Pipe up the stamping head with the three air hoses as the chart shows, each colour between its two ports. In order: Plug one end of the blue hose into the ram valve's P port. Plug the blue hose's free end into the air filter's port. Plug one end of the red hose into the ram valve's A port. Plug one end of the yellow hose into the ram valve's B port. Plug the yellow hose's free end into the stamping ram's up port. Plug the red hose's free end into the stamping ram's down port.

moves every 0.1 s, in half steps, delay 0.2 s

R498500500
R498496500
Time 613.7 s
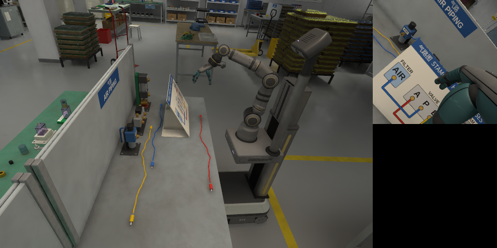C535 R530622543500600500400500490081t513490603i518589604m503590605e624605526

R498486502e500486500
R498472502e500472500
R498458502e500458500
R498446500e498452500
R498440500e496450500
R498444500e498450500
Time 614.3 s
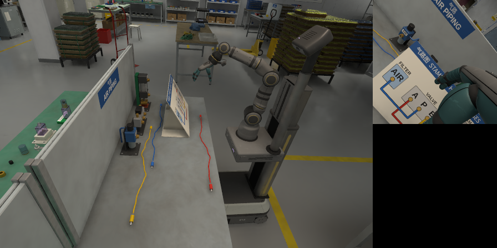C535 R530617543500600500400500490081t513490603i518589604m503590605e624599526

R498450502e500450500
R500450502e500450500
R500450502e500450500
R498450500e500450500
R498452500e500450500
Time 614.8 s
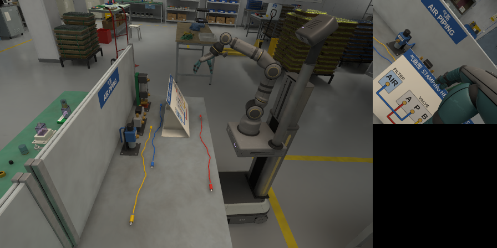C535 R530604543500600500400500490081t513490603i518589604m503590605e624588526

R498450500e500450500
R498450500e500450500
R498450500e500450500
R498452502e500450500
R498454502e502450500
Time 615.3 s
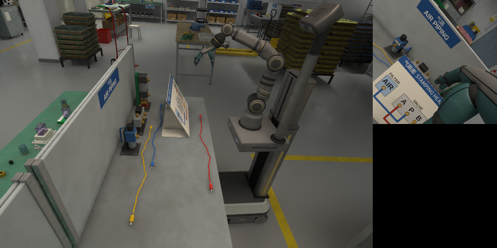C535 R530593543500600500400500490081t513490603i518589604m503590605e624576526

R498462502e506450500
R498476500e506464500
hold
hold
hold
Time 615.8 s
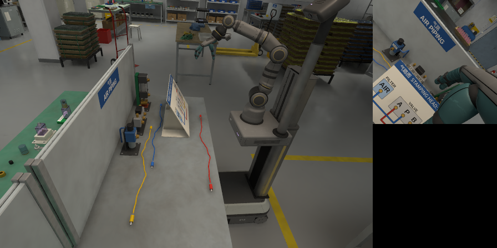C535 R530585543500600500400500490081t513490603i518589604m503590605e624567526

hold
B503504499
B510512498
B519522496
B526531494
B532539492
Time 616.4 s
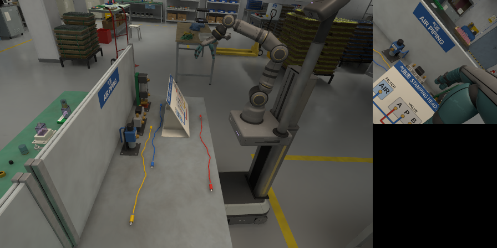C535 R529585542500600500400500491081t513490603i518589604m503590605e623567524

B536544491
B540548491
B541550491
B542550490
B540548490
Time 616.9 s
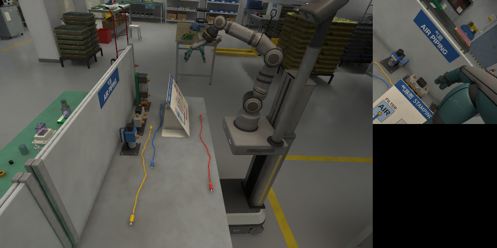C535 R513585522500600500400500493081t513490603i518589604m503590605e607567502

B537545491
B532539493
B526532494
B519523495
R502498506 B512514497
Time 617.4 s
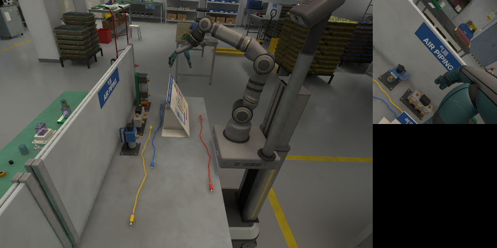C535 R495585499500600500400500497081t513490603i518589604m503590605e588567476

hold
hold
hold
hold
hold
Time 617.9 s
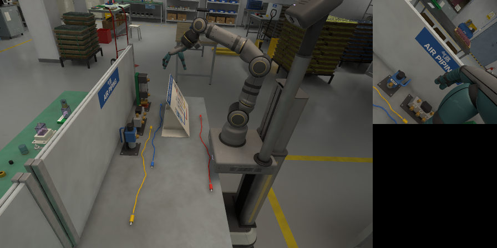C535 R490585493500600500400500498081t513490603i518589604m503590605e583567469

hold
hold
E500504
E500520
E500541
E500553
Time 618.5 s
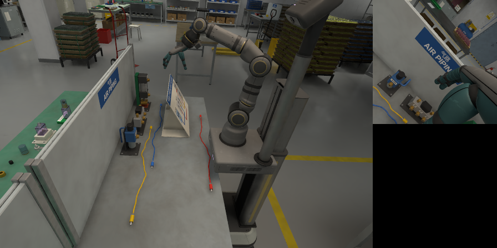C535 R490585493500600500400500498081t513490603i518589604m503590605e583567469

E501545
hold
hold
hold
hold
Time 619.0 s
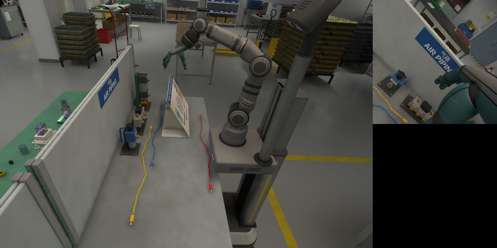C535 R490585493500600500400500498081t513490603i518589604m503590605e583567469

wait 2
R480516496499500492500t500501500i500499500m500499500
R459536489497500486500t500506501i500494501m500493500
R436560483496500478500t500511501i500488501m500488500
R424574476496500474500t500515501i500486501m500488500
R417586470496502472500t500513500i500488500m500488500
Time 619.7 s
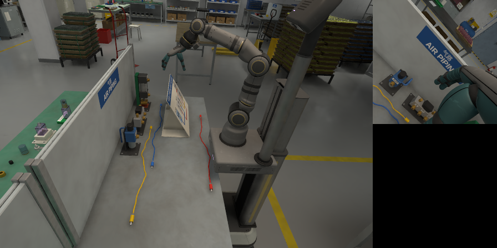C535 R486588492505600499400505498080t513493604i518585605m503586605e577567471

R419594466496502474500t500511500i500489500m500488500
R425602462496504478500t500512500i500489500m500488500
R435604457499504484500t500512500i500489500m500488500
R444608454499506488500t500507500i500497500m500499500
R454610451500506494500t502523495i500487497m500493498
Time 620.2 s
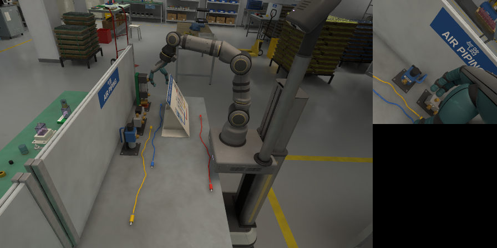C535 R469609484525597496403525499043t513511605i518566606m503567605e557569474

R464614451500506498500t500501500i500497500m500497500
R472614448500506502500t501510498i500491498m500494499
R482614447502506506500t499492502i500503501m500499501
R490614445501508510500
R500614444501508514500
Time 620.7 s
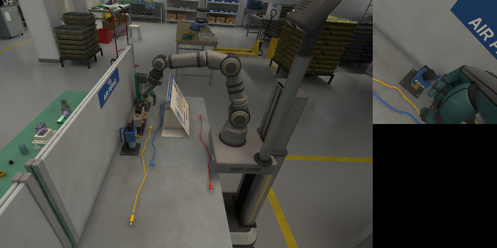C535 R461631474529596495404529503023t513524604i518557605m503561605e550571473

R506614445499508516500
R512614447499506518500i500501500
R516616449498504520500
R520616450496504520500
R523616454494502521500
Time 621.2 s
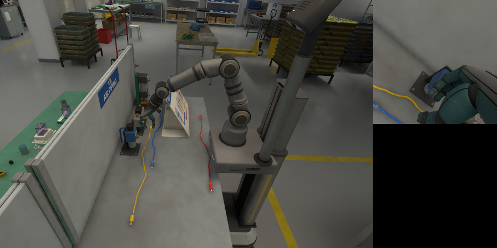C535 R461660461518598494402518509029t512519605i518560605m503561605e546572468

R523614458494502521500
R521608466493500519500
R516592477495500512500
R509572489497500508500
R504544498
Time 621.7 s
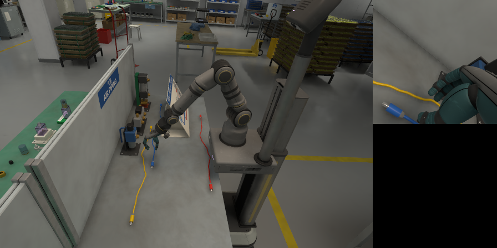C535 R465686451503599489401504510029t512519605i518560605m503561605e538578458

hold
hold
hold
hold
hold
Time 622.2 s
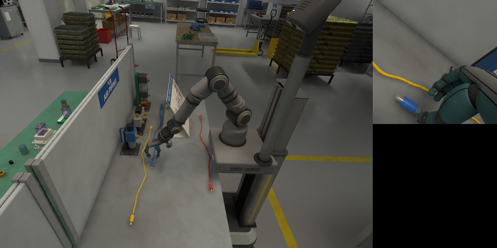C535 R466693450500599489401502510029t512519605i518560605m503561605e535581455

R498498500
hold
R498498502
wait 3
R498510494500498500500
R497522488500496500500
R497534486
R497540488
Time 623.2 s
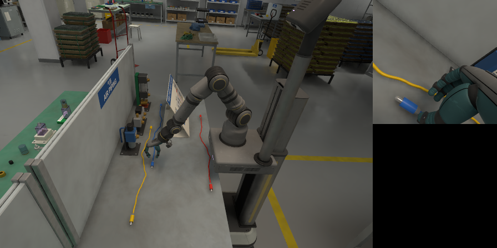C535 R465694449500599489400502510029t512519605i518560605m503561605e534582454

R497540492
R498536496
R500530498
R500522500
hold
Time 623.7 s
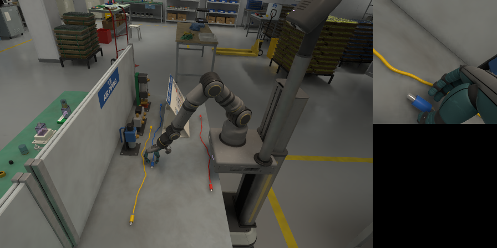C535 R465702447501599489400502508029t512519605i518560605m503561605e529588451

hold
hold
R502504502t500507500i500495500m500497501
R502502502
hold
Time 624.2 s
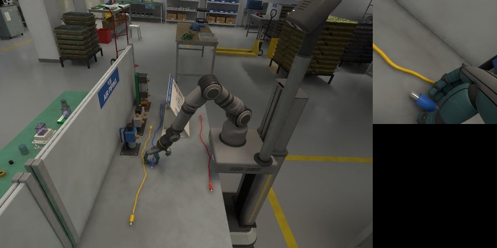C535 R465704447500599489400501508029t512519605i518560605m504559604e528589450

R502502500t500506499i500495500m500496500
Rt500505499i500495500m500496500
Rt500505500i500495500m500496501
Rt500499500i500499500m500496501
Rm500499501
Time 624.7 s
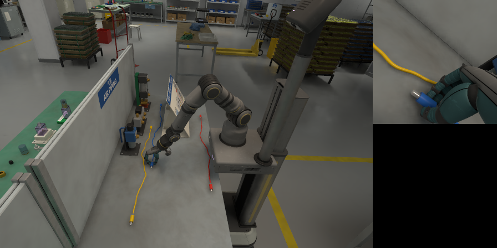C535 R465704447500599489400501508014t513527604i518553605m504555605e528588450

R502502502t501507498i500495499m500500499
Rt502515495i499491497m500498499
Rt502519493i499488496m500496498
R500498500t502517494
R502486494500498500500i500488495m500495498
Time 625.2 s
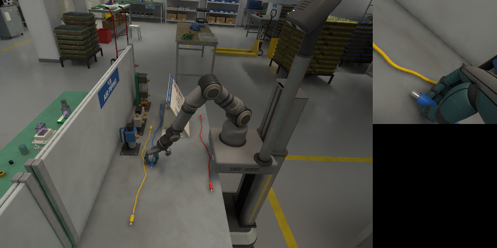C535 R465704447500599489400501508011t513529604i518552605m504554605e528588450

R503468484
R507452461500494500500
R513442439500492500500
R522442416500488500500
R530446399500486500500
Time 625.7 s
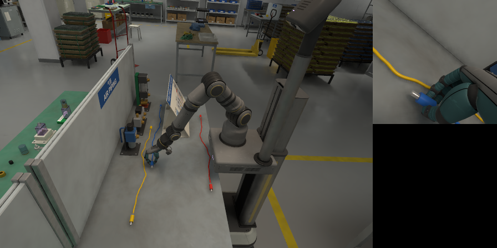C535 R466697441501599489400501505010t512529604i519551605m503553604e534584449

R536452391500484500500
R541456386498482500500
R548460388498482500500
R552462390500482500500
R556464393500482500500
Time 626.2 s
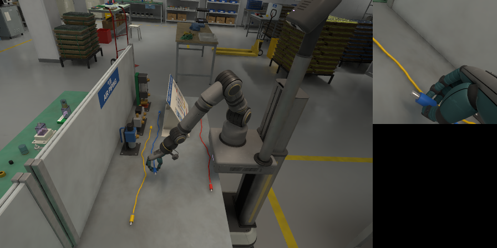C535 R473687419502599489400501494010t512529604i519551605m503553604e545580442

R560464395500482500500
R566464399500480500500
R571464400500480498500
R575462404500480498500
R577462408500482500500
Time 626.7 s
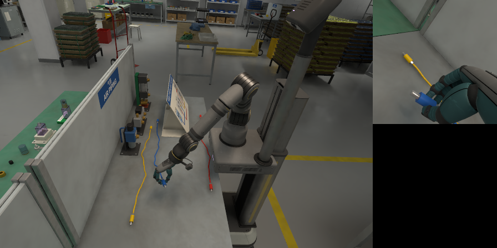C535 R488678393503599489402501479010t512529604i519551605m503553604e563579434

R581460412500482500500
R584460413500482500500
R584456415500482500500
R584456417500482500500
R584454419500482500500
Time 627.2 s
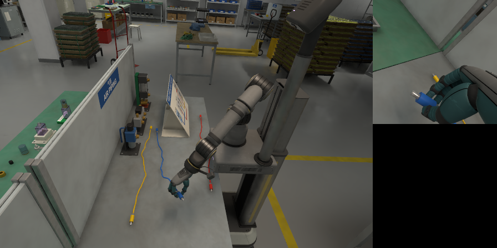C535 R507669373505599490406501465010t512529604i519551605m503553604e576578433

R584452421498482500500e527498508
R586450421498482498500e515496509
R584446423500484498500e504496506
R582444423500484500500e504500500
R580442424500484500500e500504496
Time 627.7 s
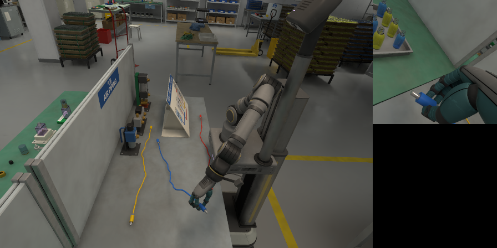C535 R526659354507599491412502453010t512529604i519551605m503553604e581578435

R580440424500484500500e499508490
R579438426500484500500
R575438428498486500500
R569442433498486498500
R558448443500490498500
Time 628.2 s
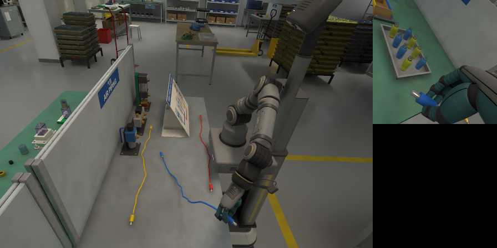C535 R544645337507599492418501443010t512529604i519551605m503553604e582580432

R543458457500492498500t504516495i498488496
R524474476
hold
R502496500
hold
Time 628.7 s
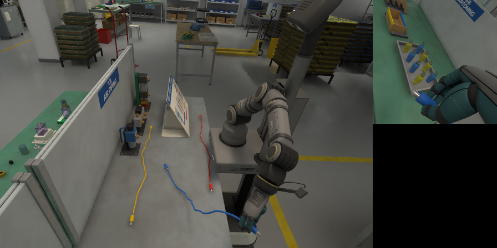C535 R554637328508599492421502438010t513529604i518552605m503553604e583584427

hold
R495484508
R489474517502504500500
R483480537506512500500t502515494
R474502558510522497500
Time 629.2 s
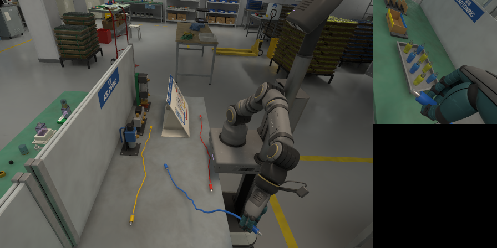C535 R554636328508599492421502438010t514529604i518552605m503553604e583584428

R464524581514530495500
R456540600518536495500
R454550608518538495500
R452556612518538495500
R453558614516538495500
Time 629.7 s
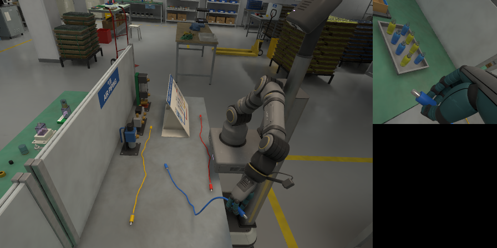C535 R546641346511599500410510458010t513529604i518552605m503553604e583578435

R453558614516538495500
R453558614516538495500
R453556614516538495500t501515494
R451554614516538497500
R451550616514538497500
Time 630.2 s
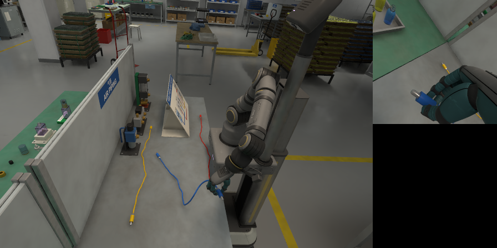C535 R536654372516598508402517488010t513529604i518552605m503553604e580574442

R449548616514536499500
R449546616514536499500
R449544616512536501500
R449542618512538501500
R447540618512536503500t502510497i499491497m501498500e493502492
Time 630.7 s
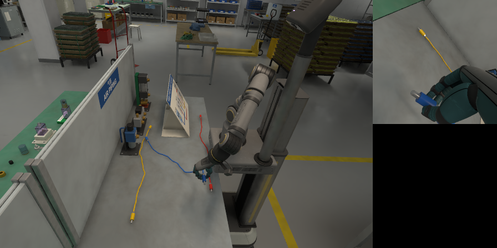C535 R526664395520597512403518515010t512529604i518551605m503553604e578572445

R445538619512536503500t502511496i499490496m501497499e493506485
R443536619510536503500t501510497i499491497e490508481
R441532619508536505500t501511496i500490497m500497499
R439528619508536505500t501513496
R439524617509534507500t501514495i500489496
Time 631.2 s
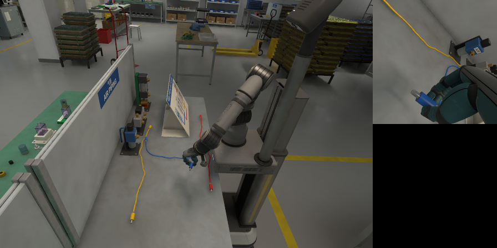C535 R513674424522597514412514546011t513529604i517551605m504553604e574573443

R437522617509534509500m500496499
R435520615507534510500t501516494i499487495m500496498
R433518617507534512500t502516494i499488495
R433516617505532512500
R433514617505532514500
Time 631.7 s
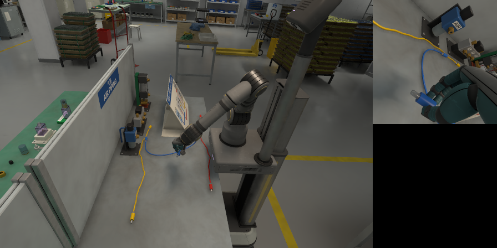C535 R499679450520597514427505568010t512529604i518551605m503553604e566577435

R433514615505532514500
R435512617505532516500
R435512617505532516500
R435510619505534518500
R437510619503534518500
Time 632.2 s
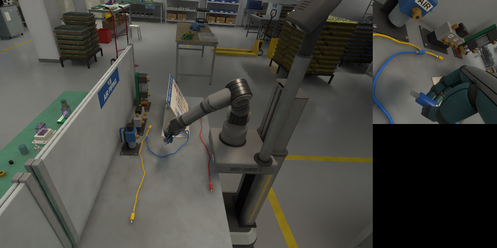C535 R484682476513598513447496585010t512529604i518551605m503553604e550585431

R441510619503534518500
R443510621501534518500
R447510622502536520500
R449512624502538520500
R454512626502538522500
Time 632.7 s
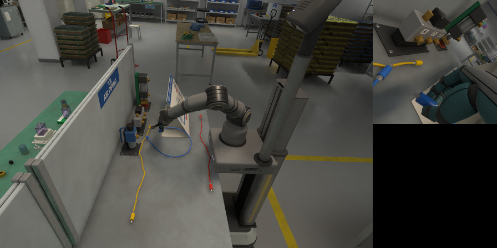C535 R470685503504599513473489596010t512529604i518551605m503553604e531595437

R453514622502538522500
R452514612500536520500
R451512594499530518500
R453510564501520512500
R457506535501512508500
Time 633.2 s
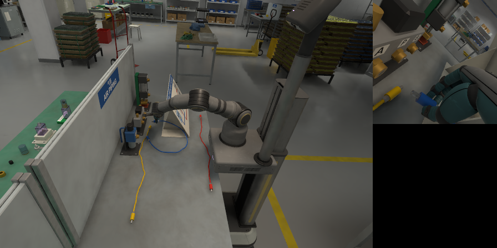C535 R459688529493599513503487599011t512529604i518551605m503553604e516606451

R469502514
hold
hold
hold
hold
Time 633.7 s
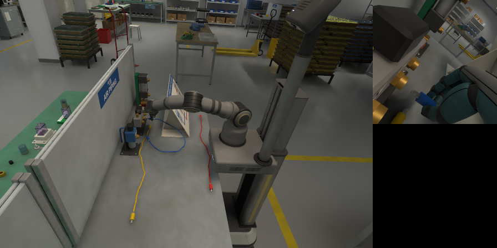C535 R453689533490599514509487599011t513529604i518551605m503553604e512611456

hold
hold
hold
R496496500500498502500
R490494499
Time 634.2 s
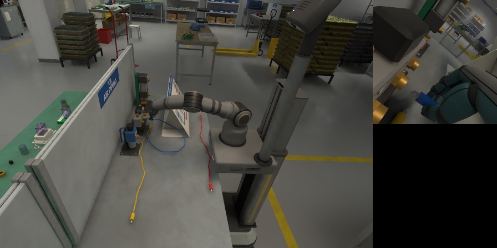C535 R453689533490598514509487599011t513529604i518551605m503553604e512611456

R486494499
R486496501
R488498501
R490498501
R492500499
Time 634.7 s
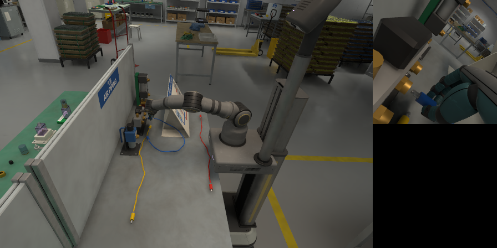C535 R450688533489598514508487599011t513529604i518551605m503553604e512611457

R492500501
R492500501
R492498501
hold
hold
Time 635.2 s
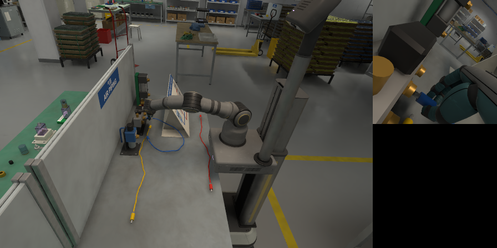C535 R449688533489598514508487599011t512529604i518551605m503553604e512612458

R496500500
hold
hold
R496500496500508500500t504527487i499480491m501492497
R493500492500516502500t507540474i499470483m501486494
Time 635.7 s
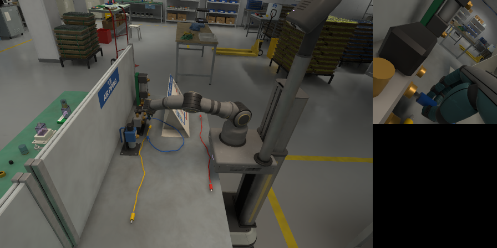C535 R449688533489598514508487599011t512529604i518551605m503553604e512613458

R491500491500522504500t508543469i498467480m501484493
R489500489500524504500i498467479m501484492
R485500487500522504500
R481500487500520504500m500483492
R477500488500514504500
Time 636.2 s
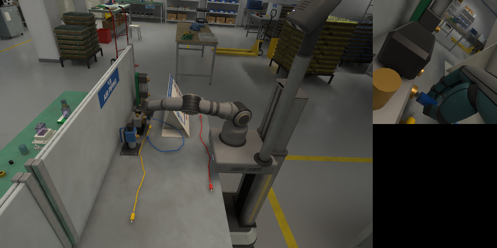C535 R448688532490598516522487597009t511531603i518551605m505554605e511616458

R475500488
R473500488498500502500
R473500490498494500500t510541469i499467480
R473498492500484500500
R474498496500478500500
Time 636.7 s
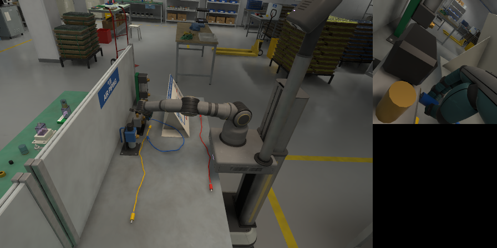C535 R447688531491598517531487594008t509533603i517552605m506555605e509620461

R482500497500474498500
R482498495500476498500t514537472i498465479m498480490
R485498491500488500500
R485500489498500502500
R483500489498500502500
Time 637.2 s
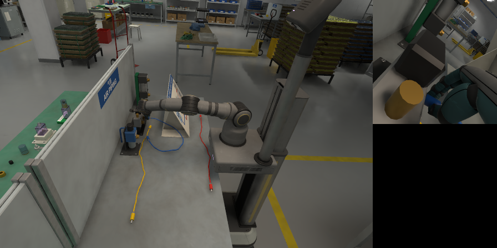C535 R445688532491598516518486597007t506535601i518553606m509556606e509618461

R485498491500492500500
R492498495500482500500
R500498498500478500500
R506498500500478500500
R508498501500482498500
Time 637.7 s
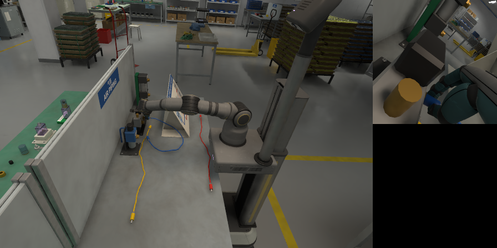C535 R445688532491598515515486598007t507535601i519553606m509556606e510618461

Rt511538471m495482491
R506498500
hold
hold
hold
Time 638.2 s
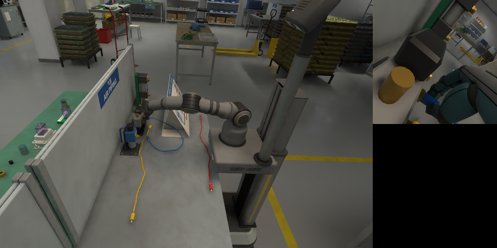C535 R445688532490598514506486599008t509534602i519553606m507556606e511614459

Rt504523488i498481492m498490496
Rt500501500i500499500m500499500
Rt500499500i500501500m500501500
Rt500499500i500501500m501502500
Rt500499499i500501499m500502499
Rt500498499i500502499m501502499
Rt501488500i500507499m499507499
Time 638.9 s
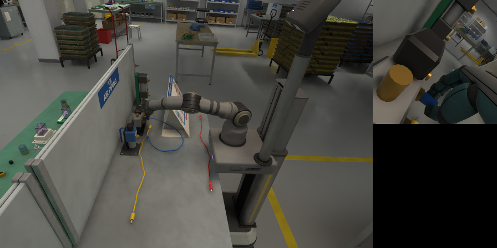C535 R446688532490598514506486599013t509531603i519556606m507558606e511614459

Rt503486501i499507499m497505500
Rt503489502i499503500m497502500
Rt502495502i499499500m497498500
R502490500t501499501m498497500
R506472498
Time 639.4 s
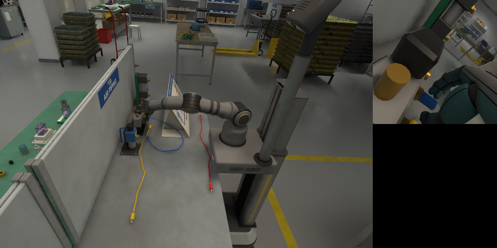C535 R446688532490598514506486599032t512519603i518562605m505563605e511614459

R515454489498496502500
R526442478494492502500
R541442457490488501500
R553448432488488501500
R561456409490488501500
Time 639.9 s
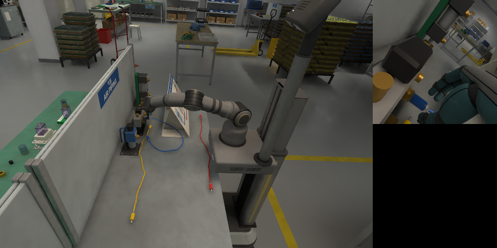C535 R449680530488599512503488599030t512518604i518560605m504560605e516604455

R562466393492490501500
R561474385
R557482381498498498500
R551488380
R545492382
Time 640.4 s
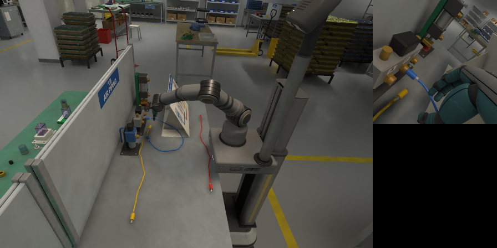C535 R461672510487599505495494600030t512518604i518560605m503560605e529591444

R536498395
R527502412
R515504439
R508502467
hold
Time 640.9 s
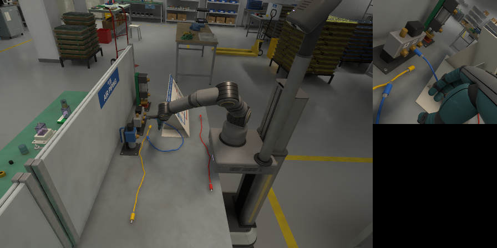C535 R471670484487599505495494600030t512518604i518560605m503560605e546588431

hold
hold
R500508498498508498500t500502500i500498500m500497500
R500516496498518496500t500504500i500495500m500495500
R499526492497528492500
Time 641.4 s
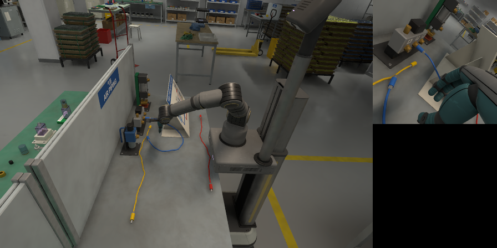C535 R472671481488599505496495600029t512519604i518560605m503560605e546588431

R499536488495534490500t500501500i500499500m500499500
R501552486495538490500t501510498i500494498m500497499
R501564484493538492500t500501500i500499500m500499500
R501572484493534492500t501506499i500495499m500497499
R501576484496528494500t501514495i499490497m500494498
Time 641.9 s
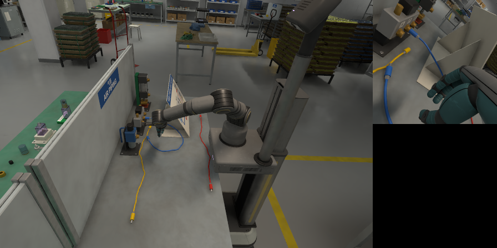C535 R472680478495600504522497598016t513526603i518553604m504555605e537596429

R503578486498518496500t500498501i500502501m500501501
R503578488m500502501
R501570492498502500500
R502560494
R500544498
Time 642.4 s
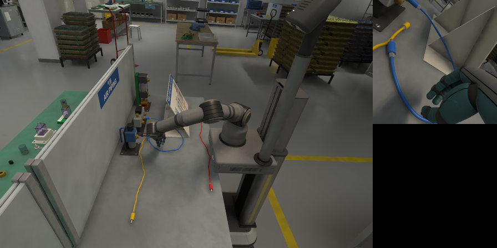C535 R473697475498600503534498594017t513525604i518555605m504555605e529608428

R500532500
R500516500
R500508500
hold
hold
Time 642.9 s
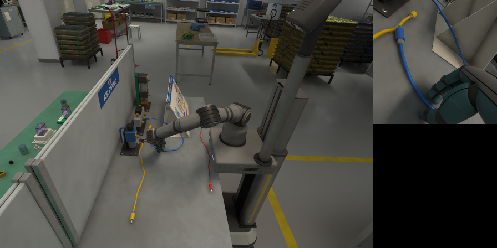C535 R473704474498600503534498594019t513524604i518556606m504555605e528611428

Rt500503500i500496500m500497500
R500502502t500505500i500494500m500495500
Ri500494500m500495500
Rt500505500i500493500m500495500
Rt500505500i500493500m500495500
Rt500505500i500493500m500495500
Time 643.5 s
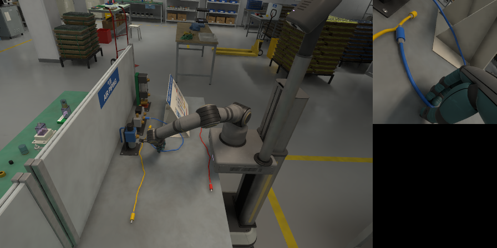C535 R473704474498600502534499594012t513526605i518550606m504551605e528611428

R500502502t500506500i500492499m500495500
Rt500506500i500495499m500494500
Rt500506499i500499499m500494499
Rt500507499m500493499
Rt500507498i499494498m500497498
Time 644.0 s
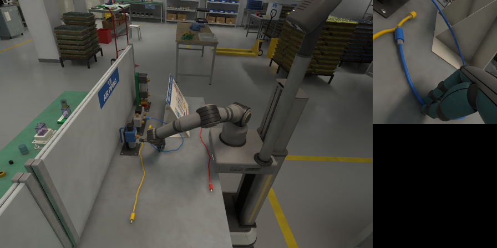C535 R473703474498600503534498594000t513531606i518544606m503544606e528611428

Rt500512496i499491496m500496497
Rt501518494i499487495m501494496
Rt501519493i498486494m501493496
R500504500
R506502498500494500500i495489495
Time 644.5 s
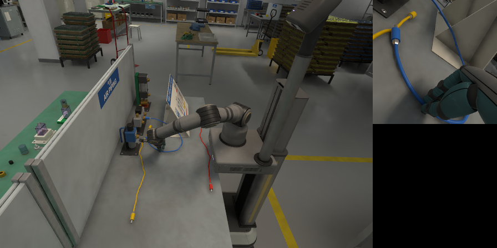C535 R473703474498600503534498594000t514532606i522541605m504544606e528611428

R516500497500488500500
R534496493500478500500
R548494492500474500500
R562492491500472498500
R568492493500474498500
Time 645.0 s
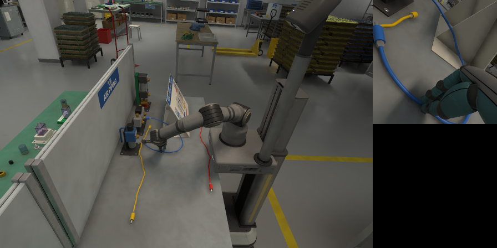C535 R476703473497600502526498597000t514532606i522539605m504544606e530609426

R572494493500476498500
R574496494500480500500
R574498496500484500500
R574500498500486500500
R568502501500490500500
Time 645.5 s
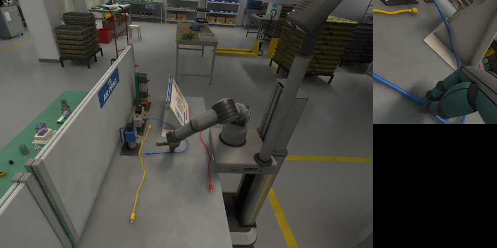C535 R494702471497600502506498600000t514533605i521538604m504544606e545599421

R562504501500492498500
R550506504
R536506503
R522504504
hold
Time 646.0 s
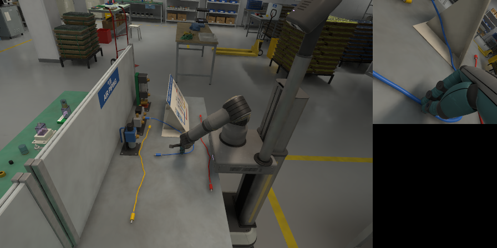C535 R507703471498600502500498600000t514533605i521538604m504544606e553596420

R502500502500500500500
hold
hold
hold
Rt500517494i496494497
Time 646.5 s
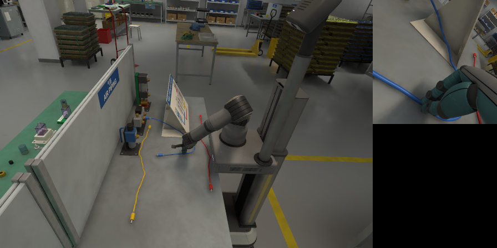C535 R508703471497600502500498600000t514533605i521538604m504544606e554595420

Rt500510496i496500500m500498498
Rt499496499i497511502m500508499
Rt500485500i500519502m500515499
Rt502482500i500523501m500516499
Rt501487500i500527499
Ri499520497m500504500
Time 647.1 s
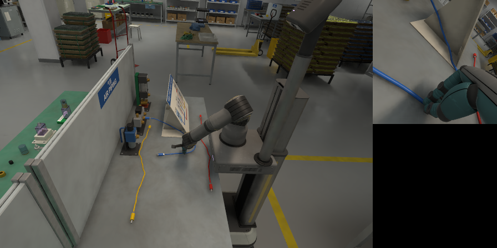C535 R508703471497600502500498600009t512528605i518544606m503554605e554595420

Rt500498500i498514497
R498498502i500499500
R500482502i500494502
R498462500i501492502
R484444497
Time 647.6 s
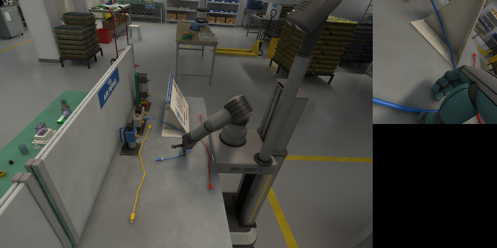C535 R508703471497600502501498600033t513518604i517567604m503560605e554595420

R465436493
R437432485502498502500
R412436479502496506500
R398450476501492510500
R396468478499490512500
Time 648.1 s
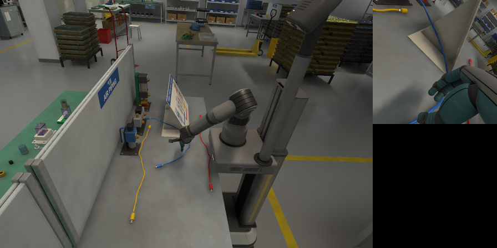C535 R501690469497600502500498600029t513518604i518560605m503560605e558589424

R412494481497492512500
R431516485499494510500
R457538489498496506500
R478548496498496504500
R492538499
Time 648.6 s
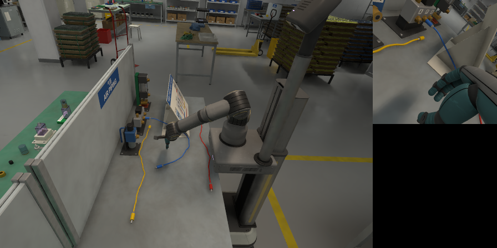C535 R482686465490599501495498600029t513518604i518560605m503560605e551593423

R498520500
hold
hold
hold
R499488486500494500500
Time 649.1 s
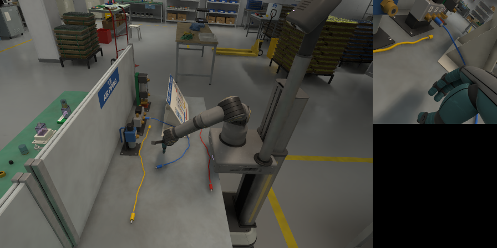C535 R479693464488599500493499600029t513518604i518560605m503560605e548597421

R499474466500486500500
R500462446502476500500
R501460434500472500500
R503468432500470500500
R503480436500472500500
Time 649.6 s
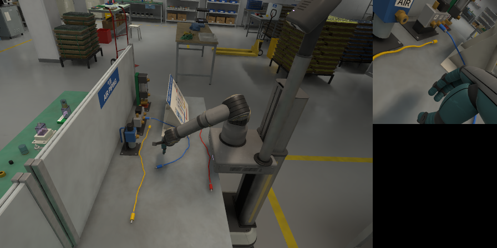C535 R479688457488599500484498599029t513518604i518560605m503560605e552595421

R502502450500476500500
R503522462500482500500
R502538478
R501544488500494500500
R500532498
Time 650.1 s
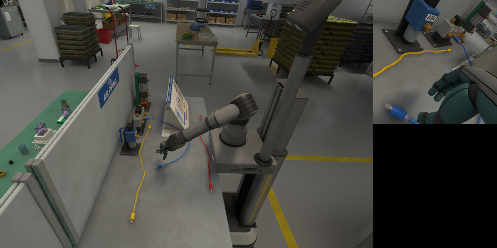C535 R480688444488599498465498594029t513518604i518560605m503560605e559594419

hold
hold
hold
R490510501
R484522499
R480536498498500500500
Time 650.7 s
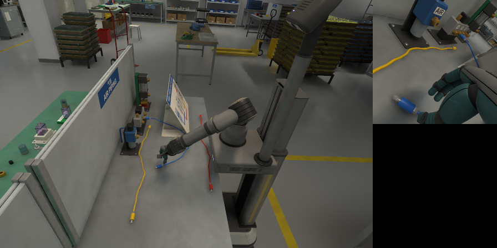C535 R480692444488599498464498593029t513518604i518560605m503560605e557597418

R482542497
R488542499
R492538501
R496532502
R498522502
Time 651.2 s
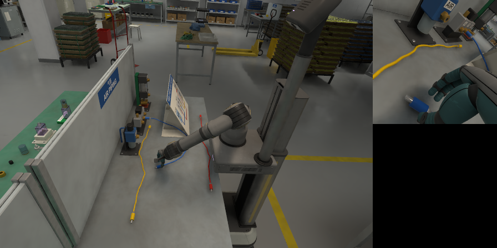C535 R476701443488599497464498593029t513518604i518560605m503560605e552603416

R500512502
hold
Rt500501500
Rt500506499i500497500m500499500
Rt501512498i500493499m500497500
Rt501516496i499490498m500495499
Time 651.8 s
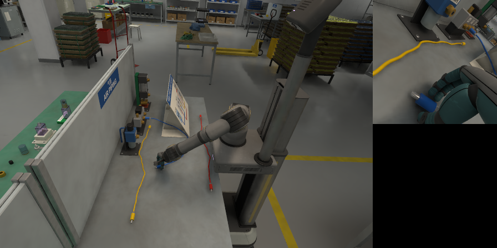C535 R476704443488599497464498593029t513519604i518560605m504560605e551605415

R500502500t501515496i499491498m500494499
R500500500t501511497i500493498m500494499
R500498500i500492498m500496500
Rt501506498i500493498
Rt500504499i500494499
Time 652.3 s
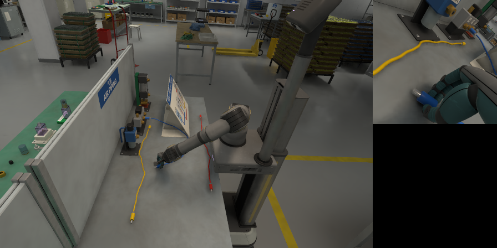C535 R476704443488599497464498593012t513530602i518554604m504555604e551605415

Rt501505499m500497500
Rt501506498m500498500
Rt501508498m500498500
hold
hold
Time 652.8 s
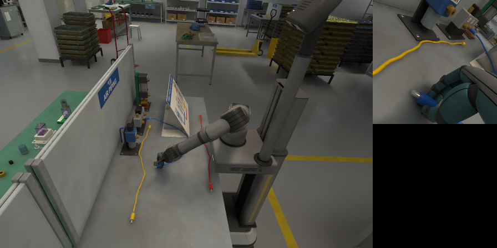C535 R476704443488599497464498593012t513529603i518553605m504554604e551605415

Ri499493498m500497500
R500498502
R500484502
R498466504500502500500
R493446517500506498500t501509497m500497499
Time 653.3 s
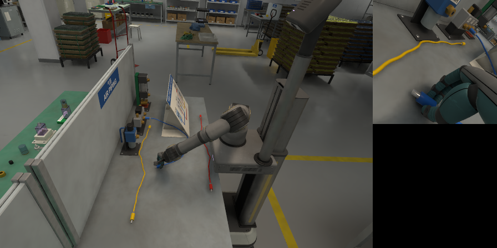C535 R476704443488599497464498593012t513529603i518552605m504554605e551605415

R488436533498512498500
R480434558496522498500
R474438580496532498500
R467446597496538498500
R462452603496538498500
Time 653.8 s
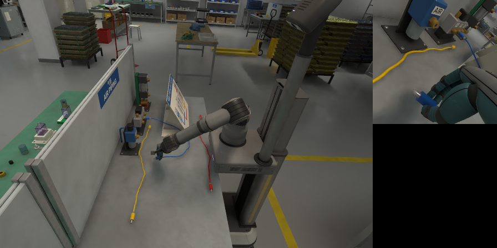C535 R474691449488599497473500596012t513529603i517552605m503554605e551598419

R454462602496538498500
R449470596494534500500
R444480577496528500500t501510497i500493498m500497499
R440488555498520502500t501512496i500492497m500496498
R444496530t501513495i500491497m500495498
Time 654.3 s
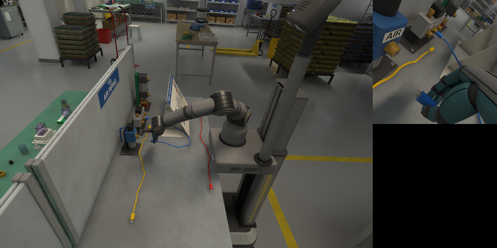C535 R464682471488599496501504600012t513529603i517552605m503554605e539595428

R453500514t501514495i499490497
R472500506498502500500
R486500501
Rt501511496i500492497m500496499
Rt500509497i500493498m500497499
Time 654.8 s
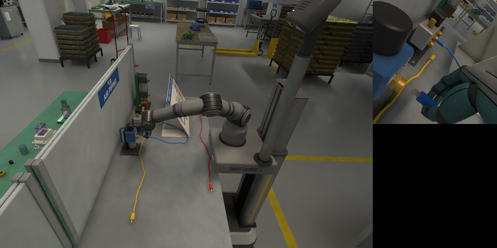C535 R454681476488599496509505600011t513529603i517552605m503553605e529600434

hold
hold
R496498502500494494500
R492496501501492488500
R488496501501490488500
R486498499501494490500
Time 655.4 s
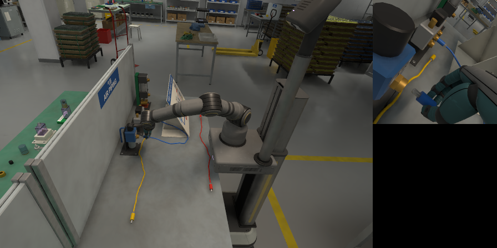C535 R454681476490599496507505600011t513529603i517552605m503553605e528601434

R488500501500496494500
R490500501
R490500501
R492498501
R492498501
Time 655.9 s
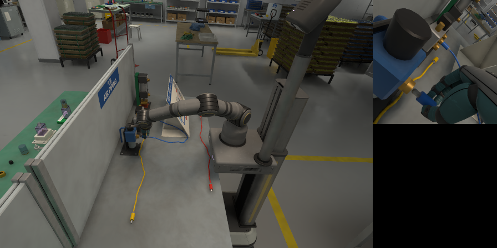C535 R451681476496600496503504600011t513529603i517552605m503553605e526603436

R492498501
hold
hold
Rt501511497
Rt501512496i500491497m501495498
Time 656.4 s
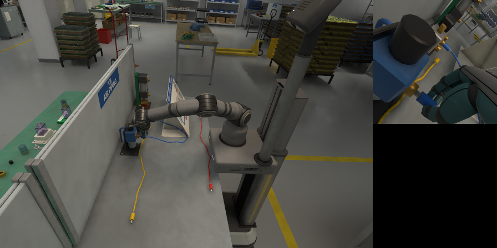C535 R450681476496600496503504600011t513529603i517552605m503554605e525603436

Rt501514495i500490497
Rt502519492i500487495m501493497
R496500498500508500500t505532481i499477489m501488494
R496500496500516500500t507541470i499470482m501483491
R494500494500522500500
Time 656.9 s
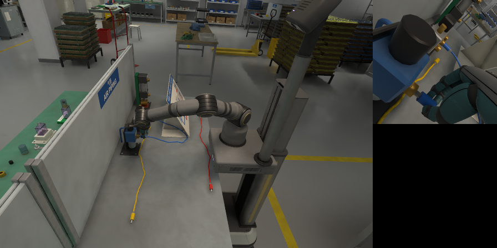C535 R450681476496600496505504600010t512530603i518552605m504553605e525604437

R491498493500524500500t508540471i498469482m500482491
R485498491500524500500m498481491
R481498489500522500500
R479498490
R477500490498508500500
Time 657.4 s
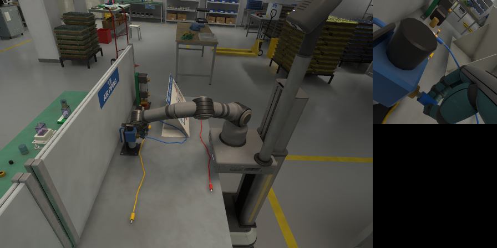C535 R449681474496600497522504597008t511532603i517552605m501553605e521609438

R477500492498500502500i499467480
R475500494498494502500t509539471i499468482
R476500496500486502500
R476500496500480504500
R478500498498476504500
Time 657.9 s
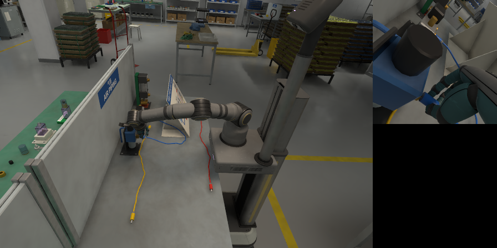C535 R447681474497600497524504597008t508534602i517554606m498555606e519611440

R478498500498476504500
R482500497498488502500
R483498493500500502500
R481498493500500502500
R484498495500492504500
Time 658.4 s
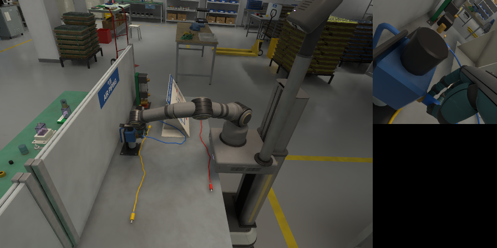C535 R446681475497600497514504599007t508535601i517554606m498555606e520609439

R490498499498482504500
R498498502498478504500
R502500504498480502500
R506500506500484502500
R506500506
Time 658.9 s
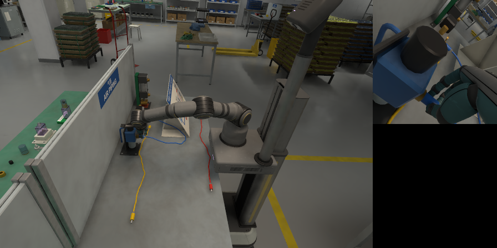C535 R447681475496600496505505600007t510534602i518554606m498554606e522606438

Ri498467480m505483491
R502500506500498500500t509540470i498464479m505480490
hold
hold
hold
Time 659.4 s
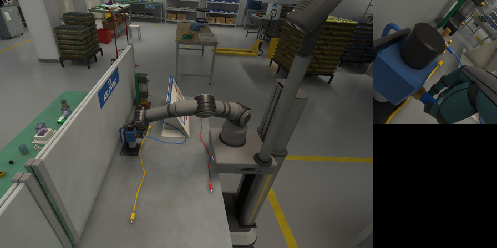C535 R448681475496600496501505600008t514533602i519554606m504553606e524604437

R496500502t506540470i497466479m499479489
Rt504532481i498474487m498484492
Rt501508496i499492496m498495496
Rt500489502i499506500m499505499
Rt500486502i500508500m499507499
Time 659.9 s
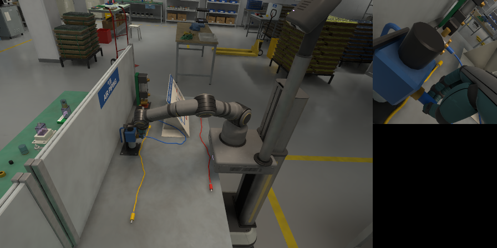C535 R448681475495600495501505600009t513532603i518553606m505554606e524604437

Rt500485502i500508500m499507500
Rt500491501i500505500m499504500
Rt500497500i500501500
Rt500501500m500499500
hold
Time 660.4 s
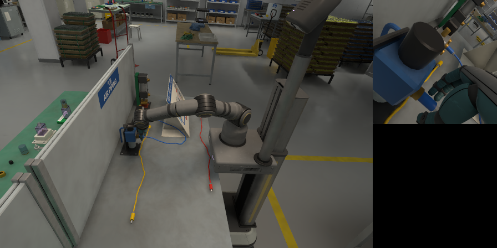C535 R448681476495600496501504600031t513518605i518561605m503561605e524604437

R500496502
R504482502
R510464503
R523450508500506500500
R537446515500512500500
R560450523500522500500
R579454534500532500500
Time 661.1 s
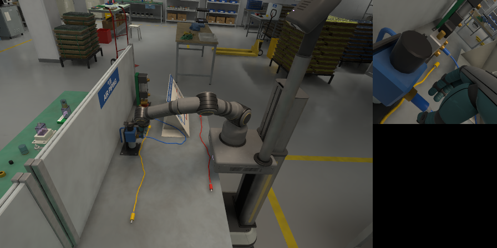C535 R450675476495600496503504600029t513518605i518560606m504560605e527599437

R594460543500540500500
R600466548500544500500
R602470554500544500500
R601474560500546498500
R601476566500546498500
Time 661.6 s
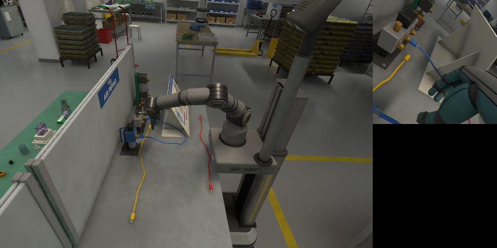C535 R469666484493600497529505596029t513518605i518560606m504560605e537588437

R600480571500546498500
R598486577500544500500
R594490581502544500500
R591498587502544500500
R589502591502544498500
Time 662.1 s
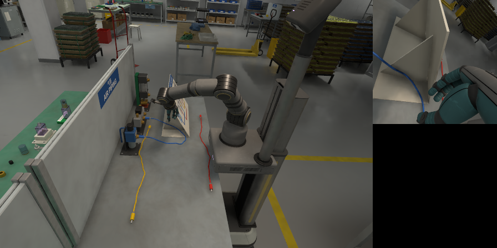C535 R491661500492600499560505580029t513518605i518560606m504560605e543582441

R584510598502544498500
R580518600504544498500
R574526603504542500500
R570532603504542500500
R566536605506542498500
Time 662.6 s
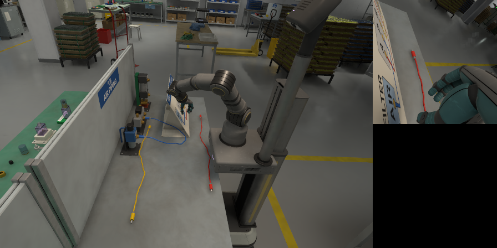C535 R509662519493600503581504558029t513518605i518560606m504560605e539582447

R562540604506540498500
R558544604506540498500
R558548604504540498500
R556554604504538498500
R554560600504538500500
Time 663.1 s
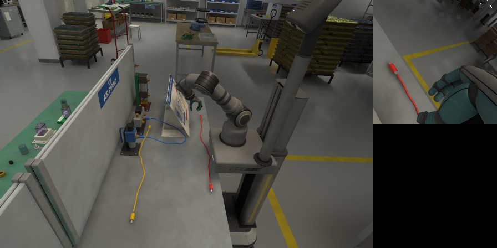C535 R523671542496600508596502529029t513518605i518560606m504560605e524589461

R549564593506534500500
R544568581506532500500
R531568558504522500500
R519560535502514500500
R507540515
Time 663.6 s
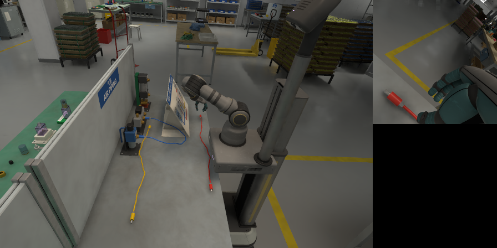C535 R536686565501599512600500499029t513518605i518560606m504560605e515607488

R502518506
hold
hold
hold
R498508506500498500500
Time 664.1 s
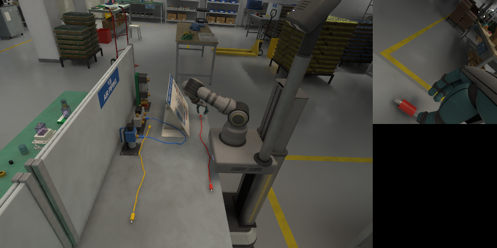C535 R538693568501599512600500495029t513518605i518560606m504560605e515610492

R497520512500496500500
R495534516
R495540514
R497540510502498500500
R498536504
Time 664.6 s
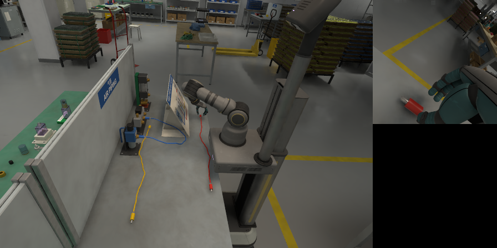C535 R537698571501599512600499497029t513518605i518560606m504560605e514614494

R500528502
R502520500
R502510500
R500504500
hold
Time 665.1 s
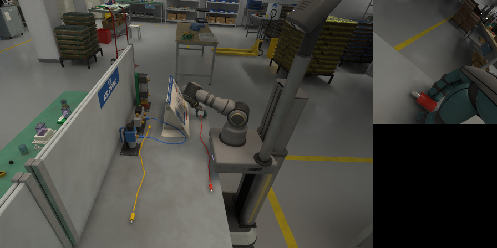C535 R537704571501599513600499498029t513518605i518560606m504559605e514618496

Rm500501501
hold
R500502500t500504500i500497500m500498501
R500500500t500506500i500494500m500496501
R500498500t500506500
Rt500506500i500494500m500495500
Rt500506500i500494500m500494500
Rt500506500i500494500m500494500
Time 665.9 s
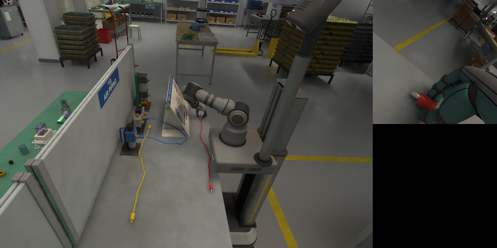C535 R537703572501599513600499498020t513524605i518555606m504556606e514618496

Ri500494500m500495500
Rt500506498i500497499m500499499
Rt501513495i500493497m500498498
Rt502519492i499490495m500496497
Ri499488495m500494497
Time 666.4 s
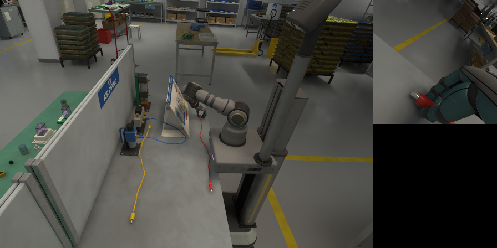C535 R537703571501599513600499498013t513526605i518551606m504552606e514618496

Rt502518493
R500496500
R500482496
R499464488500498498500t501517494
R495452464500492498500
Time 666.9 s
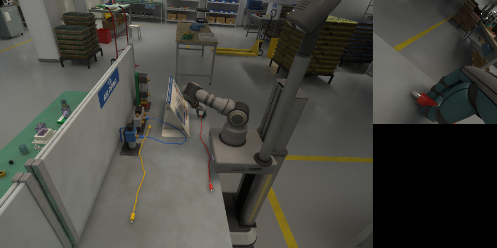C535 R537703572501599513600499498011t513528604i518551605m503552605e514617496

R495448438498484498500
R491452406498476496500
R489458386498470496500
R484464375498468494500
R482468373498466496500
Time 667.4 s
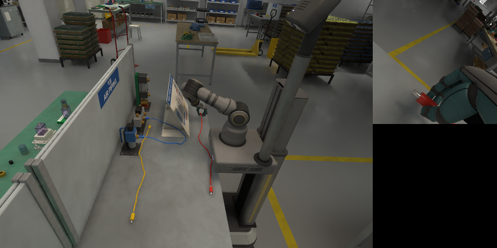C535 R536693559501599512600498509011t513528604i518551605m503552605e514605479

R478472371498464496500
R474474374500462496500
R466476374500462494500
R456478377498460496500
R445480382498458496500
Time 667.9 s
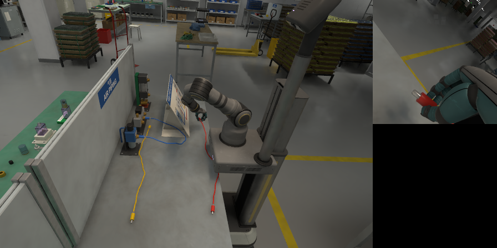C535 R532686531500599512593495536011t513528604i518551605m503552605e525593450

R435482387498456496500
R424486398500456496500
R413490408500454498500
R402494425500454498500
R393498440500454498500
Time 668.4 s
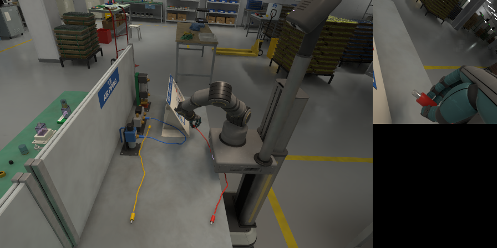C535 R520682507499599512579493562011t513528604i518551605m503552605e539589435

R387502461500454500500
R382504481500456500500
R382508507502456502500
R382510531502454502500
R388514555502454502500
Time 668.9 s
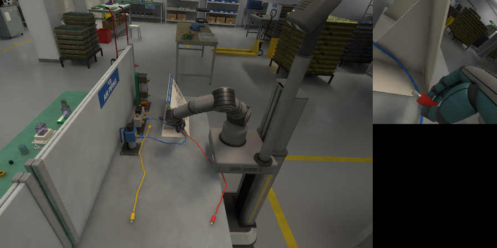C535 R493682495496599512549492587011t513528604i518551605m503552605e538594430

R393514574502456502500
R403514590500460504500
R409514597500464504500
R417514593500468504500
R424512580502474504500
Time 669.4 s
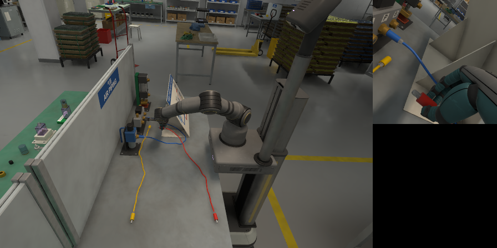C535 R469685508491599511518491598011t513528604i518551605m503552605e524601440

R434508555500484502500
R448506532500492502500
R469502514500496502500
hold
R496500502
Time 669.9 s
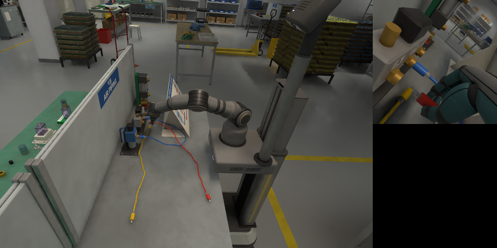C535 R455687521489599510504490599011t513528604i518551605m503552605e517605450

R500500502
hold
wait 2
R494498500500498498500
R488496499500498496500
R486498499500498496500
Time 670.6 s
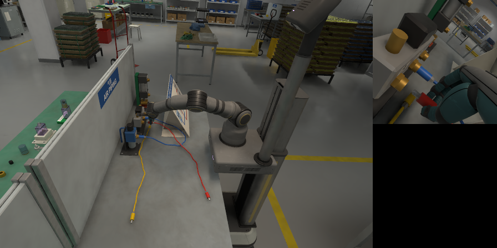C535 R453688521488599510503490599011t513528604i518551605m503552605e516606450

R486498499
R490500501
R490498501
R492500501
R492500501
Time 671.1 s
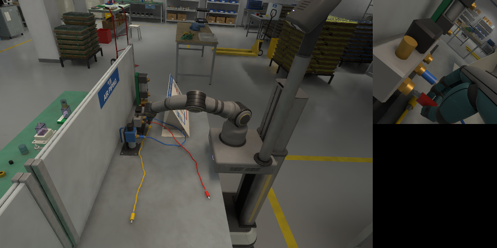C535 R450687521490599510502490599011t513528604i518551605m503552605e515607452

R492500501
R494498500
R494498500
hold
hold
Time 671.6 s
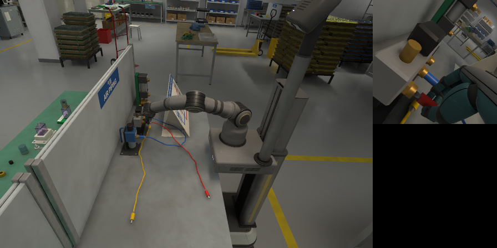C535 R449687521490599510502490600011t512528604i517551605m503552605e515608452

Rt503517494i500487495
hold
Rt504522491i499484494m500493498
R496500496500508500500t506536480i498475488m501487495
R496500494500518502500t509545468i498468481m501483492
R493500492500524502500t509545467i499468480
R491500491500524504500i498467479m500483491
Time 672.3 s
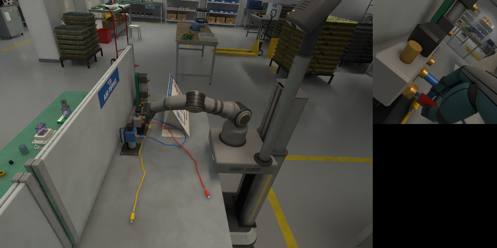C535 R449687521490599510505490599010t512529604i517550605m504551605e514610452

R485500489500522504500
R481500489500520502500
R479500490500516502500
R473500490
R471500490498500502500
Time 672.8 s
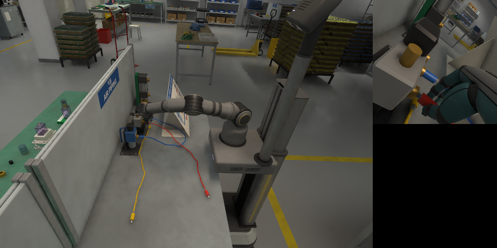C535 R448687519491599512523490597008t512530604i518551605m499551605e512615454

R471500492498492502500
R471500494498484502500
R470500496500478502500
R472498496500474500500
R474498496500476500500
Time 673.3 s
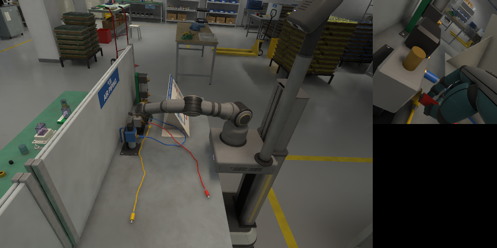C535 R446688519491599512522490597008t510532603i518552606m499553605e512615455

R479498492498488502500
R479498490498500504500
R477498490498498504500
R479498492500490502500
R486498495500482502500
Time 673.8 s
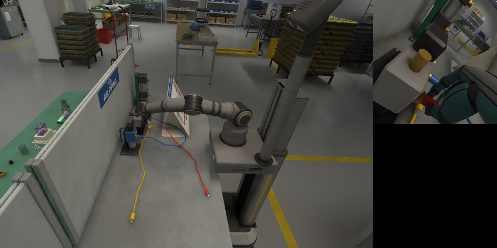C535 R445688520491599511515490598008t509532603i518552606m498554606e512614455

R494498498500478500500
R500498500500480500500
R502498500500484500500
R502498500
hold
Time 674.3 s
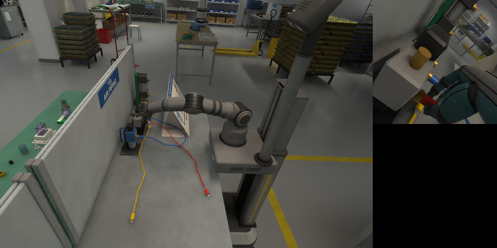C535 R446688520491599511504490599008t512531603i518552606m499552605e513611453

R498498500500496500500t508543468i498466479m505484492
hold
R498498500
Rt504536478i498473486m502487494
Rt500514495i499490497m500495498
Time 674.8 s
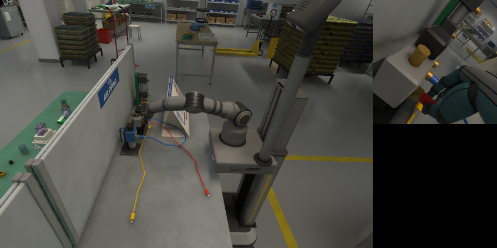C535 R446688520491599510500490599008t514531603i518552606m502551605e514610453

Rt499500500i500501500m499499499
Rt500499500i500501500m499501500
Rt500499499i500502499m499501499
Rt500499499i500502499m500501499
Rt500494499i500505499m500504499
Rt500489500i499508499m500509499
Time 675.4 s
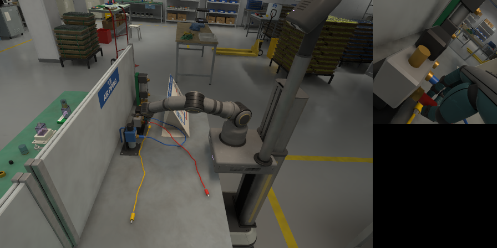C535 R446687520490599510500490599014t513528604i518555606m501554606e514610453

Rt500491501i499505500m502509500
Rm502504500
R502496500i500499500m502499500
R506482500
R510464497
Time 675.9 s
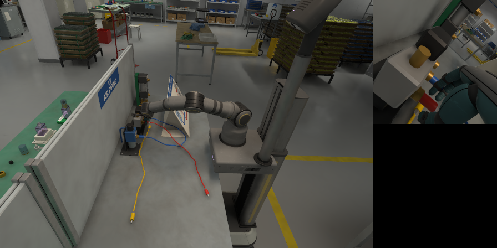C535 R446687520490599510500490599031t513518604i517561605m502563605e514610453

R513452489498494500500
R514448479498488500500
R514454467500476500500
R515462457500468500500
R514472447498460500500
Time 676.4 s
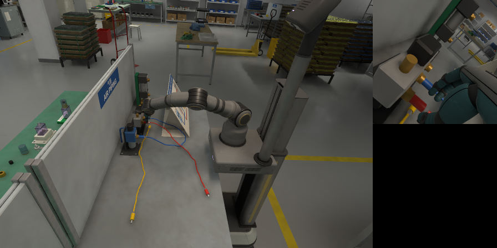C535 R448679518490599509495491599030t513518604i518560605m503561605e519601450

R514476443498458500500
R512480441498456500500
R511482439498456500500
R509486439498456500500
R509486437498456500500
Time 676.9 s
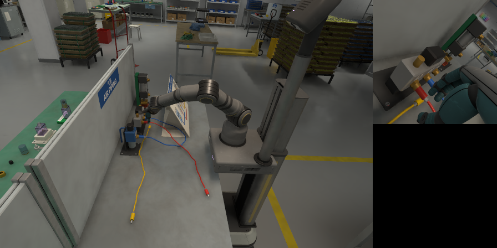C535 R451673505487599505465491593030t513518604i518560605m503561605e530589446

R509490437498456500500
R509490437498456500500
R507494437500456500500
R507496435500456500500
R505502435500456500500
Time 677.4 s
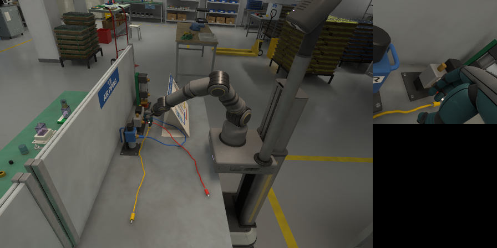C535 R453671492486599500438492578030t513518604i518560605m503561605e537582447

R505504435500456500500
R503508436502454500500
R503512436502454500500
R501518436502456500500
R499522438502456500500
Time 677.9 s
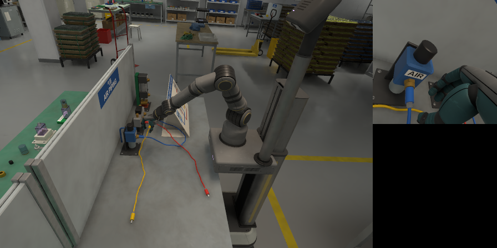C535 R454671476487599496413491549030t513518604i518560605m503561605e543577452

R497524440502456500500
R494528442500456498500
R490532445500456498500
R488538447500456496500
R486548451500458496500
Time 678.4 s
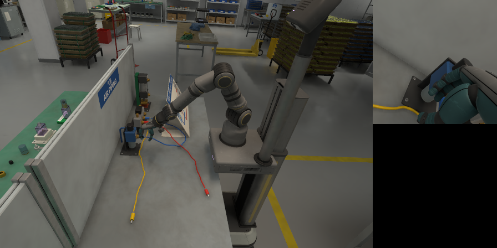C535 R454677462490599494402491517030t513518604i518560605m503561605e539578458

R485554457500462496500
R488560469500470496500e452538508
R492558479500480498500e459536493
R497542490500490498500e473526488
Re488512495
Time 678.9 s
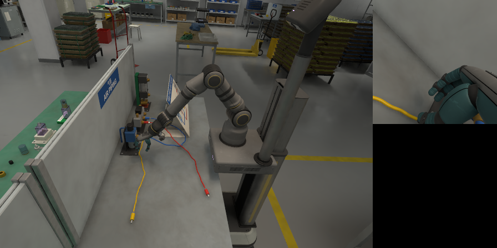C535 R451687452494600492401494489030t513518604i518560605m503561605e531583463

hold
hold
R500504498502492500500t500502500i500498500m500498500
R497510492506482498500t500505500i500496500m500496500
R497520486508476495500m500496500
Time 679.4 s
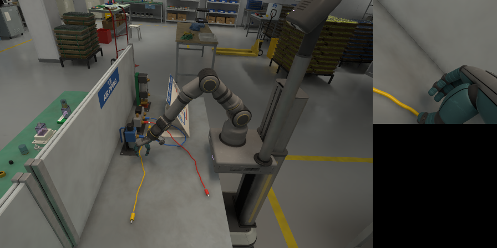C535 R451692451496600492401494485030t513518604i518560605m503560605e527586462

R499530484508474495500t500501500i500501500m501500500
R499540486506480498500t501512497i500493498m501496499
R499546490t500501500i500499500m500498500
R500542494t501509498i500494499m500497499
R500532498t502519493i499488496m500493498
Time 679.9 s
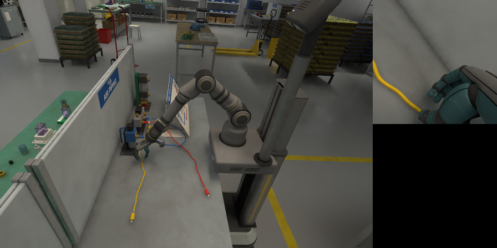C535 R451698448499600497405498469017t513526603i518555604m504556605e522591464

R500518500t500501500i500500501m500499500
Rt499492502i500504502m500502501
R500502502
Rt499485504
Rt499486504
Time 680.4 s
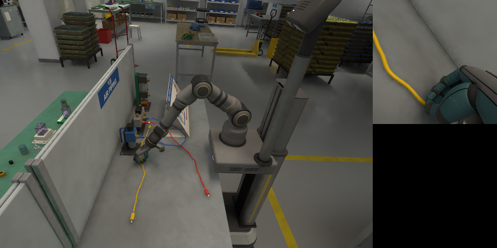C535 R451704447499600497405498468007t514534601i517553605m504554604e521594462

Rt499492503i500497500m500498500
R502504504t499498502i500494500m500496500
R504504504t499499502
Rt499500501i500494499m500496500
Rt499500501i500494499m500496500
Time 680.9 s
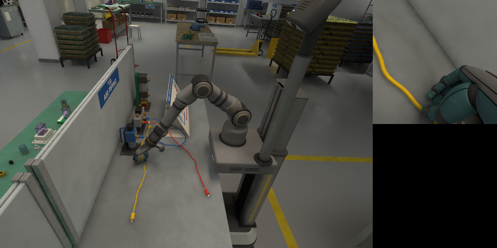C535 R451703447499600497405498468009t514531603i517551606m504553605e521593462

R500504502t499501501i500495500m500496500
Ri500496500m500496500
Rt499502501i500496500m500496500
Rt499503500i500495499m500496500
Rt499504500i500495499m500495500
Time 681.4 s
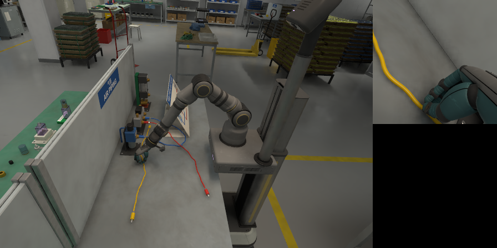C535 R451703447499600497405498468000t514533604i517544605m504548605e521593462

R500506500t499505500i500495499m500495500
R503506488500502500500t499505500m500495500
R506506471t499507499i500495498m500495500
R510506449500504500500t501506498m500499499
R512504427t503512496i499493497m500496498
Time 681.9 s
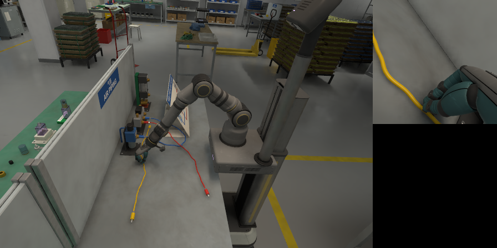C535 R451702446499600497405498469000t511535606i518542605m503541606e522593460

R515504409500504498500t504515495i499492497m500495497
R516504398
R516502394500504500500m501494498
R514502391t504513496
R512502389
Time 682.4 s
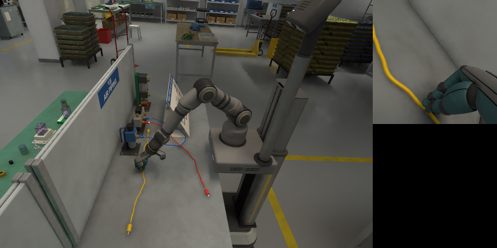C535 R454703429499600497404498471000t510538605i519537604m502542606e526594446

R512502391500502500500
R512502391
R512502391498502500500
R510502391498502500500
R510502391
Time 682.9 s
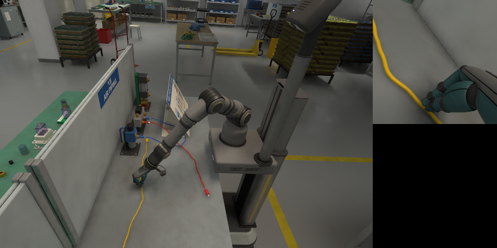C535 R457703405499600497404498472000t511538605i519538604m503541606e532599432

R508502391500502500500
R508502391
R506504397
R505504407
R504504423e497544482
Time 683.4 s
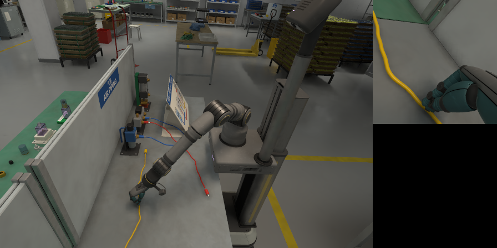C535 R458703381499600497404498474000t511538605i519538604m503541606e536608422

R504504442
R501504464
hold
hold
hold
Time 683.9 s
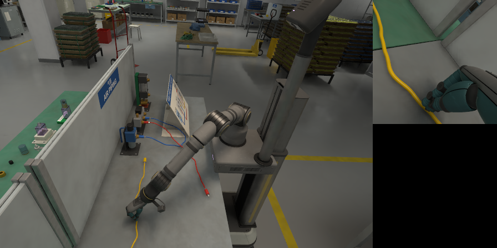C535 R459703367498600497404498474000t511539605i519538604m503541606e536615419

hold
Rt503509497i498497498m500497497
Rt502498500i499506501m500506499
Rt502485500i499517502m500515500
Rt502480500i500519502m500516500
Rt503477499i501517500m501513499
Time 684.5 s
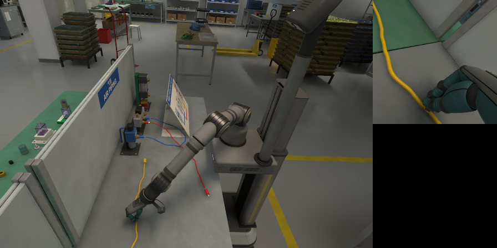C535 R459703366498600497404498474000t510538604i519543605m503547606e536615419

Rt503479499i499510500
Rt502483499
Rt502487499i499502500
R500492504t501491500
R500476504
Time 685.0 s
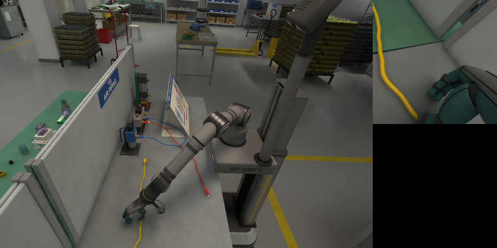C535 R459703366498600497404498474033t514514603i518560606m504560605e536615419

R499456510t499500502
R496436524502500500500t499507502
R494428547506500500500t499509501
R493428569510500501500
R492440579512500501500t499504500
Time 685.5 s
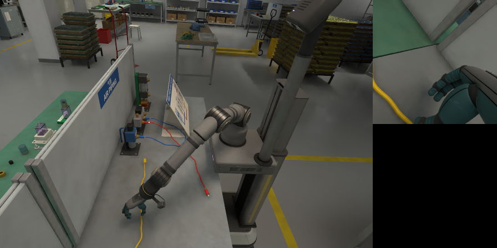C535 R459693370499600498404498474033t513514604i518560605m504560605e537607422

R494458577512500501500
R495476561508500499500
hold
R497496514
hold
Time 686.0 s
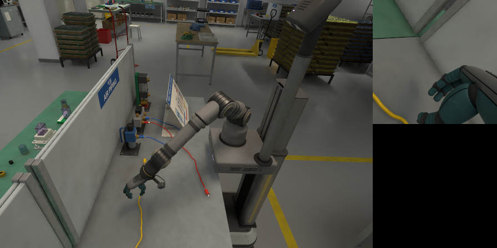C535 R457685384498600505404499473029t513518604i518560605m504560605e538597428

R500498502
hold
B500497500
B500487500
B501472500
B502458500
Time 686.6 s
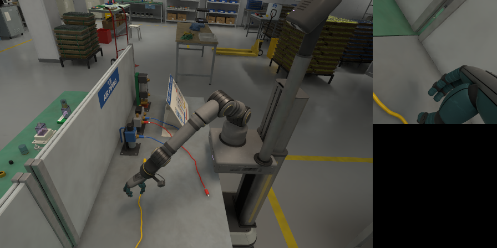C535 R457685385498600505404500473029t513518604i518560605m504560605e538596431

B502448500
B502442499
B502440499
B502441500
B502446500
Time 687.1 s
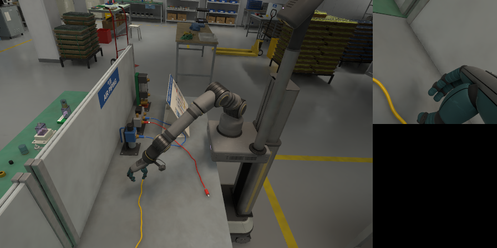C535 R456684411498600505404499474029t513518604i518560605m504560605e536596458

B502455500
B501467500
B500482500
hold
hold
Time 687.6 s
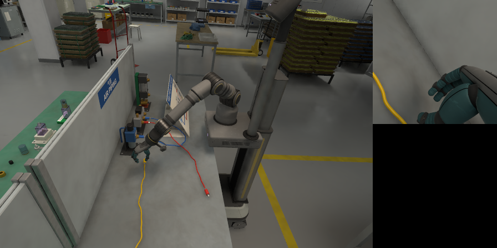C535 R454684435498600505404499474029t513518604i518560605m504560605e535596479

hold
hold
hold
hold
hold
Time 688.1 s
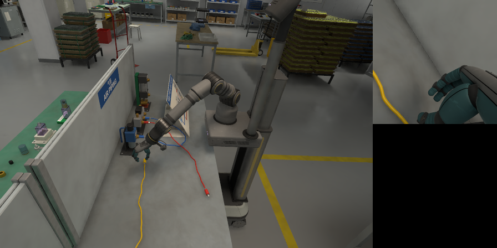C535 R454685435498600505404499474029t513518604i518560605m504560605e535596479

R498496522502500500500
R495492544506498500500
R493494567508498501500
R494500577510496501500
R496514571
R496528556506498500500
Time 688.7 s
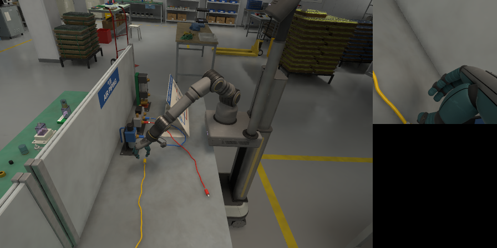C535 R454684441498600508404500473029t513518604i518560605m504560605e535593481

R499540536504498500500
R500544520
R501534508502500500500
hold
hold
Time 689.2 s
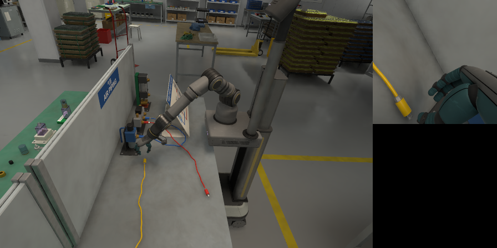C535 R453691453497599512404501471029t513518604i518560605m504560605e534594482

hold
hold
R502508494
R503520488
R503534484500502500500
R503542486
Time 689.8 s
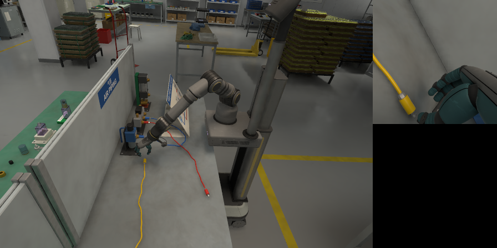C535 R453693452497599513404501471029t513518604i518560605m504560605e534596480

R501542490
R502538494
R502530498
R500522500
hold
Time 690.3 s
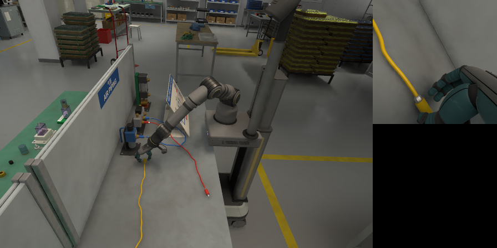C535 R454702449498599513404501472029t513518604i518560605m504560605e533603475

hold
R500504504500500500500
hold
Ri500502500
Rt500502500i500499500m500498500
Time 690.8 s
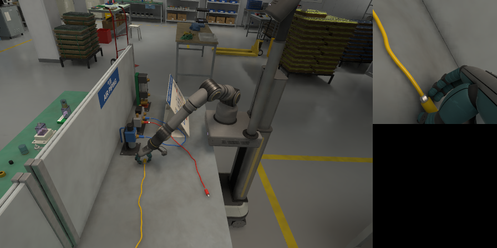C535 R454704449497599513404500472029t513518604i518559605m504560605e533604475

R500502502t500505500i500497500m500496500
R500500502
Rt500505500m500496500
R502500504t500504500i500496500m500496500
Rt500504500m500496500
Rt500504500i500496500m500496500
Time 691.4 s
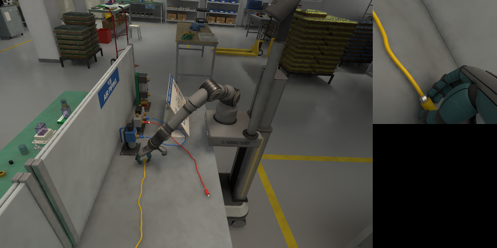C535 R454704449497599513404500472021t513523604i518557605m504555605e533604475

R500500502t500504500i500496500m500496500
Rt500504500i500496500m500496500
Rt500499500i500496500m500501500
Rt500505498i500498499m500499499
Rt501512496i500495498m500497498
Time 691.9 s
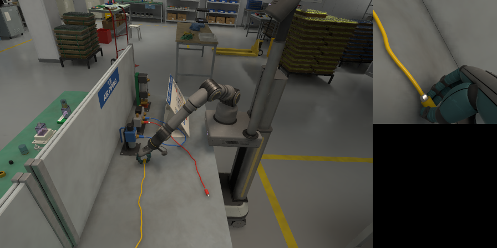C535 R454703449497599513404501472013t513526605i518553605m504551605e533604475

R500498502t502519494i499491497m500494498
R500480504t502517494i499490497
R500460506502498498500m500494498
R503434518505490492500i500489496m500493497
R504418532509482485500
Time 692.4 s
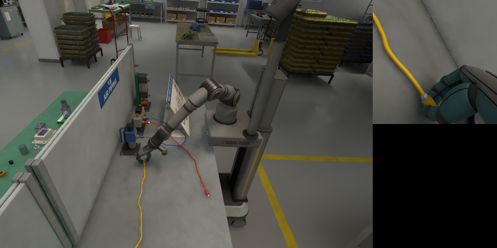C535 R454701449497599513404501472011t513529604i517553605m504552605e534601476

R506410546513472481500
R506414556514466479500
R507420564514462477500
R507428568512462477500
R506436574508460477500
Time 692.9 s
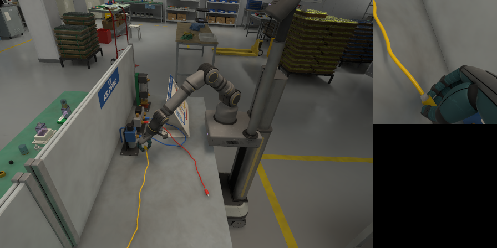C535 R456683459507597523413517454010t513529604i518553605m504551605e529587496

R502444578506458477500
R499452584504458480500
R497460589503458482500
R493470593499456482500
R490480597499456484500
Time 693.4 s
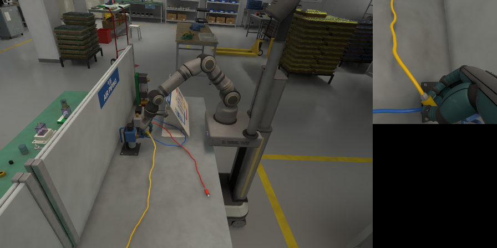C535 R457671477513594532435532431010t513529604i518553605m504551605e527583514

R484492604497456486500
R480500608495456488500
R481510612493456489500t500515494
R481518614491454491500
R487526615492454495500
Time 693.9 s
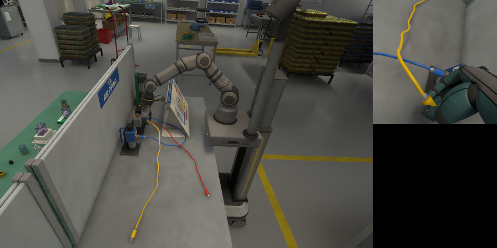C535 R454669497512594533462535414010t513529604i518553605m504551605e525585526

R493532619490454499500
R507540620492456503500
R520546621493456509500
R533550616493458513500
R541550609493462517500
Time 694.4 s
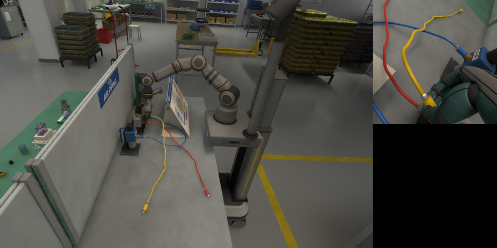C535 R452676523503595530495530405011t513529604i518553605m504551605e521594541

R535546592495470516500
R522542573495476516500
R500530546497484510500
R482518525498490506500
R481508510
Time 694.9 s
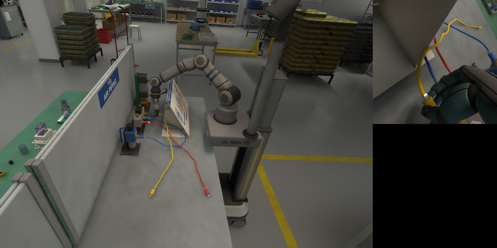C535 R458687545484596523516526405011t513529604i518553605m504551605e527598556

hold
hold
hold
hold
hold
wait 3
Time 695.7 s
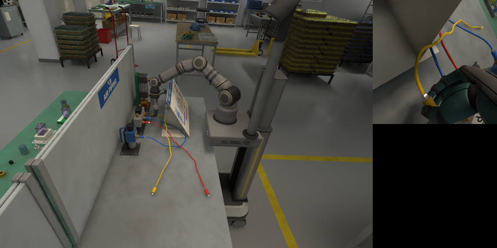C535 R455688546482596523518526405011t513529604i518553605m504551605e525600556

R492498499500500498500
R484498499500500496500
R480498500
R478498502
R480498502500500498500t500514495m500493497
R484500499
R488500499
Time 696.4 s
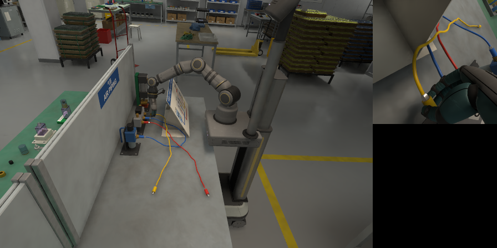C535 R452688546484596522518525405011t513529604i518553605m504551605e522603555

R490500501
R492498501
R492498501
R492498501
R492500501
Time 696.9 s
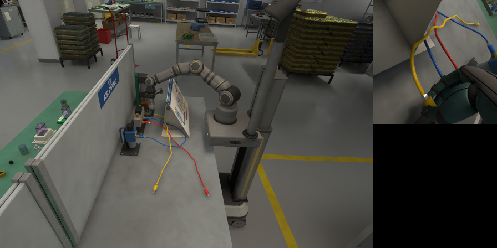C535 R449688546485596522518525405011t513529604i518552605m503551605e520605554

hold
hold
hold
R496498500500496500500t502526488i499481492m501489494
R496498502500492500500t505540475i499472485m501483491
R494498504500488498500t506543470i499469482m501482490
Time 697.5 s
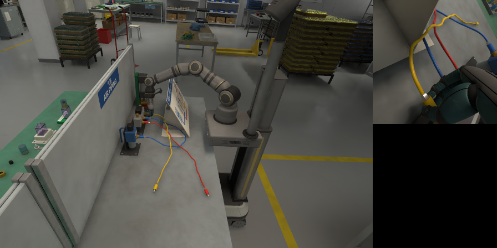C535 R448688546485596522518525405010t513529604i518552605m503551605e519606554

R492498507500486498500
R487498507500486498500t506542470m501482490
R483498507500486498500i499469481
R479496508
R476498506
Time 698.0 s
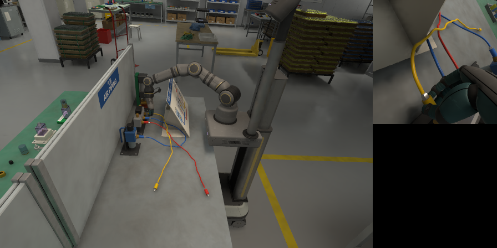C535 R448687547485597521527524407008t514531604i517552605m503551604e518609553

R476498506
R474498506500502502500t506542468i498469482m499482491
R476500504500508504500
R480502504500512506500
R484502503502516506500t501537470
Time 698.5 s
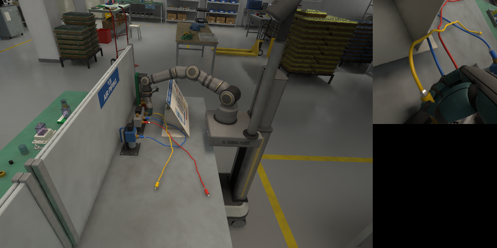C535 R445687547486597520531524408008t518533603i518554605m504552605e515614551

R482500503502514506500
R484500505500508504500
R483498507500502502500
R483500507500502502500
R484500505502506504500
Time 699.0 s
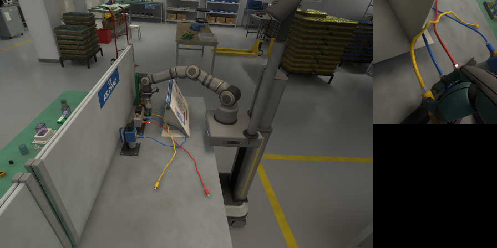C535 R444687546485597521524524406005t521536601i517557606m499552605e515613551

R492500503500512506500t500535472i499464480
R498500502500514506500
R504500500500514506500
R508502499500512504500
R508502499
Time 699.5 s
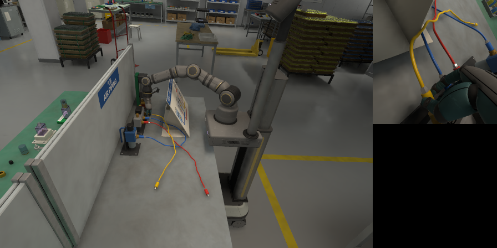C535 R445687546485596522520525405006t520536601i517556606m499552605e517610553

R506500500500506500500
Rt503538470i499466481
hold
hold
Rt501522488i500481493m504490496
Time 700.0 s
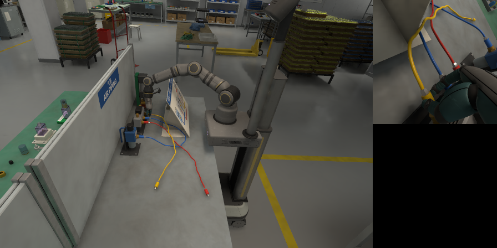C535 R445687546484596523516525405007t518535602i517555606m499552605e518608553

Rt500500499i499500500m500499500
Rt500499500i500501500m500501500
Rt500499500i499502500m499501500
Ri500502500m499502500
Rt501499499i500503499m499502499
Rt498493501i500504500m501505499
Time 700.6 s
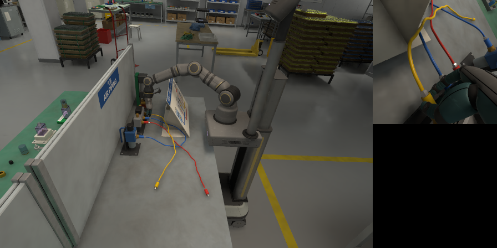C535 R446687546485596523515525404012t518531603i517557606m499554606e519608553

R500500500t496490501i500502499m503503499
Rt495491502i501499500
Rt497495501i501497500m503499500
R502500498500498504500t498499501m503499500
R506502496499494512500i500498500
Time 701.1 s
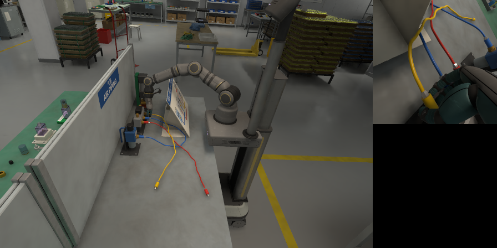C535 R446688546485596523515525404024t514522604i517560605m501558605e519608553

R508502495499494514500
hold
hold
hold
hold
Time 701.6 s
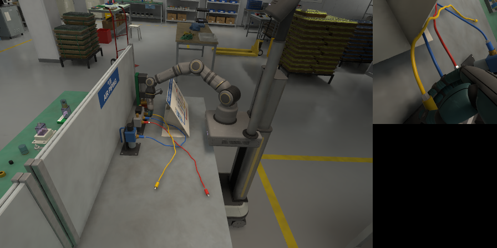C535 R447688546478595522516526405023t513522605i518557605m504557605e521605555

Rt500505500i500495500m500496500
hold
R502498502i500495500m500496500
Rt500505500i500494500m500496500
Rt499500500i500499500m500496500
R500500500m500496500
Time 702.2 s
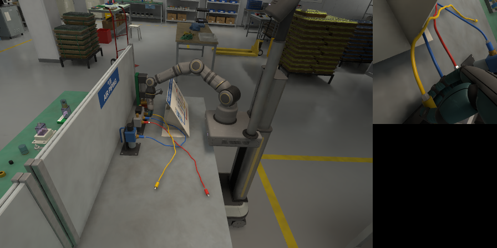C535 R447688546478595522516526405015t513526605i518553606m504553605e521605555

Rt501510497i499491497m500498499
Rt504530487i499479491m500492496
Rt507544472i498469483m500486492
Rt508546466i497466479m501484491
Ri495467480
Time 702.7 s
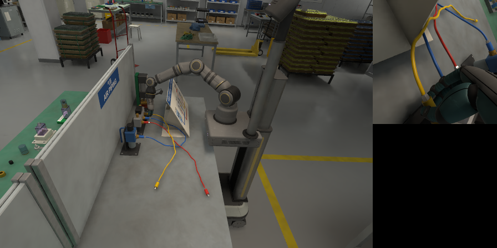C535 R447688546478595522516526405010t513528604i520551605m503550605e521605555

hold
Ri498466479
hold
hold
R504500500498498504500
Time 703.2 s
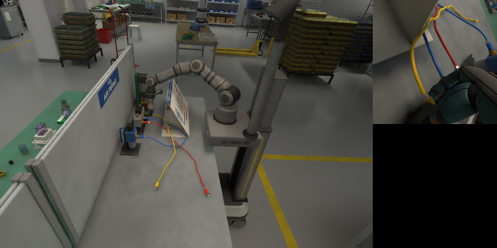C535 R447688546478595522516526405008t513529604i517551606m500549604e521605555

R508500501498496506500
R508498501500492506500
R506498504500488500500
R504498506500486498500
R500498506500486496500
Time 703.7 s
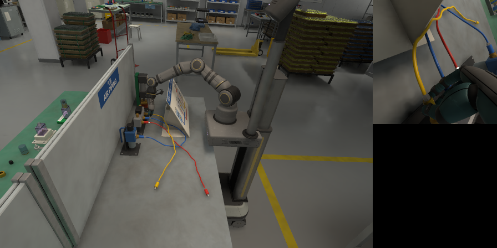C535 R447688546474594521520526406008t513529604i517551606m500549604e522604556

R494498506500486496500t507544467i499465478m504485492
R490496507502486496500
R485496507502490498500
R483498509t504543468m498485493
R481498510
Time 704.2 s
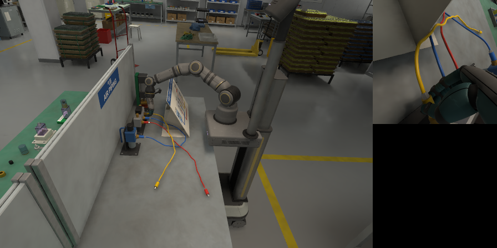C535 R446688546475595518529525408008t516530604i518551606m507550604e520607555

R479498508500502502500
R476500506500508504500t502541470i498463476m504483490
R480500504500512506500t504541469i498463478m505485492
R480500502500516506500
R482502501500514504500
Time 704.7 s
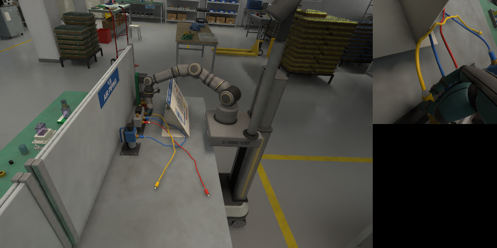C535 R445687546475595518529525408007t518533603i518554606m502550605e518610554

R486502505500508502500t500540469i497464478m497482491
R487502507500500502500
R486502505500500502500
R486500503502506504500
R492500501502512504500
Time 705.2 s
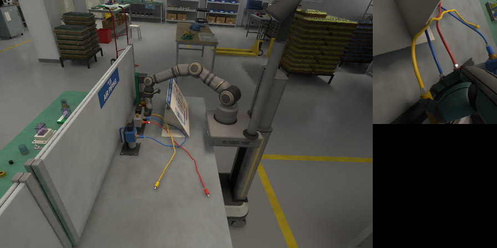C535 R444687546475595519525525406007t521533603i518553606m502551605e518609554

R500502500500514506500
R506502500500514504500
R512502499500512504500
hold
R510502499
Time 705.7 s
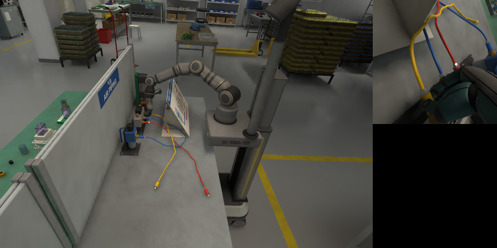C535 R444688546474594522517527405007t519533603i518553606m501551605e521605555

hold
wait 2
Rt501524488i499480492m502491496
Rt501500500i500499500m500499500
Rt500499500i500501500m500501500
Rt500499499i501502500m500502500
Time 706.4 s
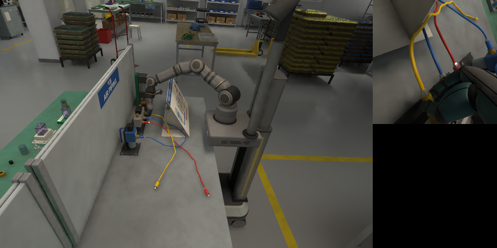C535 R445688546473594522515527405009t518531603i516553606m501551605e522604556

Rt501500499i501502500m500503500
Rt501499500i500503500m500503500
Rt499491500i500506499m500508500
Rt496488501m501507500
Rt496491501i500503499m502504500
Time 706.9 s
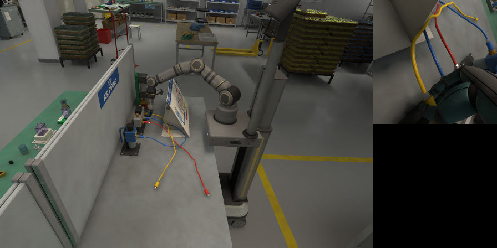C535 R446688546474594522515527405017t518527604i517557606m501556605e522604556

Rt496496501m501501500
R502492498m501501500
R504478496m502501500
R507464489
R509454481500504498500m501500500
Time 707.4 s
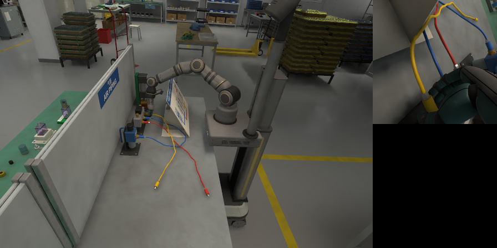C535 R446687546474594522515526405029t513518605i517560605m503560605e523603556

R510456471502508496500
R505462459502514494500
R503474462504514494500
R500484474
hold
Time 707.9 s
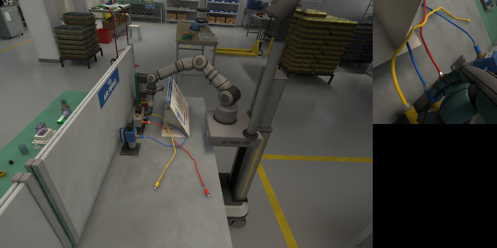C535 R448678540477594524510527404029t513519605i517560605m504560605e525597553

hold
hold
R500492480500508496500
R499484456501518492500
R498476428503528490500
R499474412505536488500
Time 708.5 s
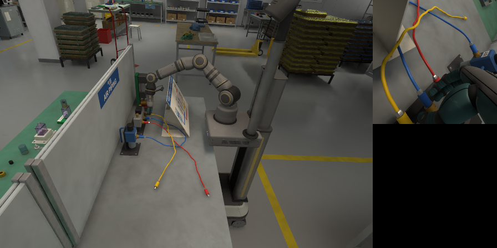C535 R448676536481595526506528404029t513519605i517560605m504560605e524595549

R502474402505540488500
R506476399503542488500
R508478397501544492500
R510482397502544494500
R514484397502544496500
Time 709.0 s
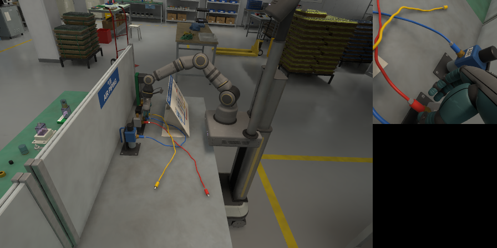C535 R449671516498595532482531407029t513519605i517560605m504560605e523589536

R516488398500544496500
R520490400500546498500
R520494400498546500500
R522496400498546502500
R524500400498544504500
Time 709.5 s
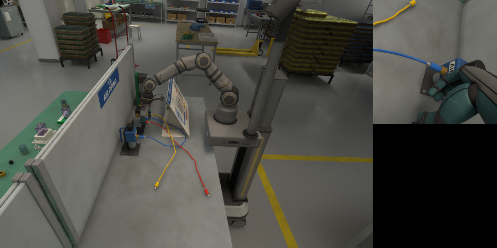C535 R452669495512594532455533417029t513519605i517560605m504560605e525585526

R524502400498544504500
R526506402496544506500
R527508404496546506500
R527512406494546506500
R525514406494544506500
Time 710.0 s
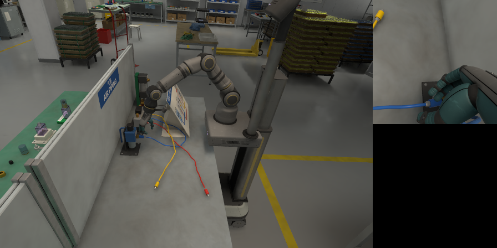C535 R458669472519595525428531437029t513519605i517560605m504560605e528582512

R525516408493544509500
R525518412493544509500
R527520414491544511500
R528522418491542511500
R528522420489542513500
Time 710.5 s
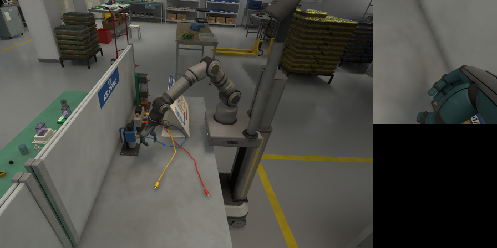C535 R464673449520597513408523467029t513519605i517560605m504560605e534585494

R528524424489542513500
R528526426489542513500
R529528430489542515500
R529532432489542515500e531542439
R529538436489540517500
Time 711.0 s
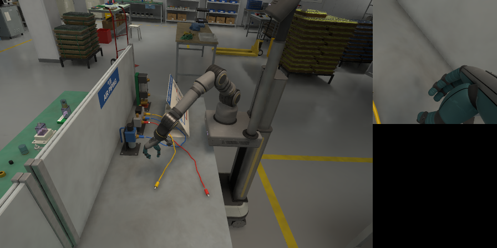C535 R470678430513599500401513497029t513519605i517560605m504560605e541591479

R528546442491536515500
R522552454493528513500
R516554471495520508500
R507538485
R502518496498504502500
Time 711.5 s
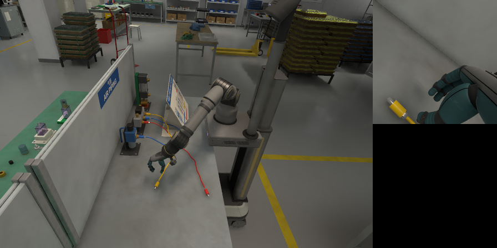C535 R476688417501600491403503524029t513519605i517560605m504560605e546602468

hold
hold
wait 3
R498498504
hold
hold
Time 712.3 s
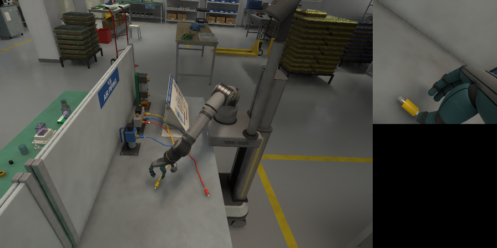C535 R477692415499600490404502527029t513519605i517560605m504560605e547604467

hold
R498512498500506500500
R498524494500510500500
R497538492500510500500
R498544494
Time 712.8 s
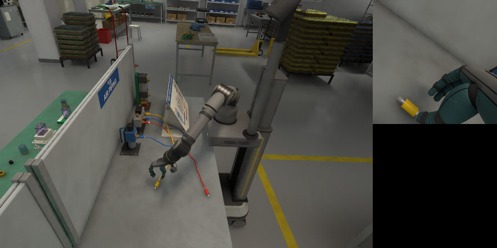C535 R476693415499600490404502528029t513519605i517560605m504560605e547605466

R498544496
R498538500
R498530500
R498522502
hold
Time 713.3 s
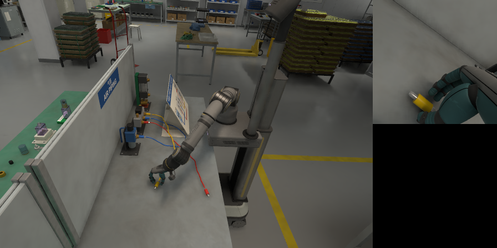C535 R476703414499600491405502532029t513519605i517560605m504560605e545614463

R500506502
R500506502500502498500
hold
hold
R502502502t500503500i500497500m500499501
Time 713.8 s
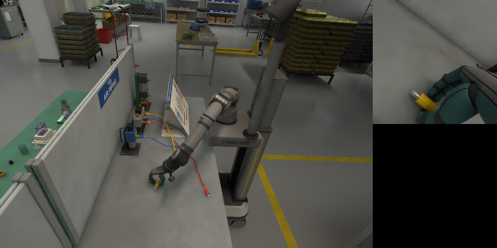C535 R475704414499600491405502532029t513519605i517560605m504559604e545615463

R502500502t500506500i500495500m500497501
Ri500495500
Rt499505500i500495500m500496501
Rt499504500i500495500m500496500
Rt500505500i500495500m500496500
Rt500505500i500494500m500495500
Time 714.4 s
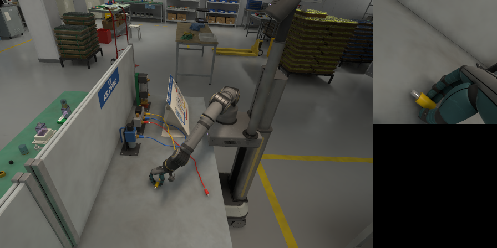C535 R476704414499600491405502532018t513525605i517555605m504556605e545615463

Rt500501500i500496500
Ri500500499m500498500
Rt501508497i500495498m500500499
Rt502516495i500491497m500498499
R500498502t502521493i500488496m500496499
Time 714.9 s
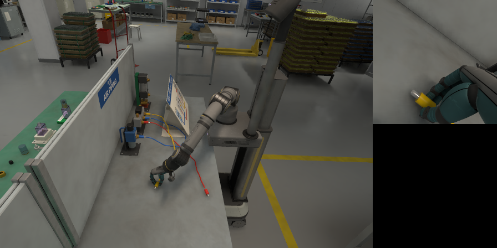C535 R476704414499600491405502532014t513526605i517551606m504552605e545615463

R498482506t502518493i499487495m500495498
R499464512500502498500
R495442535502508496500t502517494
R493432559504514494500
R489428587503520492500
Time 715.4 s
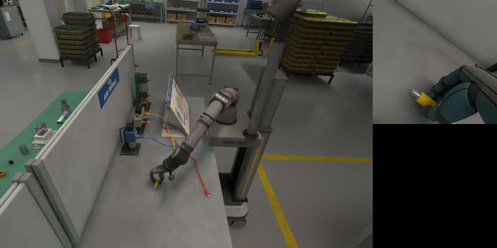C535 R476701414499600490406503533011t513529604i518551605m504552605e545612464

R486430605503526490500
R485434616505528488500
R485438620507528487500
R485442622505528488500
R486446624505528490500
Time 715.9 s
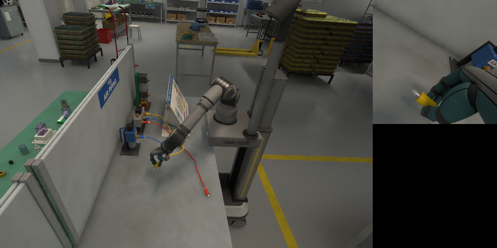C535 R473685435505600493413508549011t513528604i517551605m504552604e545594474

R486448624505528490500
R486450625505528490500
R486454625505528492500
R487458619505526492500
R490472583504518494500
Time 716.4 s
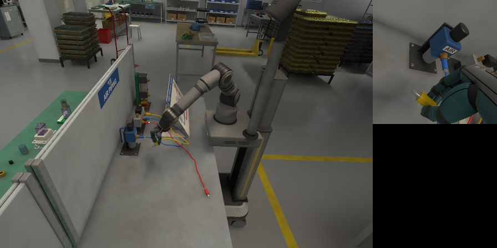C535 R471674460511599494425512565011t513528604i517551605m504552604e544585484

R495486542
hold
hold
hold
hold
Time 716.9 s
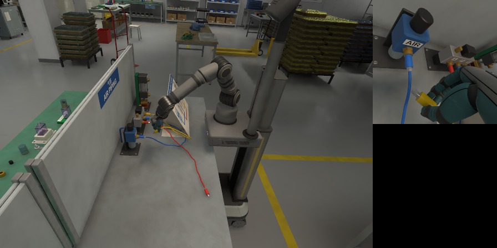C535 R469669476514599495434514574011t513528604i517551605m504552604e544581490

R494488547502510498500
R487478591504520496500
R484474626504526496500
R482476634504526496500
R482482634504526498500
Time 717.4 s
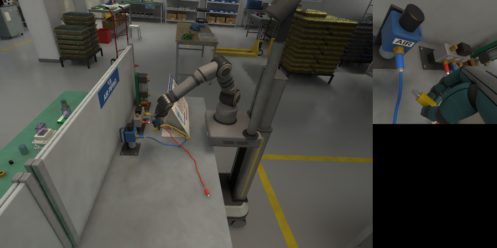C535 R468667483515599495438513577011t513528604i517551605m504552604e544580492

R482486634504526498500
R482492634504524500500
R482498634504524500500
R482504634504524502500
R482508632504524504500
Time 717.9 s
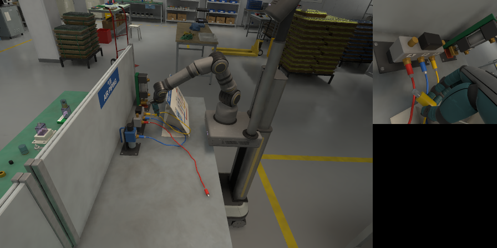C535 R464663512516599494455513589011t513528604i517551605m504552604e541578500

R482512632504522504500
R484514632502522506500
R486518633502522506500
R488520633503522508500
R492524631503520510500
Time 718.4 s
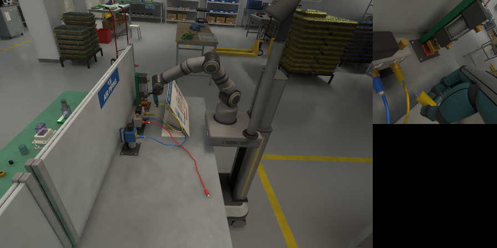C535 R460666544512599494474509596010t514528605i517551605m504552604e531582507

R494524631503520512500
R496526631503520514500
R498530631503518514500t500517494
R498532629503518516500
R496532625503518516500
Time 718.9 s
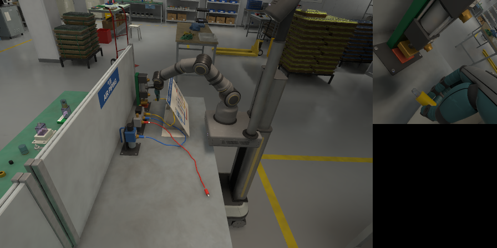C535 R458671574504600494489506599010t514528605i517551605m504552604e522588517

R489530611503516516500
R483528592503512514500
R473522560503508510500
R469512535
R475506514
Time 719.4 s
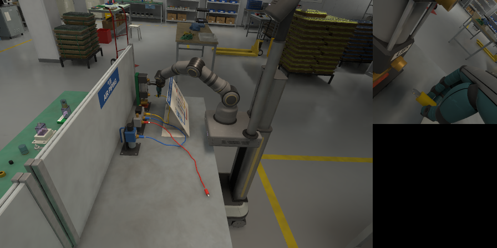C535 R456678599492600496501504600010t513528604i517551605m504552604e515598529

hold
hold
hold
hold
hold
hold
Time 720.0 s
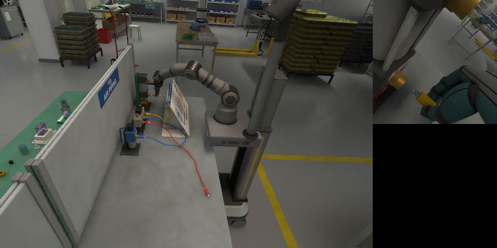C535 R452679602491600497502503600010t513528604i517551605m504552604e513601531

R500500498
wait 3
R494496498500498500500
R488494497500494500500
R484494497
R484496499
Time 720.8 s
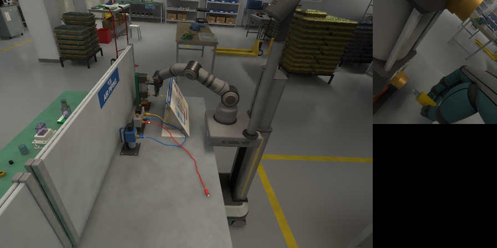C535 R451679601491600497500503600010t513528604i517551605m504552604e513601531

R488498501t499517494
R490498501
R492498501
R492498501
R492500501
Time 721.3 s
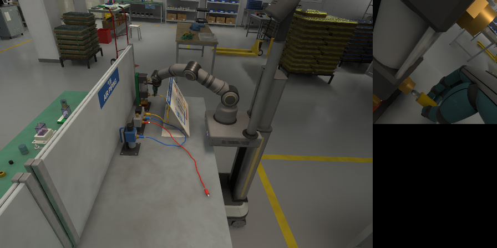C535 R448679601491600497499503600011t511529604i517551605m504552604e513602531

R492500499
R494500498t503517494
hold
hold
hold
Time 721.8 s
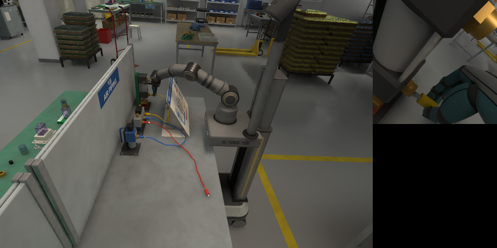C535 R447679601491600497499503600011t510529604i517551605m504553605e512603532

R502498498
R508498497t505517494i500488496m500494498
R514498499
R516500501
hold
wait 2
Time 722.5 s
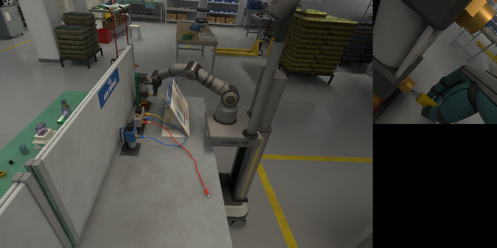C535 R449679601491600497499503600011t512528604i518551606m503552605e513601531

hold
R500498500500504498500
R498498500500510498500
R496498500500512498500
R494500500500510498500
R492500501
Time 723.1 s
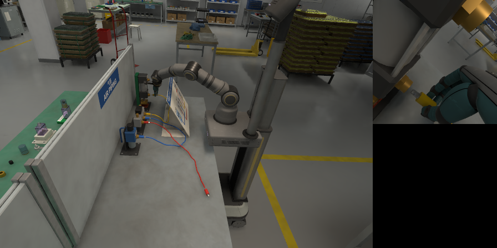C535 R449679601492600497504503600011t512528604i518551606m503552605e512603531

R492500501
R492500501
R494500500
R492498501
R492498501
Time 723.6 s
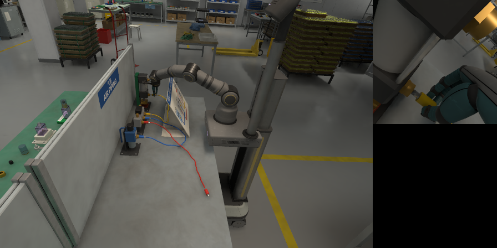C535 R448679601492600497506504600011t512528604i518551606m503552605e511605532

hold
hold
hold
hold
hold
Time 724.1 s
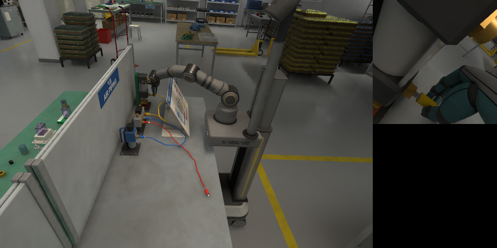C535 R447679601492600497506504600011t512528604i518551606m503552605e511606532

hold
R496500496502508502500t504522491i499484494m500493497
R496500494502516502500t507536480i499475487m501488494
R493500491500522502500t509545467i498468479m501483491
R491498491500524500500i499467479
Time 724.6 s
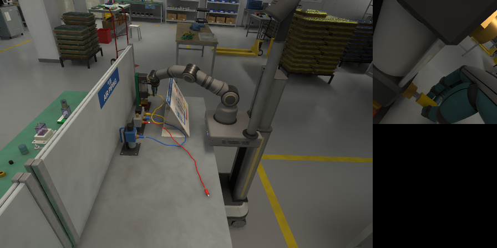C535 R447679601492600498510503599010t512529604i517550606m503552604e511607531

R487498491500522500500m499483491
R481498487500520500500t510544467
R477498488500514502500m497482491
R475498488500508502500
R475500490500500502500
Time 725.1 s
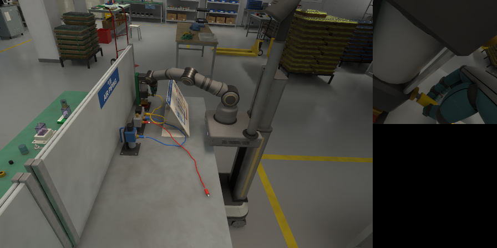C535 R446679599492600499527503596009t511530604i517550605m505552605e509612533

R473500490500494502500t511543467m504484492
R473500494500486502500t511544467i499465478m505483492
R474498496498478502500
R476498498498474504500
R478498496500476504500
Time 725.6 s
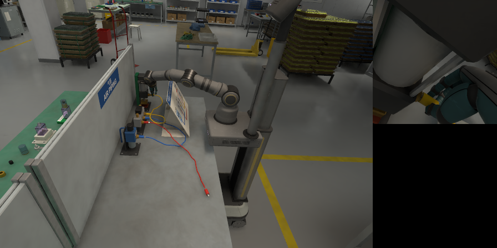C535 R444679600493600499525502597008t508533603i517552606m499554606e508614534

R481498493500490502500i498463477m506480490
R481498489500500502500
R481498491500500502500
R481498493500492504500
R490498497500484504500
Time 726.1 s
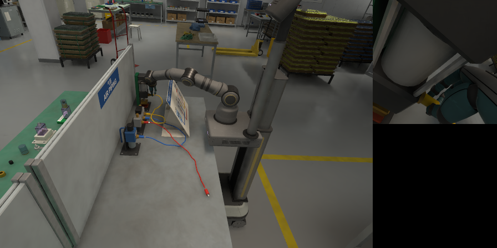C535 R443679600493600498517503598007t507534602i518552606m498554606e509613534

R496498500500478504500
R502498502500480502500
R504498504500484502500
R504498504500490500500
R502498504500494500500
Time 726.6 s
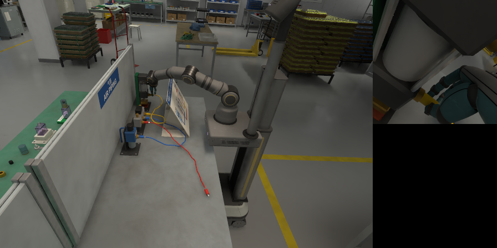C535 R444679600491600497506503600007t510533603i518552606m499552605e510608532

hold
hold
Rt509543468i497465480
Rt507534479i498472485m505487493
Rt503509496i499491495m504498497
Rt501489501i499506499m502506500
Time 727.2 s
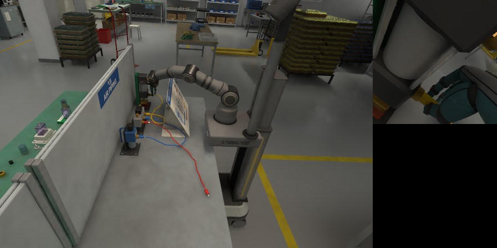C535 R444679600491600497503503600008t511532603i518552606m500552605e511607532

Rt500486501i499508499m501509500
Rt500485501i499509500m501509501
Rt500491500i500505500m501505500
Rt500497500m501501500
R502498500t500501500i500499500m500499500
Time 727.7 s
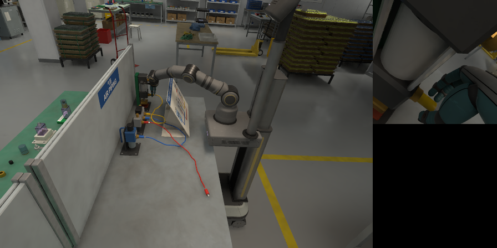C535 R444679601491600497503503600031t512517604i517561605m503561605e511607532

R512486499
R524470500
R534456495500498500500
R535450485500496498500
R529446460500492496500
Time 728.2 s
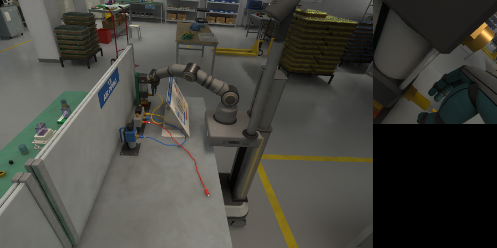C535 R448674601491600497503503600030t513518604i517560605m503560605e513602531

R521444434500486494500
R515442407499480492500
R511444391499478490500
R511448381501476488500
R508452377501474488500
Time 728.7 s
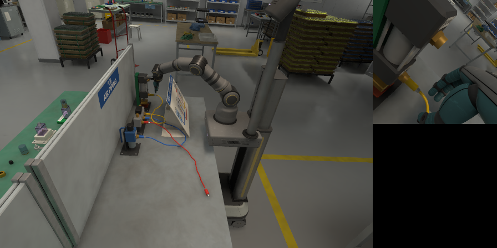C535 R453662585496600497492503600030t513518604i517560605m503560605e522588520

R510460375501474490500
R510464375499474490500
R512472373499474492500
R514478371499474492500
R516484370501472492500
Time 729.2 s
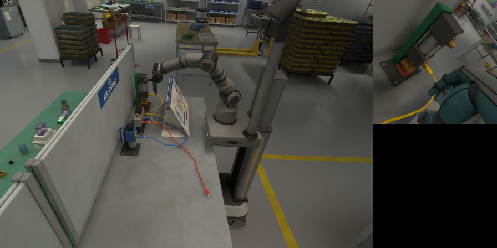C535 R455653557504600498472503596030t513518604i517560605m503560605e534579510

R518488370501472492500
R520494372500472494500
R524500372500474494500
R528506371500472494500
R530508373500472496500
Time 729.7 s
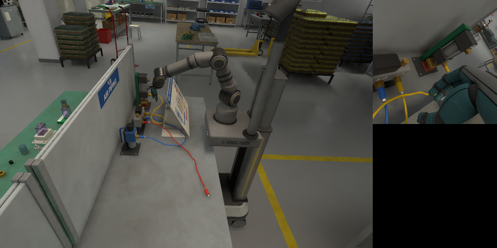C535 R460651528509600500452504588030t513518604i517560605m503560605e544574505

R534512375498472496500
R538514377498472498500
R543518378498470498500
R547522380498470498500
R551524384498470500500
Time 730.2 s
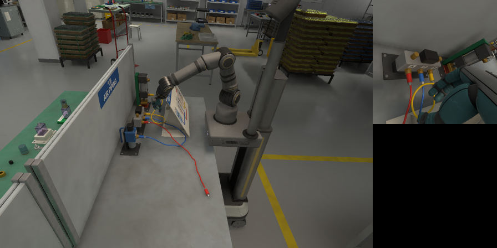C535 R468654499511599502434506575030t513518604i517560605m503560605e550573502

R557524385496470500500
R561526387496470500500
R564528391494470500500
R566530395494470502500
R570532396494470502500
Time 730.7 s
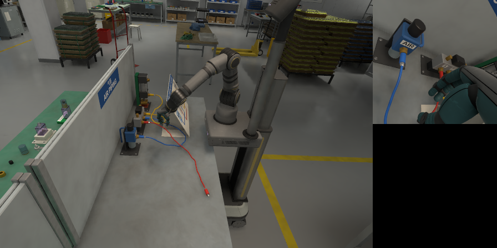C535 R481660473510599502418507558030t513518604i517560605m503560605e555572499

R572532398494468502500
R576534400494468502500
R577536402492468503500
R579536404492470503500
R581536405492468503500
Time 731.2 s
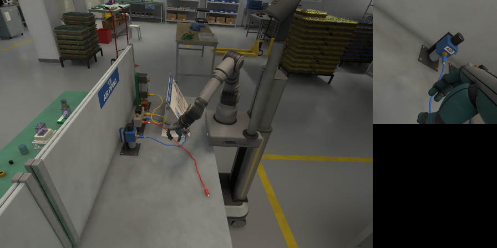C535 R496666452507600501408506538030t513518604i517560605m503560605e558573495

R583536407492468503500
R583538409490468505500
R583542411490468505500
R583544411490468505500
R581546413490468503500
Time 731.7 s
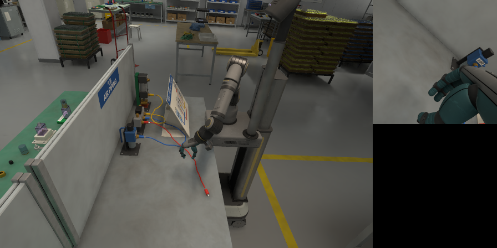C535 R516676428504600496401505512030t513518604i517560605m503560605e564578485

R578550420490468503500
R573554428492472503500
R556556447494478502500
R536554467496486500500
R517536485496492500500
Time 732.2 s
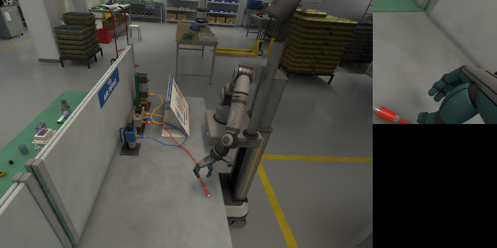C535 R533688410503600491401502489030t513518604i517560605m503560605e570586475

hold
hold
hold
hold
hold
hold
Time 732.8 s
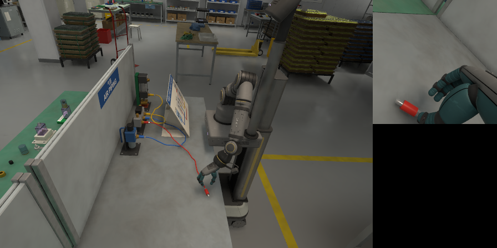C535 R535692408503599490401502485030t513518604i517560605m503560605e572588472

R496498502
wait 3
R500510498
R502524494
R503536492
R504542494500498500500
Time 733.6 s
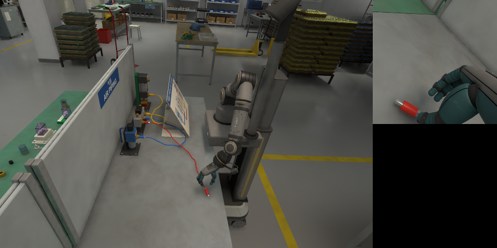C535 R535694408503599490401502485030t513518604i517560605m503560605e572590471

R502540496
R500536498
R498528500
R498520500
R498510502
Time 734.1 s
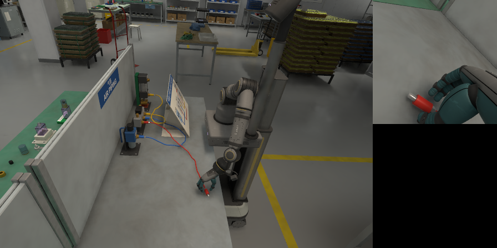C535 R536703406503599490401502485030t513518604i517560605m503560605e573596467

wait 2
R500502502t500502500i500498500m500498501
R500500502t500505500i500496500m500496501
Ri500496500
Rt500504500i500495500m500495500
Rt500504500i500495500m500495500
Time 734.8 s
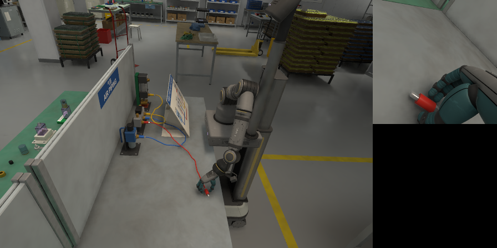C535 R536703406503599490401501485025t513521604i517558605m503558605e573596466

Rt500504500i500495500m500495500
Ri500495500m500495500
Rt500504500i500495500m500495500
Rt500499500i500495500m500501500
Rt500504499i500498499m500499500
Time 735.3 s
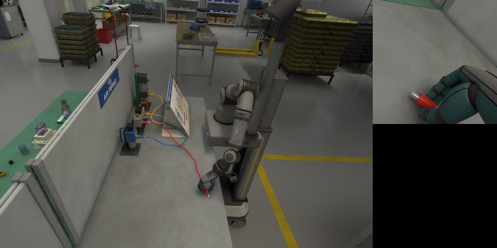C535 R536703406503599490401501485014t513525605i517551605m503552605e573596466

Rt501511497i500495498m500498499
R498498504t502518494i500492496m500495498
R496484506t502519494i500490496m500494498
R491466511500504500500i499489496
R474448526500508500500m501494498
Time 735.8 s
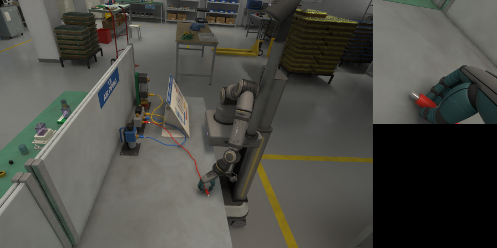C535 R536703406503599490401501485011t513527604i518550605m503551605e573596467

R457442543502514500500t501514495i499490496m501495498
R439438563504520498500t501511496i500492497
R428440576506524498500
R420442584506528500500m500496498
R419446589506528500500
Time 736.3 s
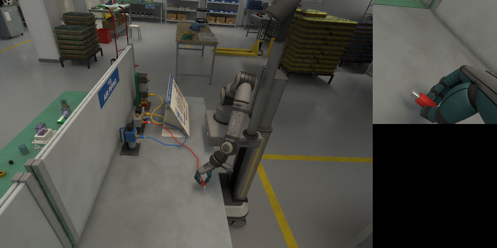C535 R528692415503600491400502494011t513527604i518549605m504551605e569586475

R419446591506530500500
R419448591504530500500
R419450593504530500500
R419450593506530500500
R421450594506530500500
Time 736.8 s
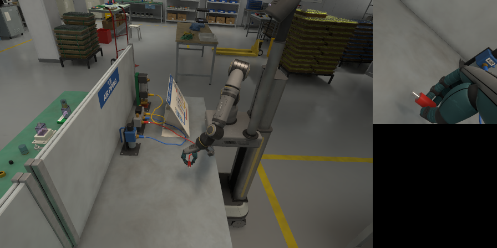C535 R512681432502600494401502514011t513527604i518549605m503551605e564579484

R423450594506530502500
R425452596504532502500
R429454592504530502500
R451468564502522500500
R476484532502510500500
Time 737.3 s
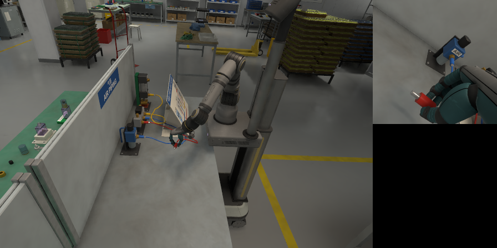C535 R493669455500600497408501539011t513527604i518549605m503551605e559573495

hold
hold
hold
hold
hold
hold
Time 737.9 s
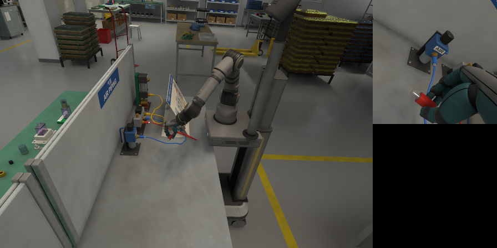C535 R488666461500600498411501545011t513527604i518549605m503551605e558573496

hold
R475484538502512502500
R452468574502522502500
R438458601504530502500
R436458607504532502500
R440460609504534502500
R443462613504534504500
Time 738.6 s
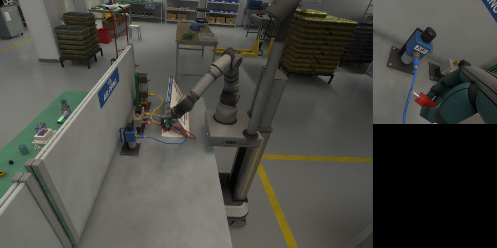C535 R479660476499600500419499559011t513527604i518549605m503551605e557572500

R447464617504532504500
R453468620504532504500
R457472622504532504500
R462476623504532504500
R466480625504532504500
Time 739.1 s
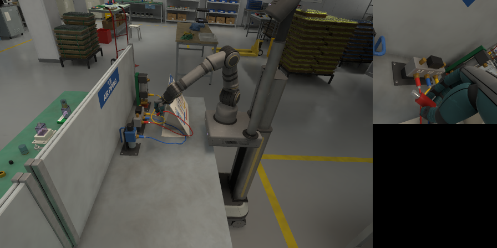C535 R467653502497600504437495577011t514527604i518550605m503551605e553571504

R468482627502530504500t499512497
R472484627502530504500
R476486628502530504500
R480490628504530504500
R484492630504530504500
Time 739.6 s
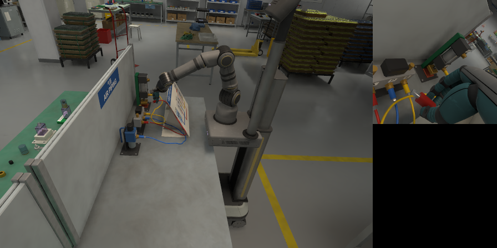C535 R460649530496600506457492590011t513527605i518550605m503551605e548572507

R486494629504530506500t499514495i499491497m501495498
R490494631502528506500t500515494i499490496
R494498631502528506500t500517494i499489496m500494498
R496500631502528506500m500494498
R496502631504528506500
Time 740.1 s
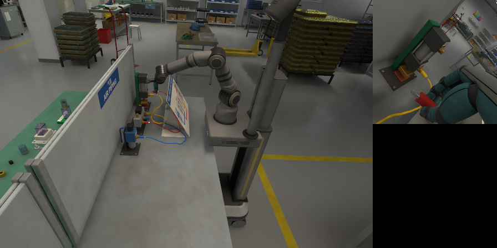C535 R458647559494599510479489597011t513527604i517550605m504551605e539576509

R498502631504528506500
R496504631503528508500
R494504627503528508500
R489506611502524506500
R483508592502520506500
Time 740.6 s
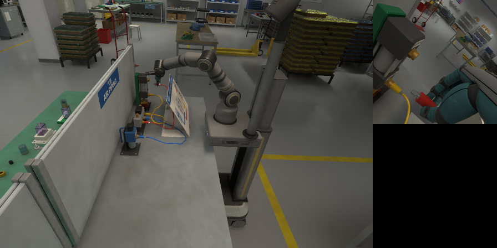C535 R457648588492599513502487599011t513527604i517550605m503550605e527583517

R475506560502512504500
R469504535
R477502514502502502500
R488502505
hold
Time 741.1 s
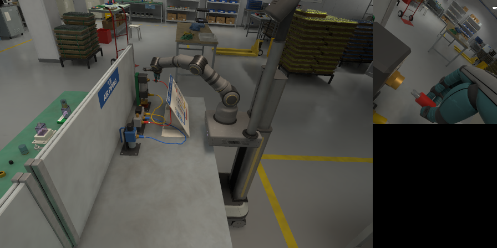C535 R452649601491598515512486598011t513527604i517550605m503550605e519591524

R500500500500500500500
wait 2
R496496500500494494500
R492494499501488490500
R486494499501488490500
R484496499499490492500
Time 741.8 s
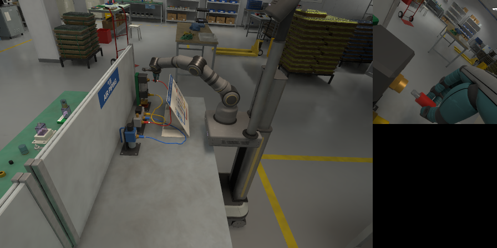C535 R451649601493599515509486599011t513527604i517550605m503550605e518592525

R486498501
R488500501500498498500
R492500501
R492498501
R492498501
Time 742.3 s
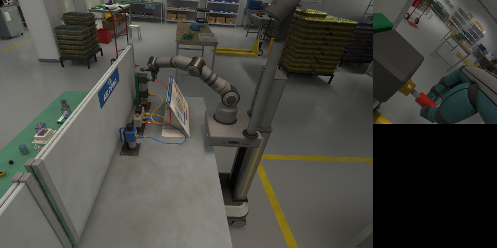C535 R448649601496599515504485599011t513527604i517550605m503550605e517594526

R492498501
hold
hold
hold
hold
R496500496500508502500t502528487i499481491m501489494
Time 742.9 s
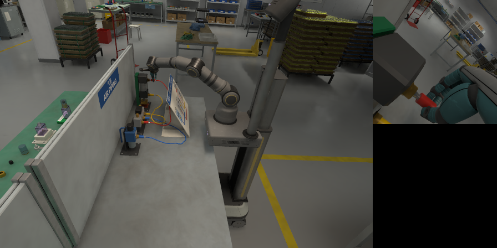C535 R447649601496599515504485599011t512527604i517549605m503551605e516596527

R495500492500516504500t506541474i499472484m501483491
R493502491500522506500t507544469i498469481m501482490
R491502489500524504500t508544468i497469480m501481489
R487502489500524504500t509544469i498468480
R481502487500520504500t509543469i498468479
R477500488500514504500
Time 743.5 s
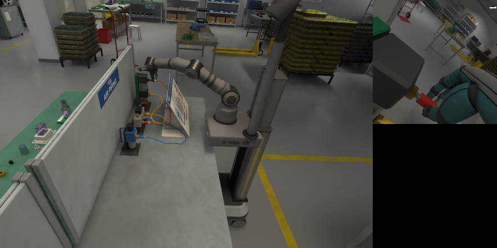C535 R447649600496599516516485598008t511529603i518549605m501550605e514599527

R475502488
R473502488
R473502488498494500500m502481490
R471500492498484500500
R473500494500476498500
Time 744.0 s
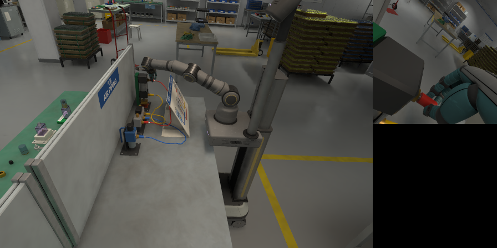C535 R445649600496599517528485595008t510531603i518550605m502552605e511606531

R474500496500474500500
R476500496500476500500
R479500494500488500500
R479500490500500502500
R479500490500500502500
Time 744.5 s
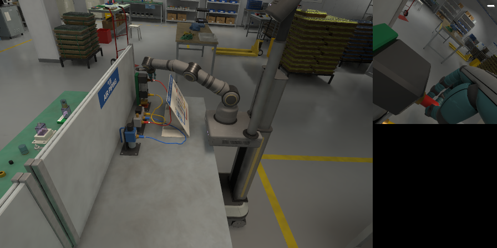C535 R443649600496599516515485598008t509531603i517551606m499552606e512603530

R481500491500492502500
R488500495500482500500
R494500498500478500500
R500498502500478500500
R502498502500482500500
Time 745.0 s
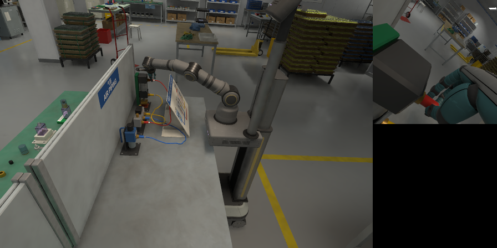C535 R444649600497599516511485598008t509531603i517551606m499552606e513601529

R502498502
Rm504483491
hold
hold
hold
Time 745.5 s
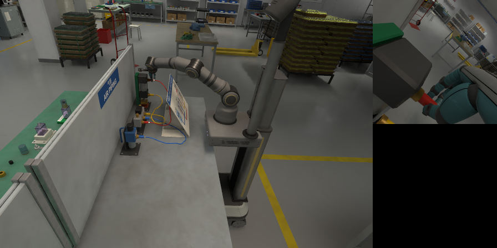C535 R444649601496599515503485599008t513530603i518551606m502550605e515597527

R496500500t504535479i498474486m499486493
Rt501513495i499490497m499494498
Rt501500500i500501500m499500500
Rt501499500m501501500
Rt501499500i500502500m501501500
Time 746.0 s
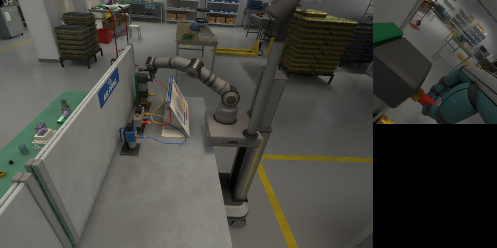C535 R444649601495599515502485599010t513529603i518551606m503552606e515597527

Rt501499499i500502499m501502499
Rt501495500i500505500m501505499
Rt500490500i500508499m500509498
Rt500491501i500506500m499506499
Rt499495501m499503500
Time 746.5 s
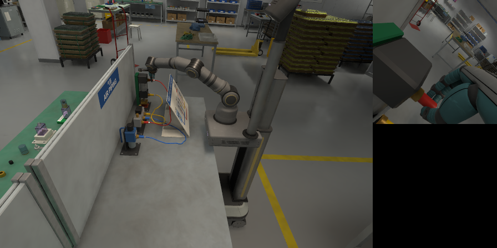C535 R444649601495599515502485599018t514525603i518556606m505556606e515597527

R500496500
R504480498
R510464495498500500500
R514456495492500501500
R513456491484500503500
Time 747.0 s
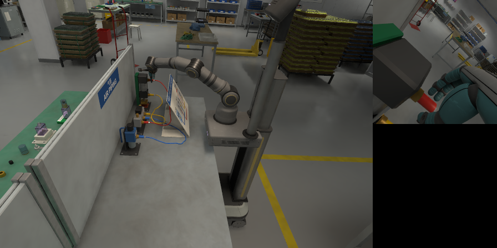C535 R445647600495599515502485599030t513518604i518560605m504561605e516595527

R515456481472498504500
R517454463464498507500
R521450436458498507500
R523450412458500507500
R523456390464500505500
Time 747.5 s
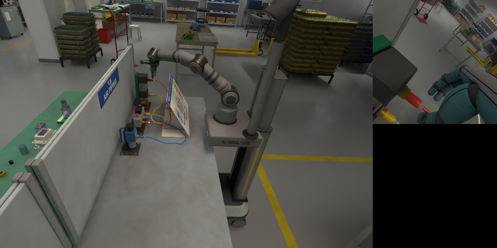C535 R448637595492600498502502600030t513518604i518560605m504561605e522588530

R523462378472500502500
R520470372478500502500
R518476370484500501500
R514484373490500501500
R511490379492500501500
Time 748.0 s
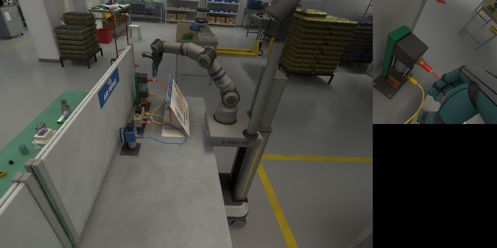C535 R452629572488596476501524597030t513518604i518560605m504561605e531580525

R506494397
R504496419
R502498452
hold
hold
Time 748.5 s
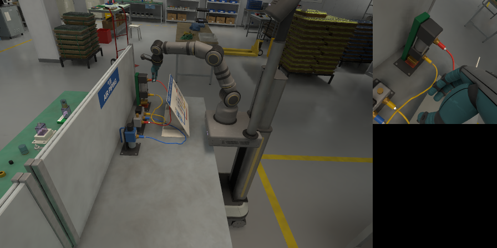C535 R455626547487595471501530596030t513518604i518560605m504561605e539574518

hold
hold
hold
hold
hold
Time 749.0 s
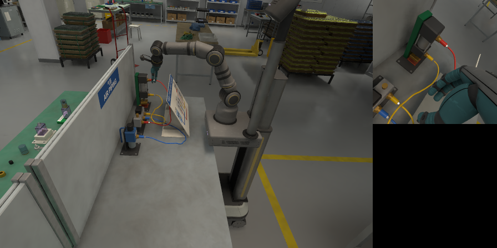C535 R455626544488595471501530595030t513518604i518560605m504561605e540574517

hold
hold
hold
hold
hold
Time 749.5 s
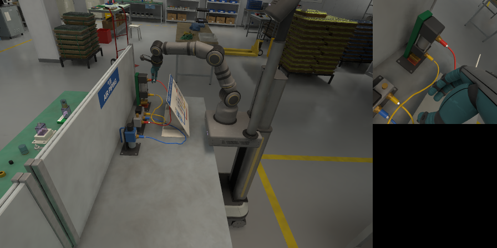C535 R455626544488595471501530595030t513518604i518560605m504561605e540574517

done
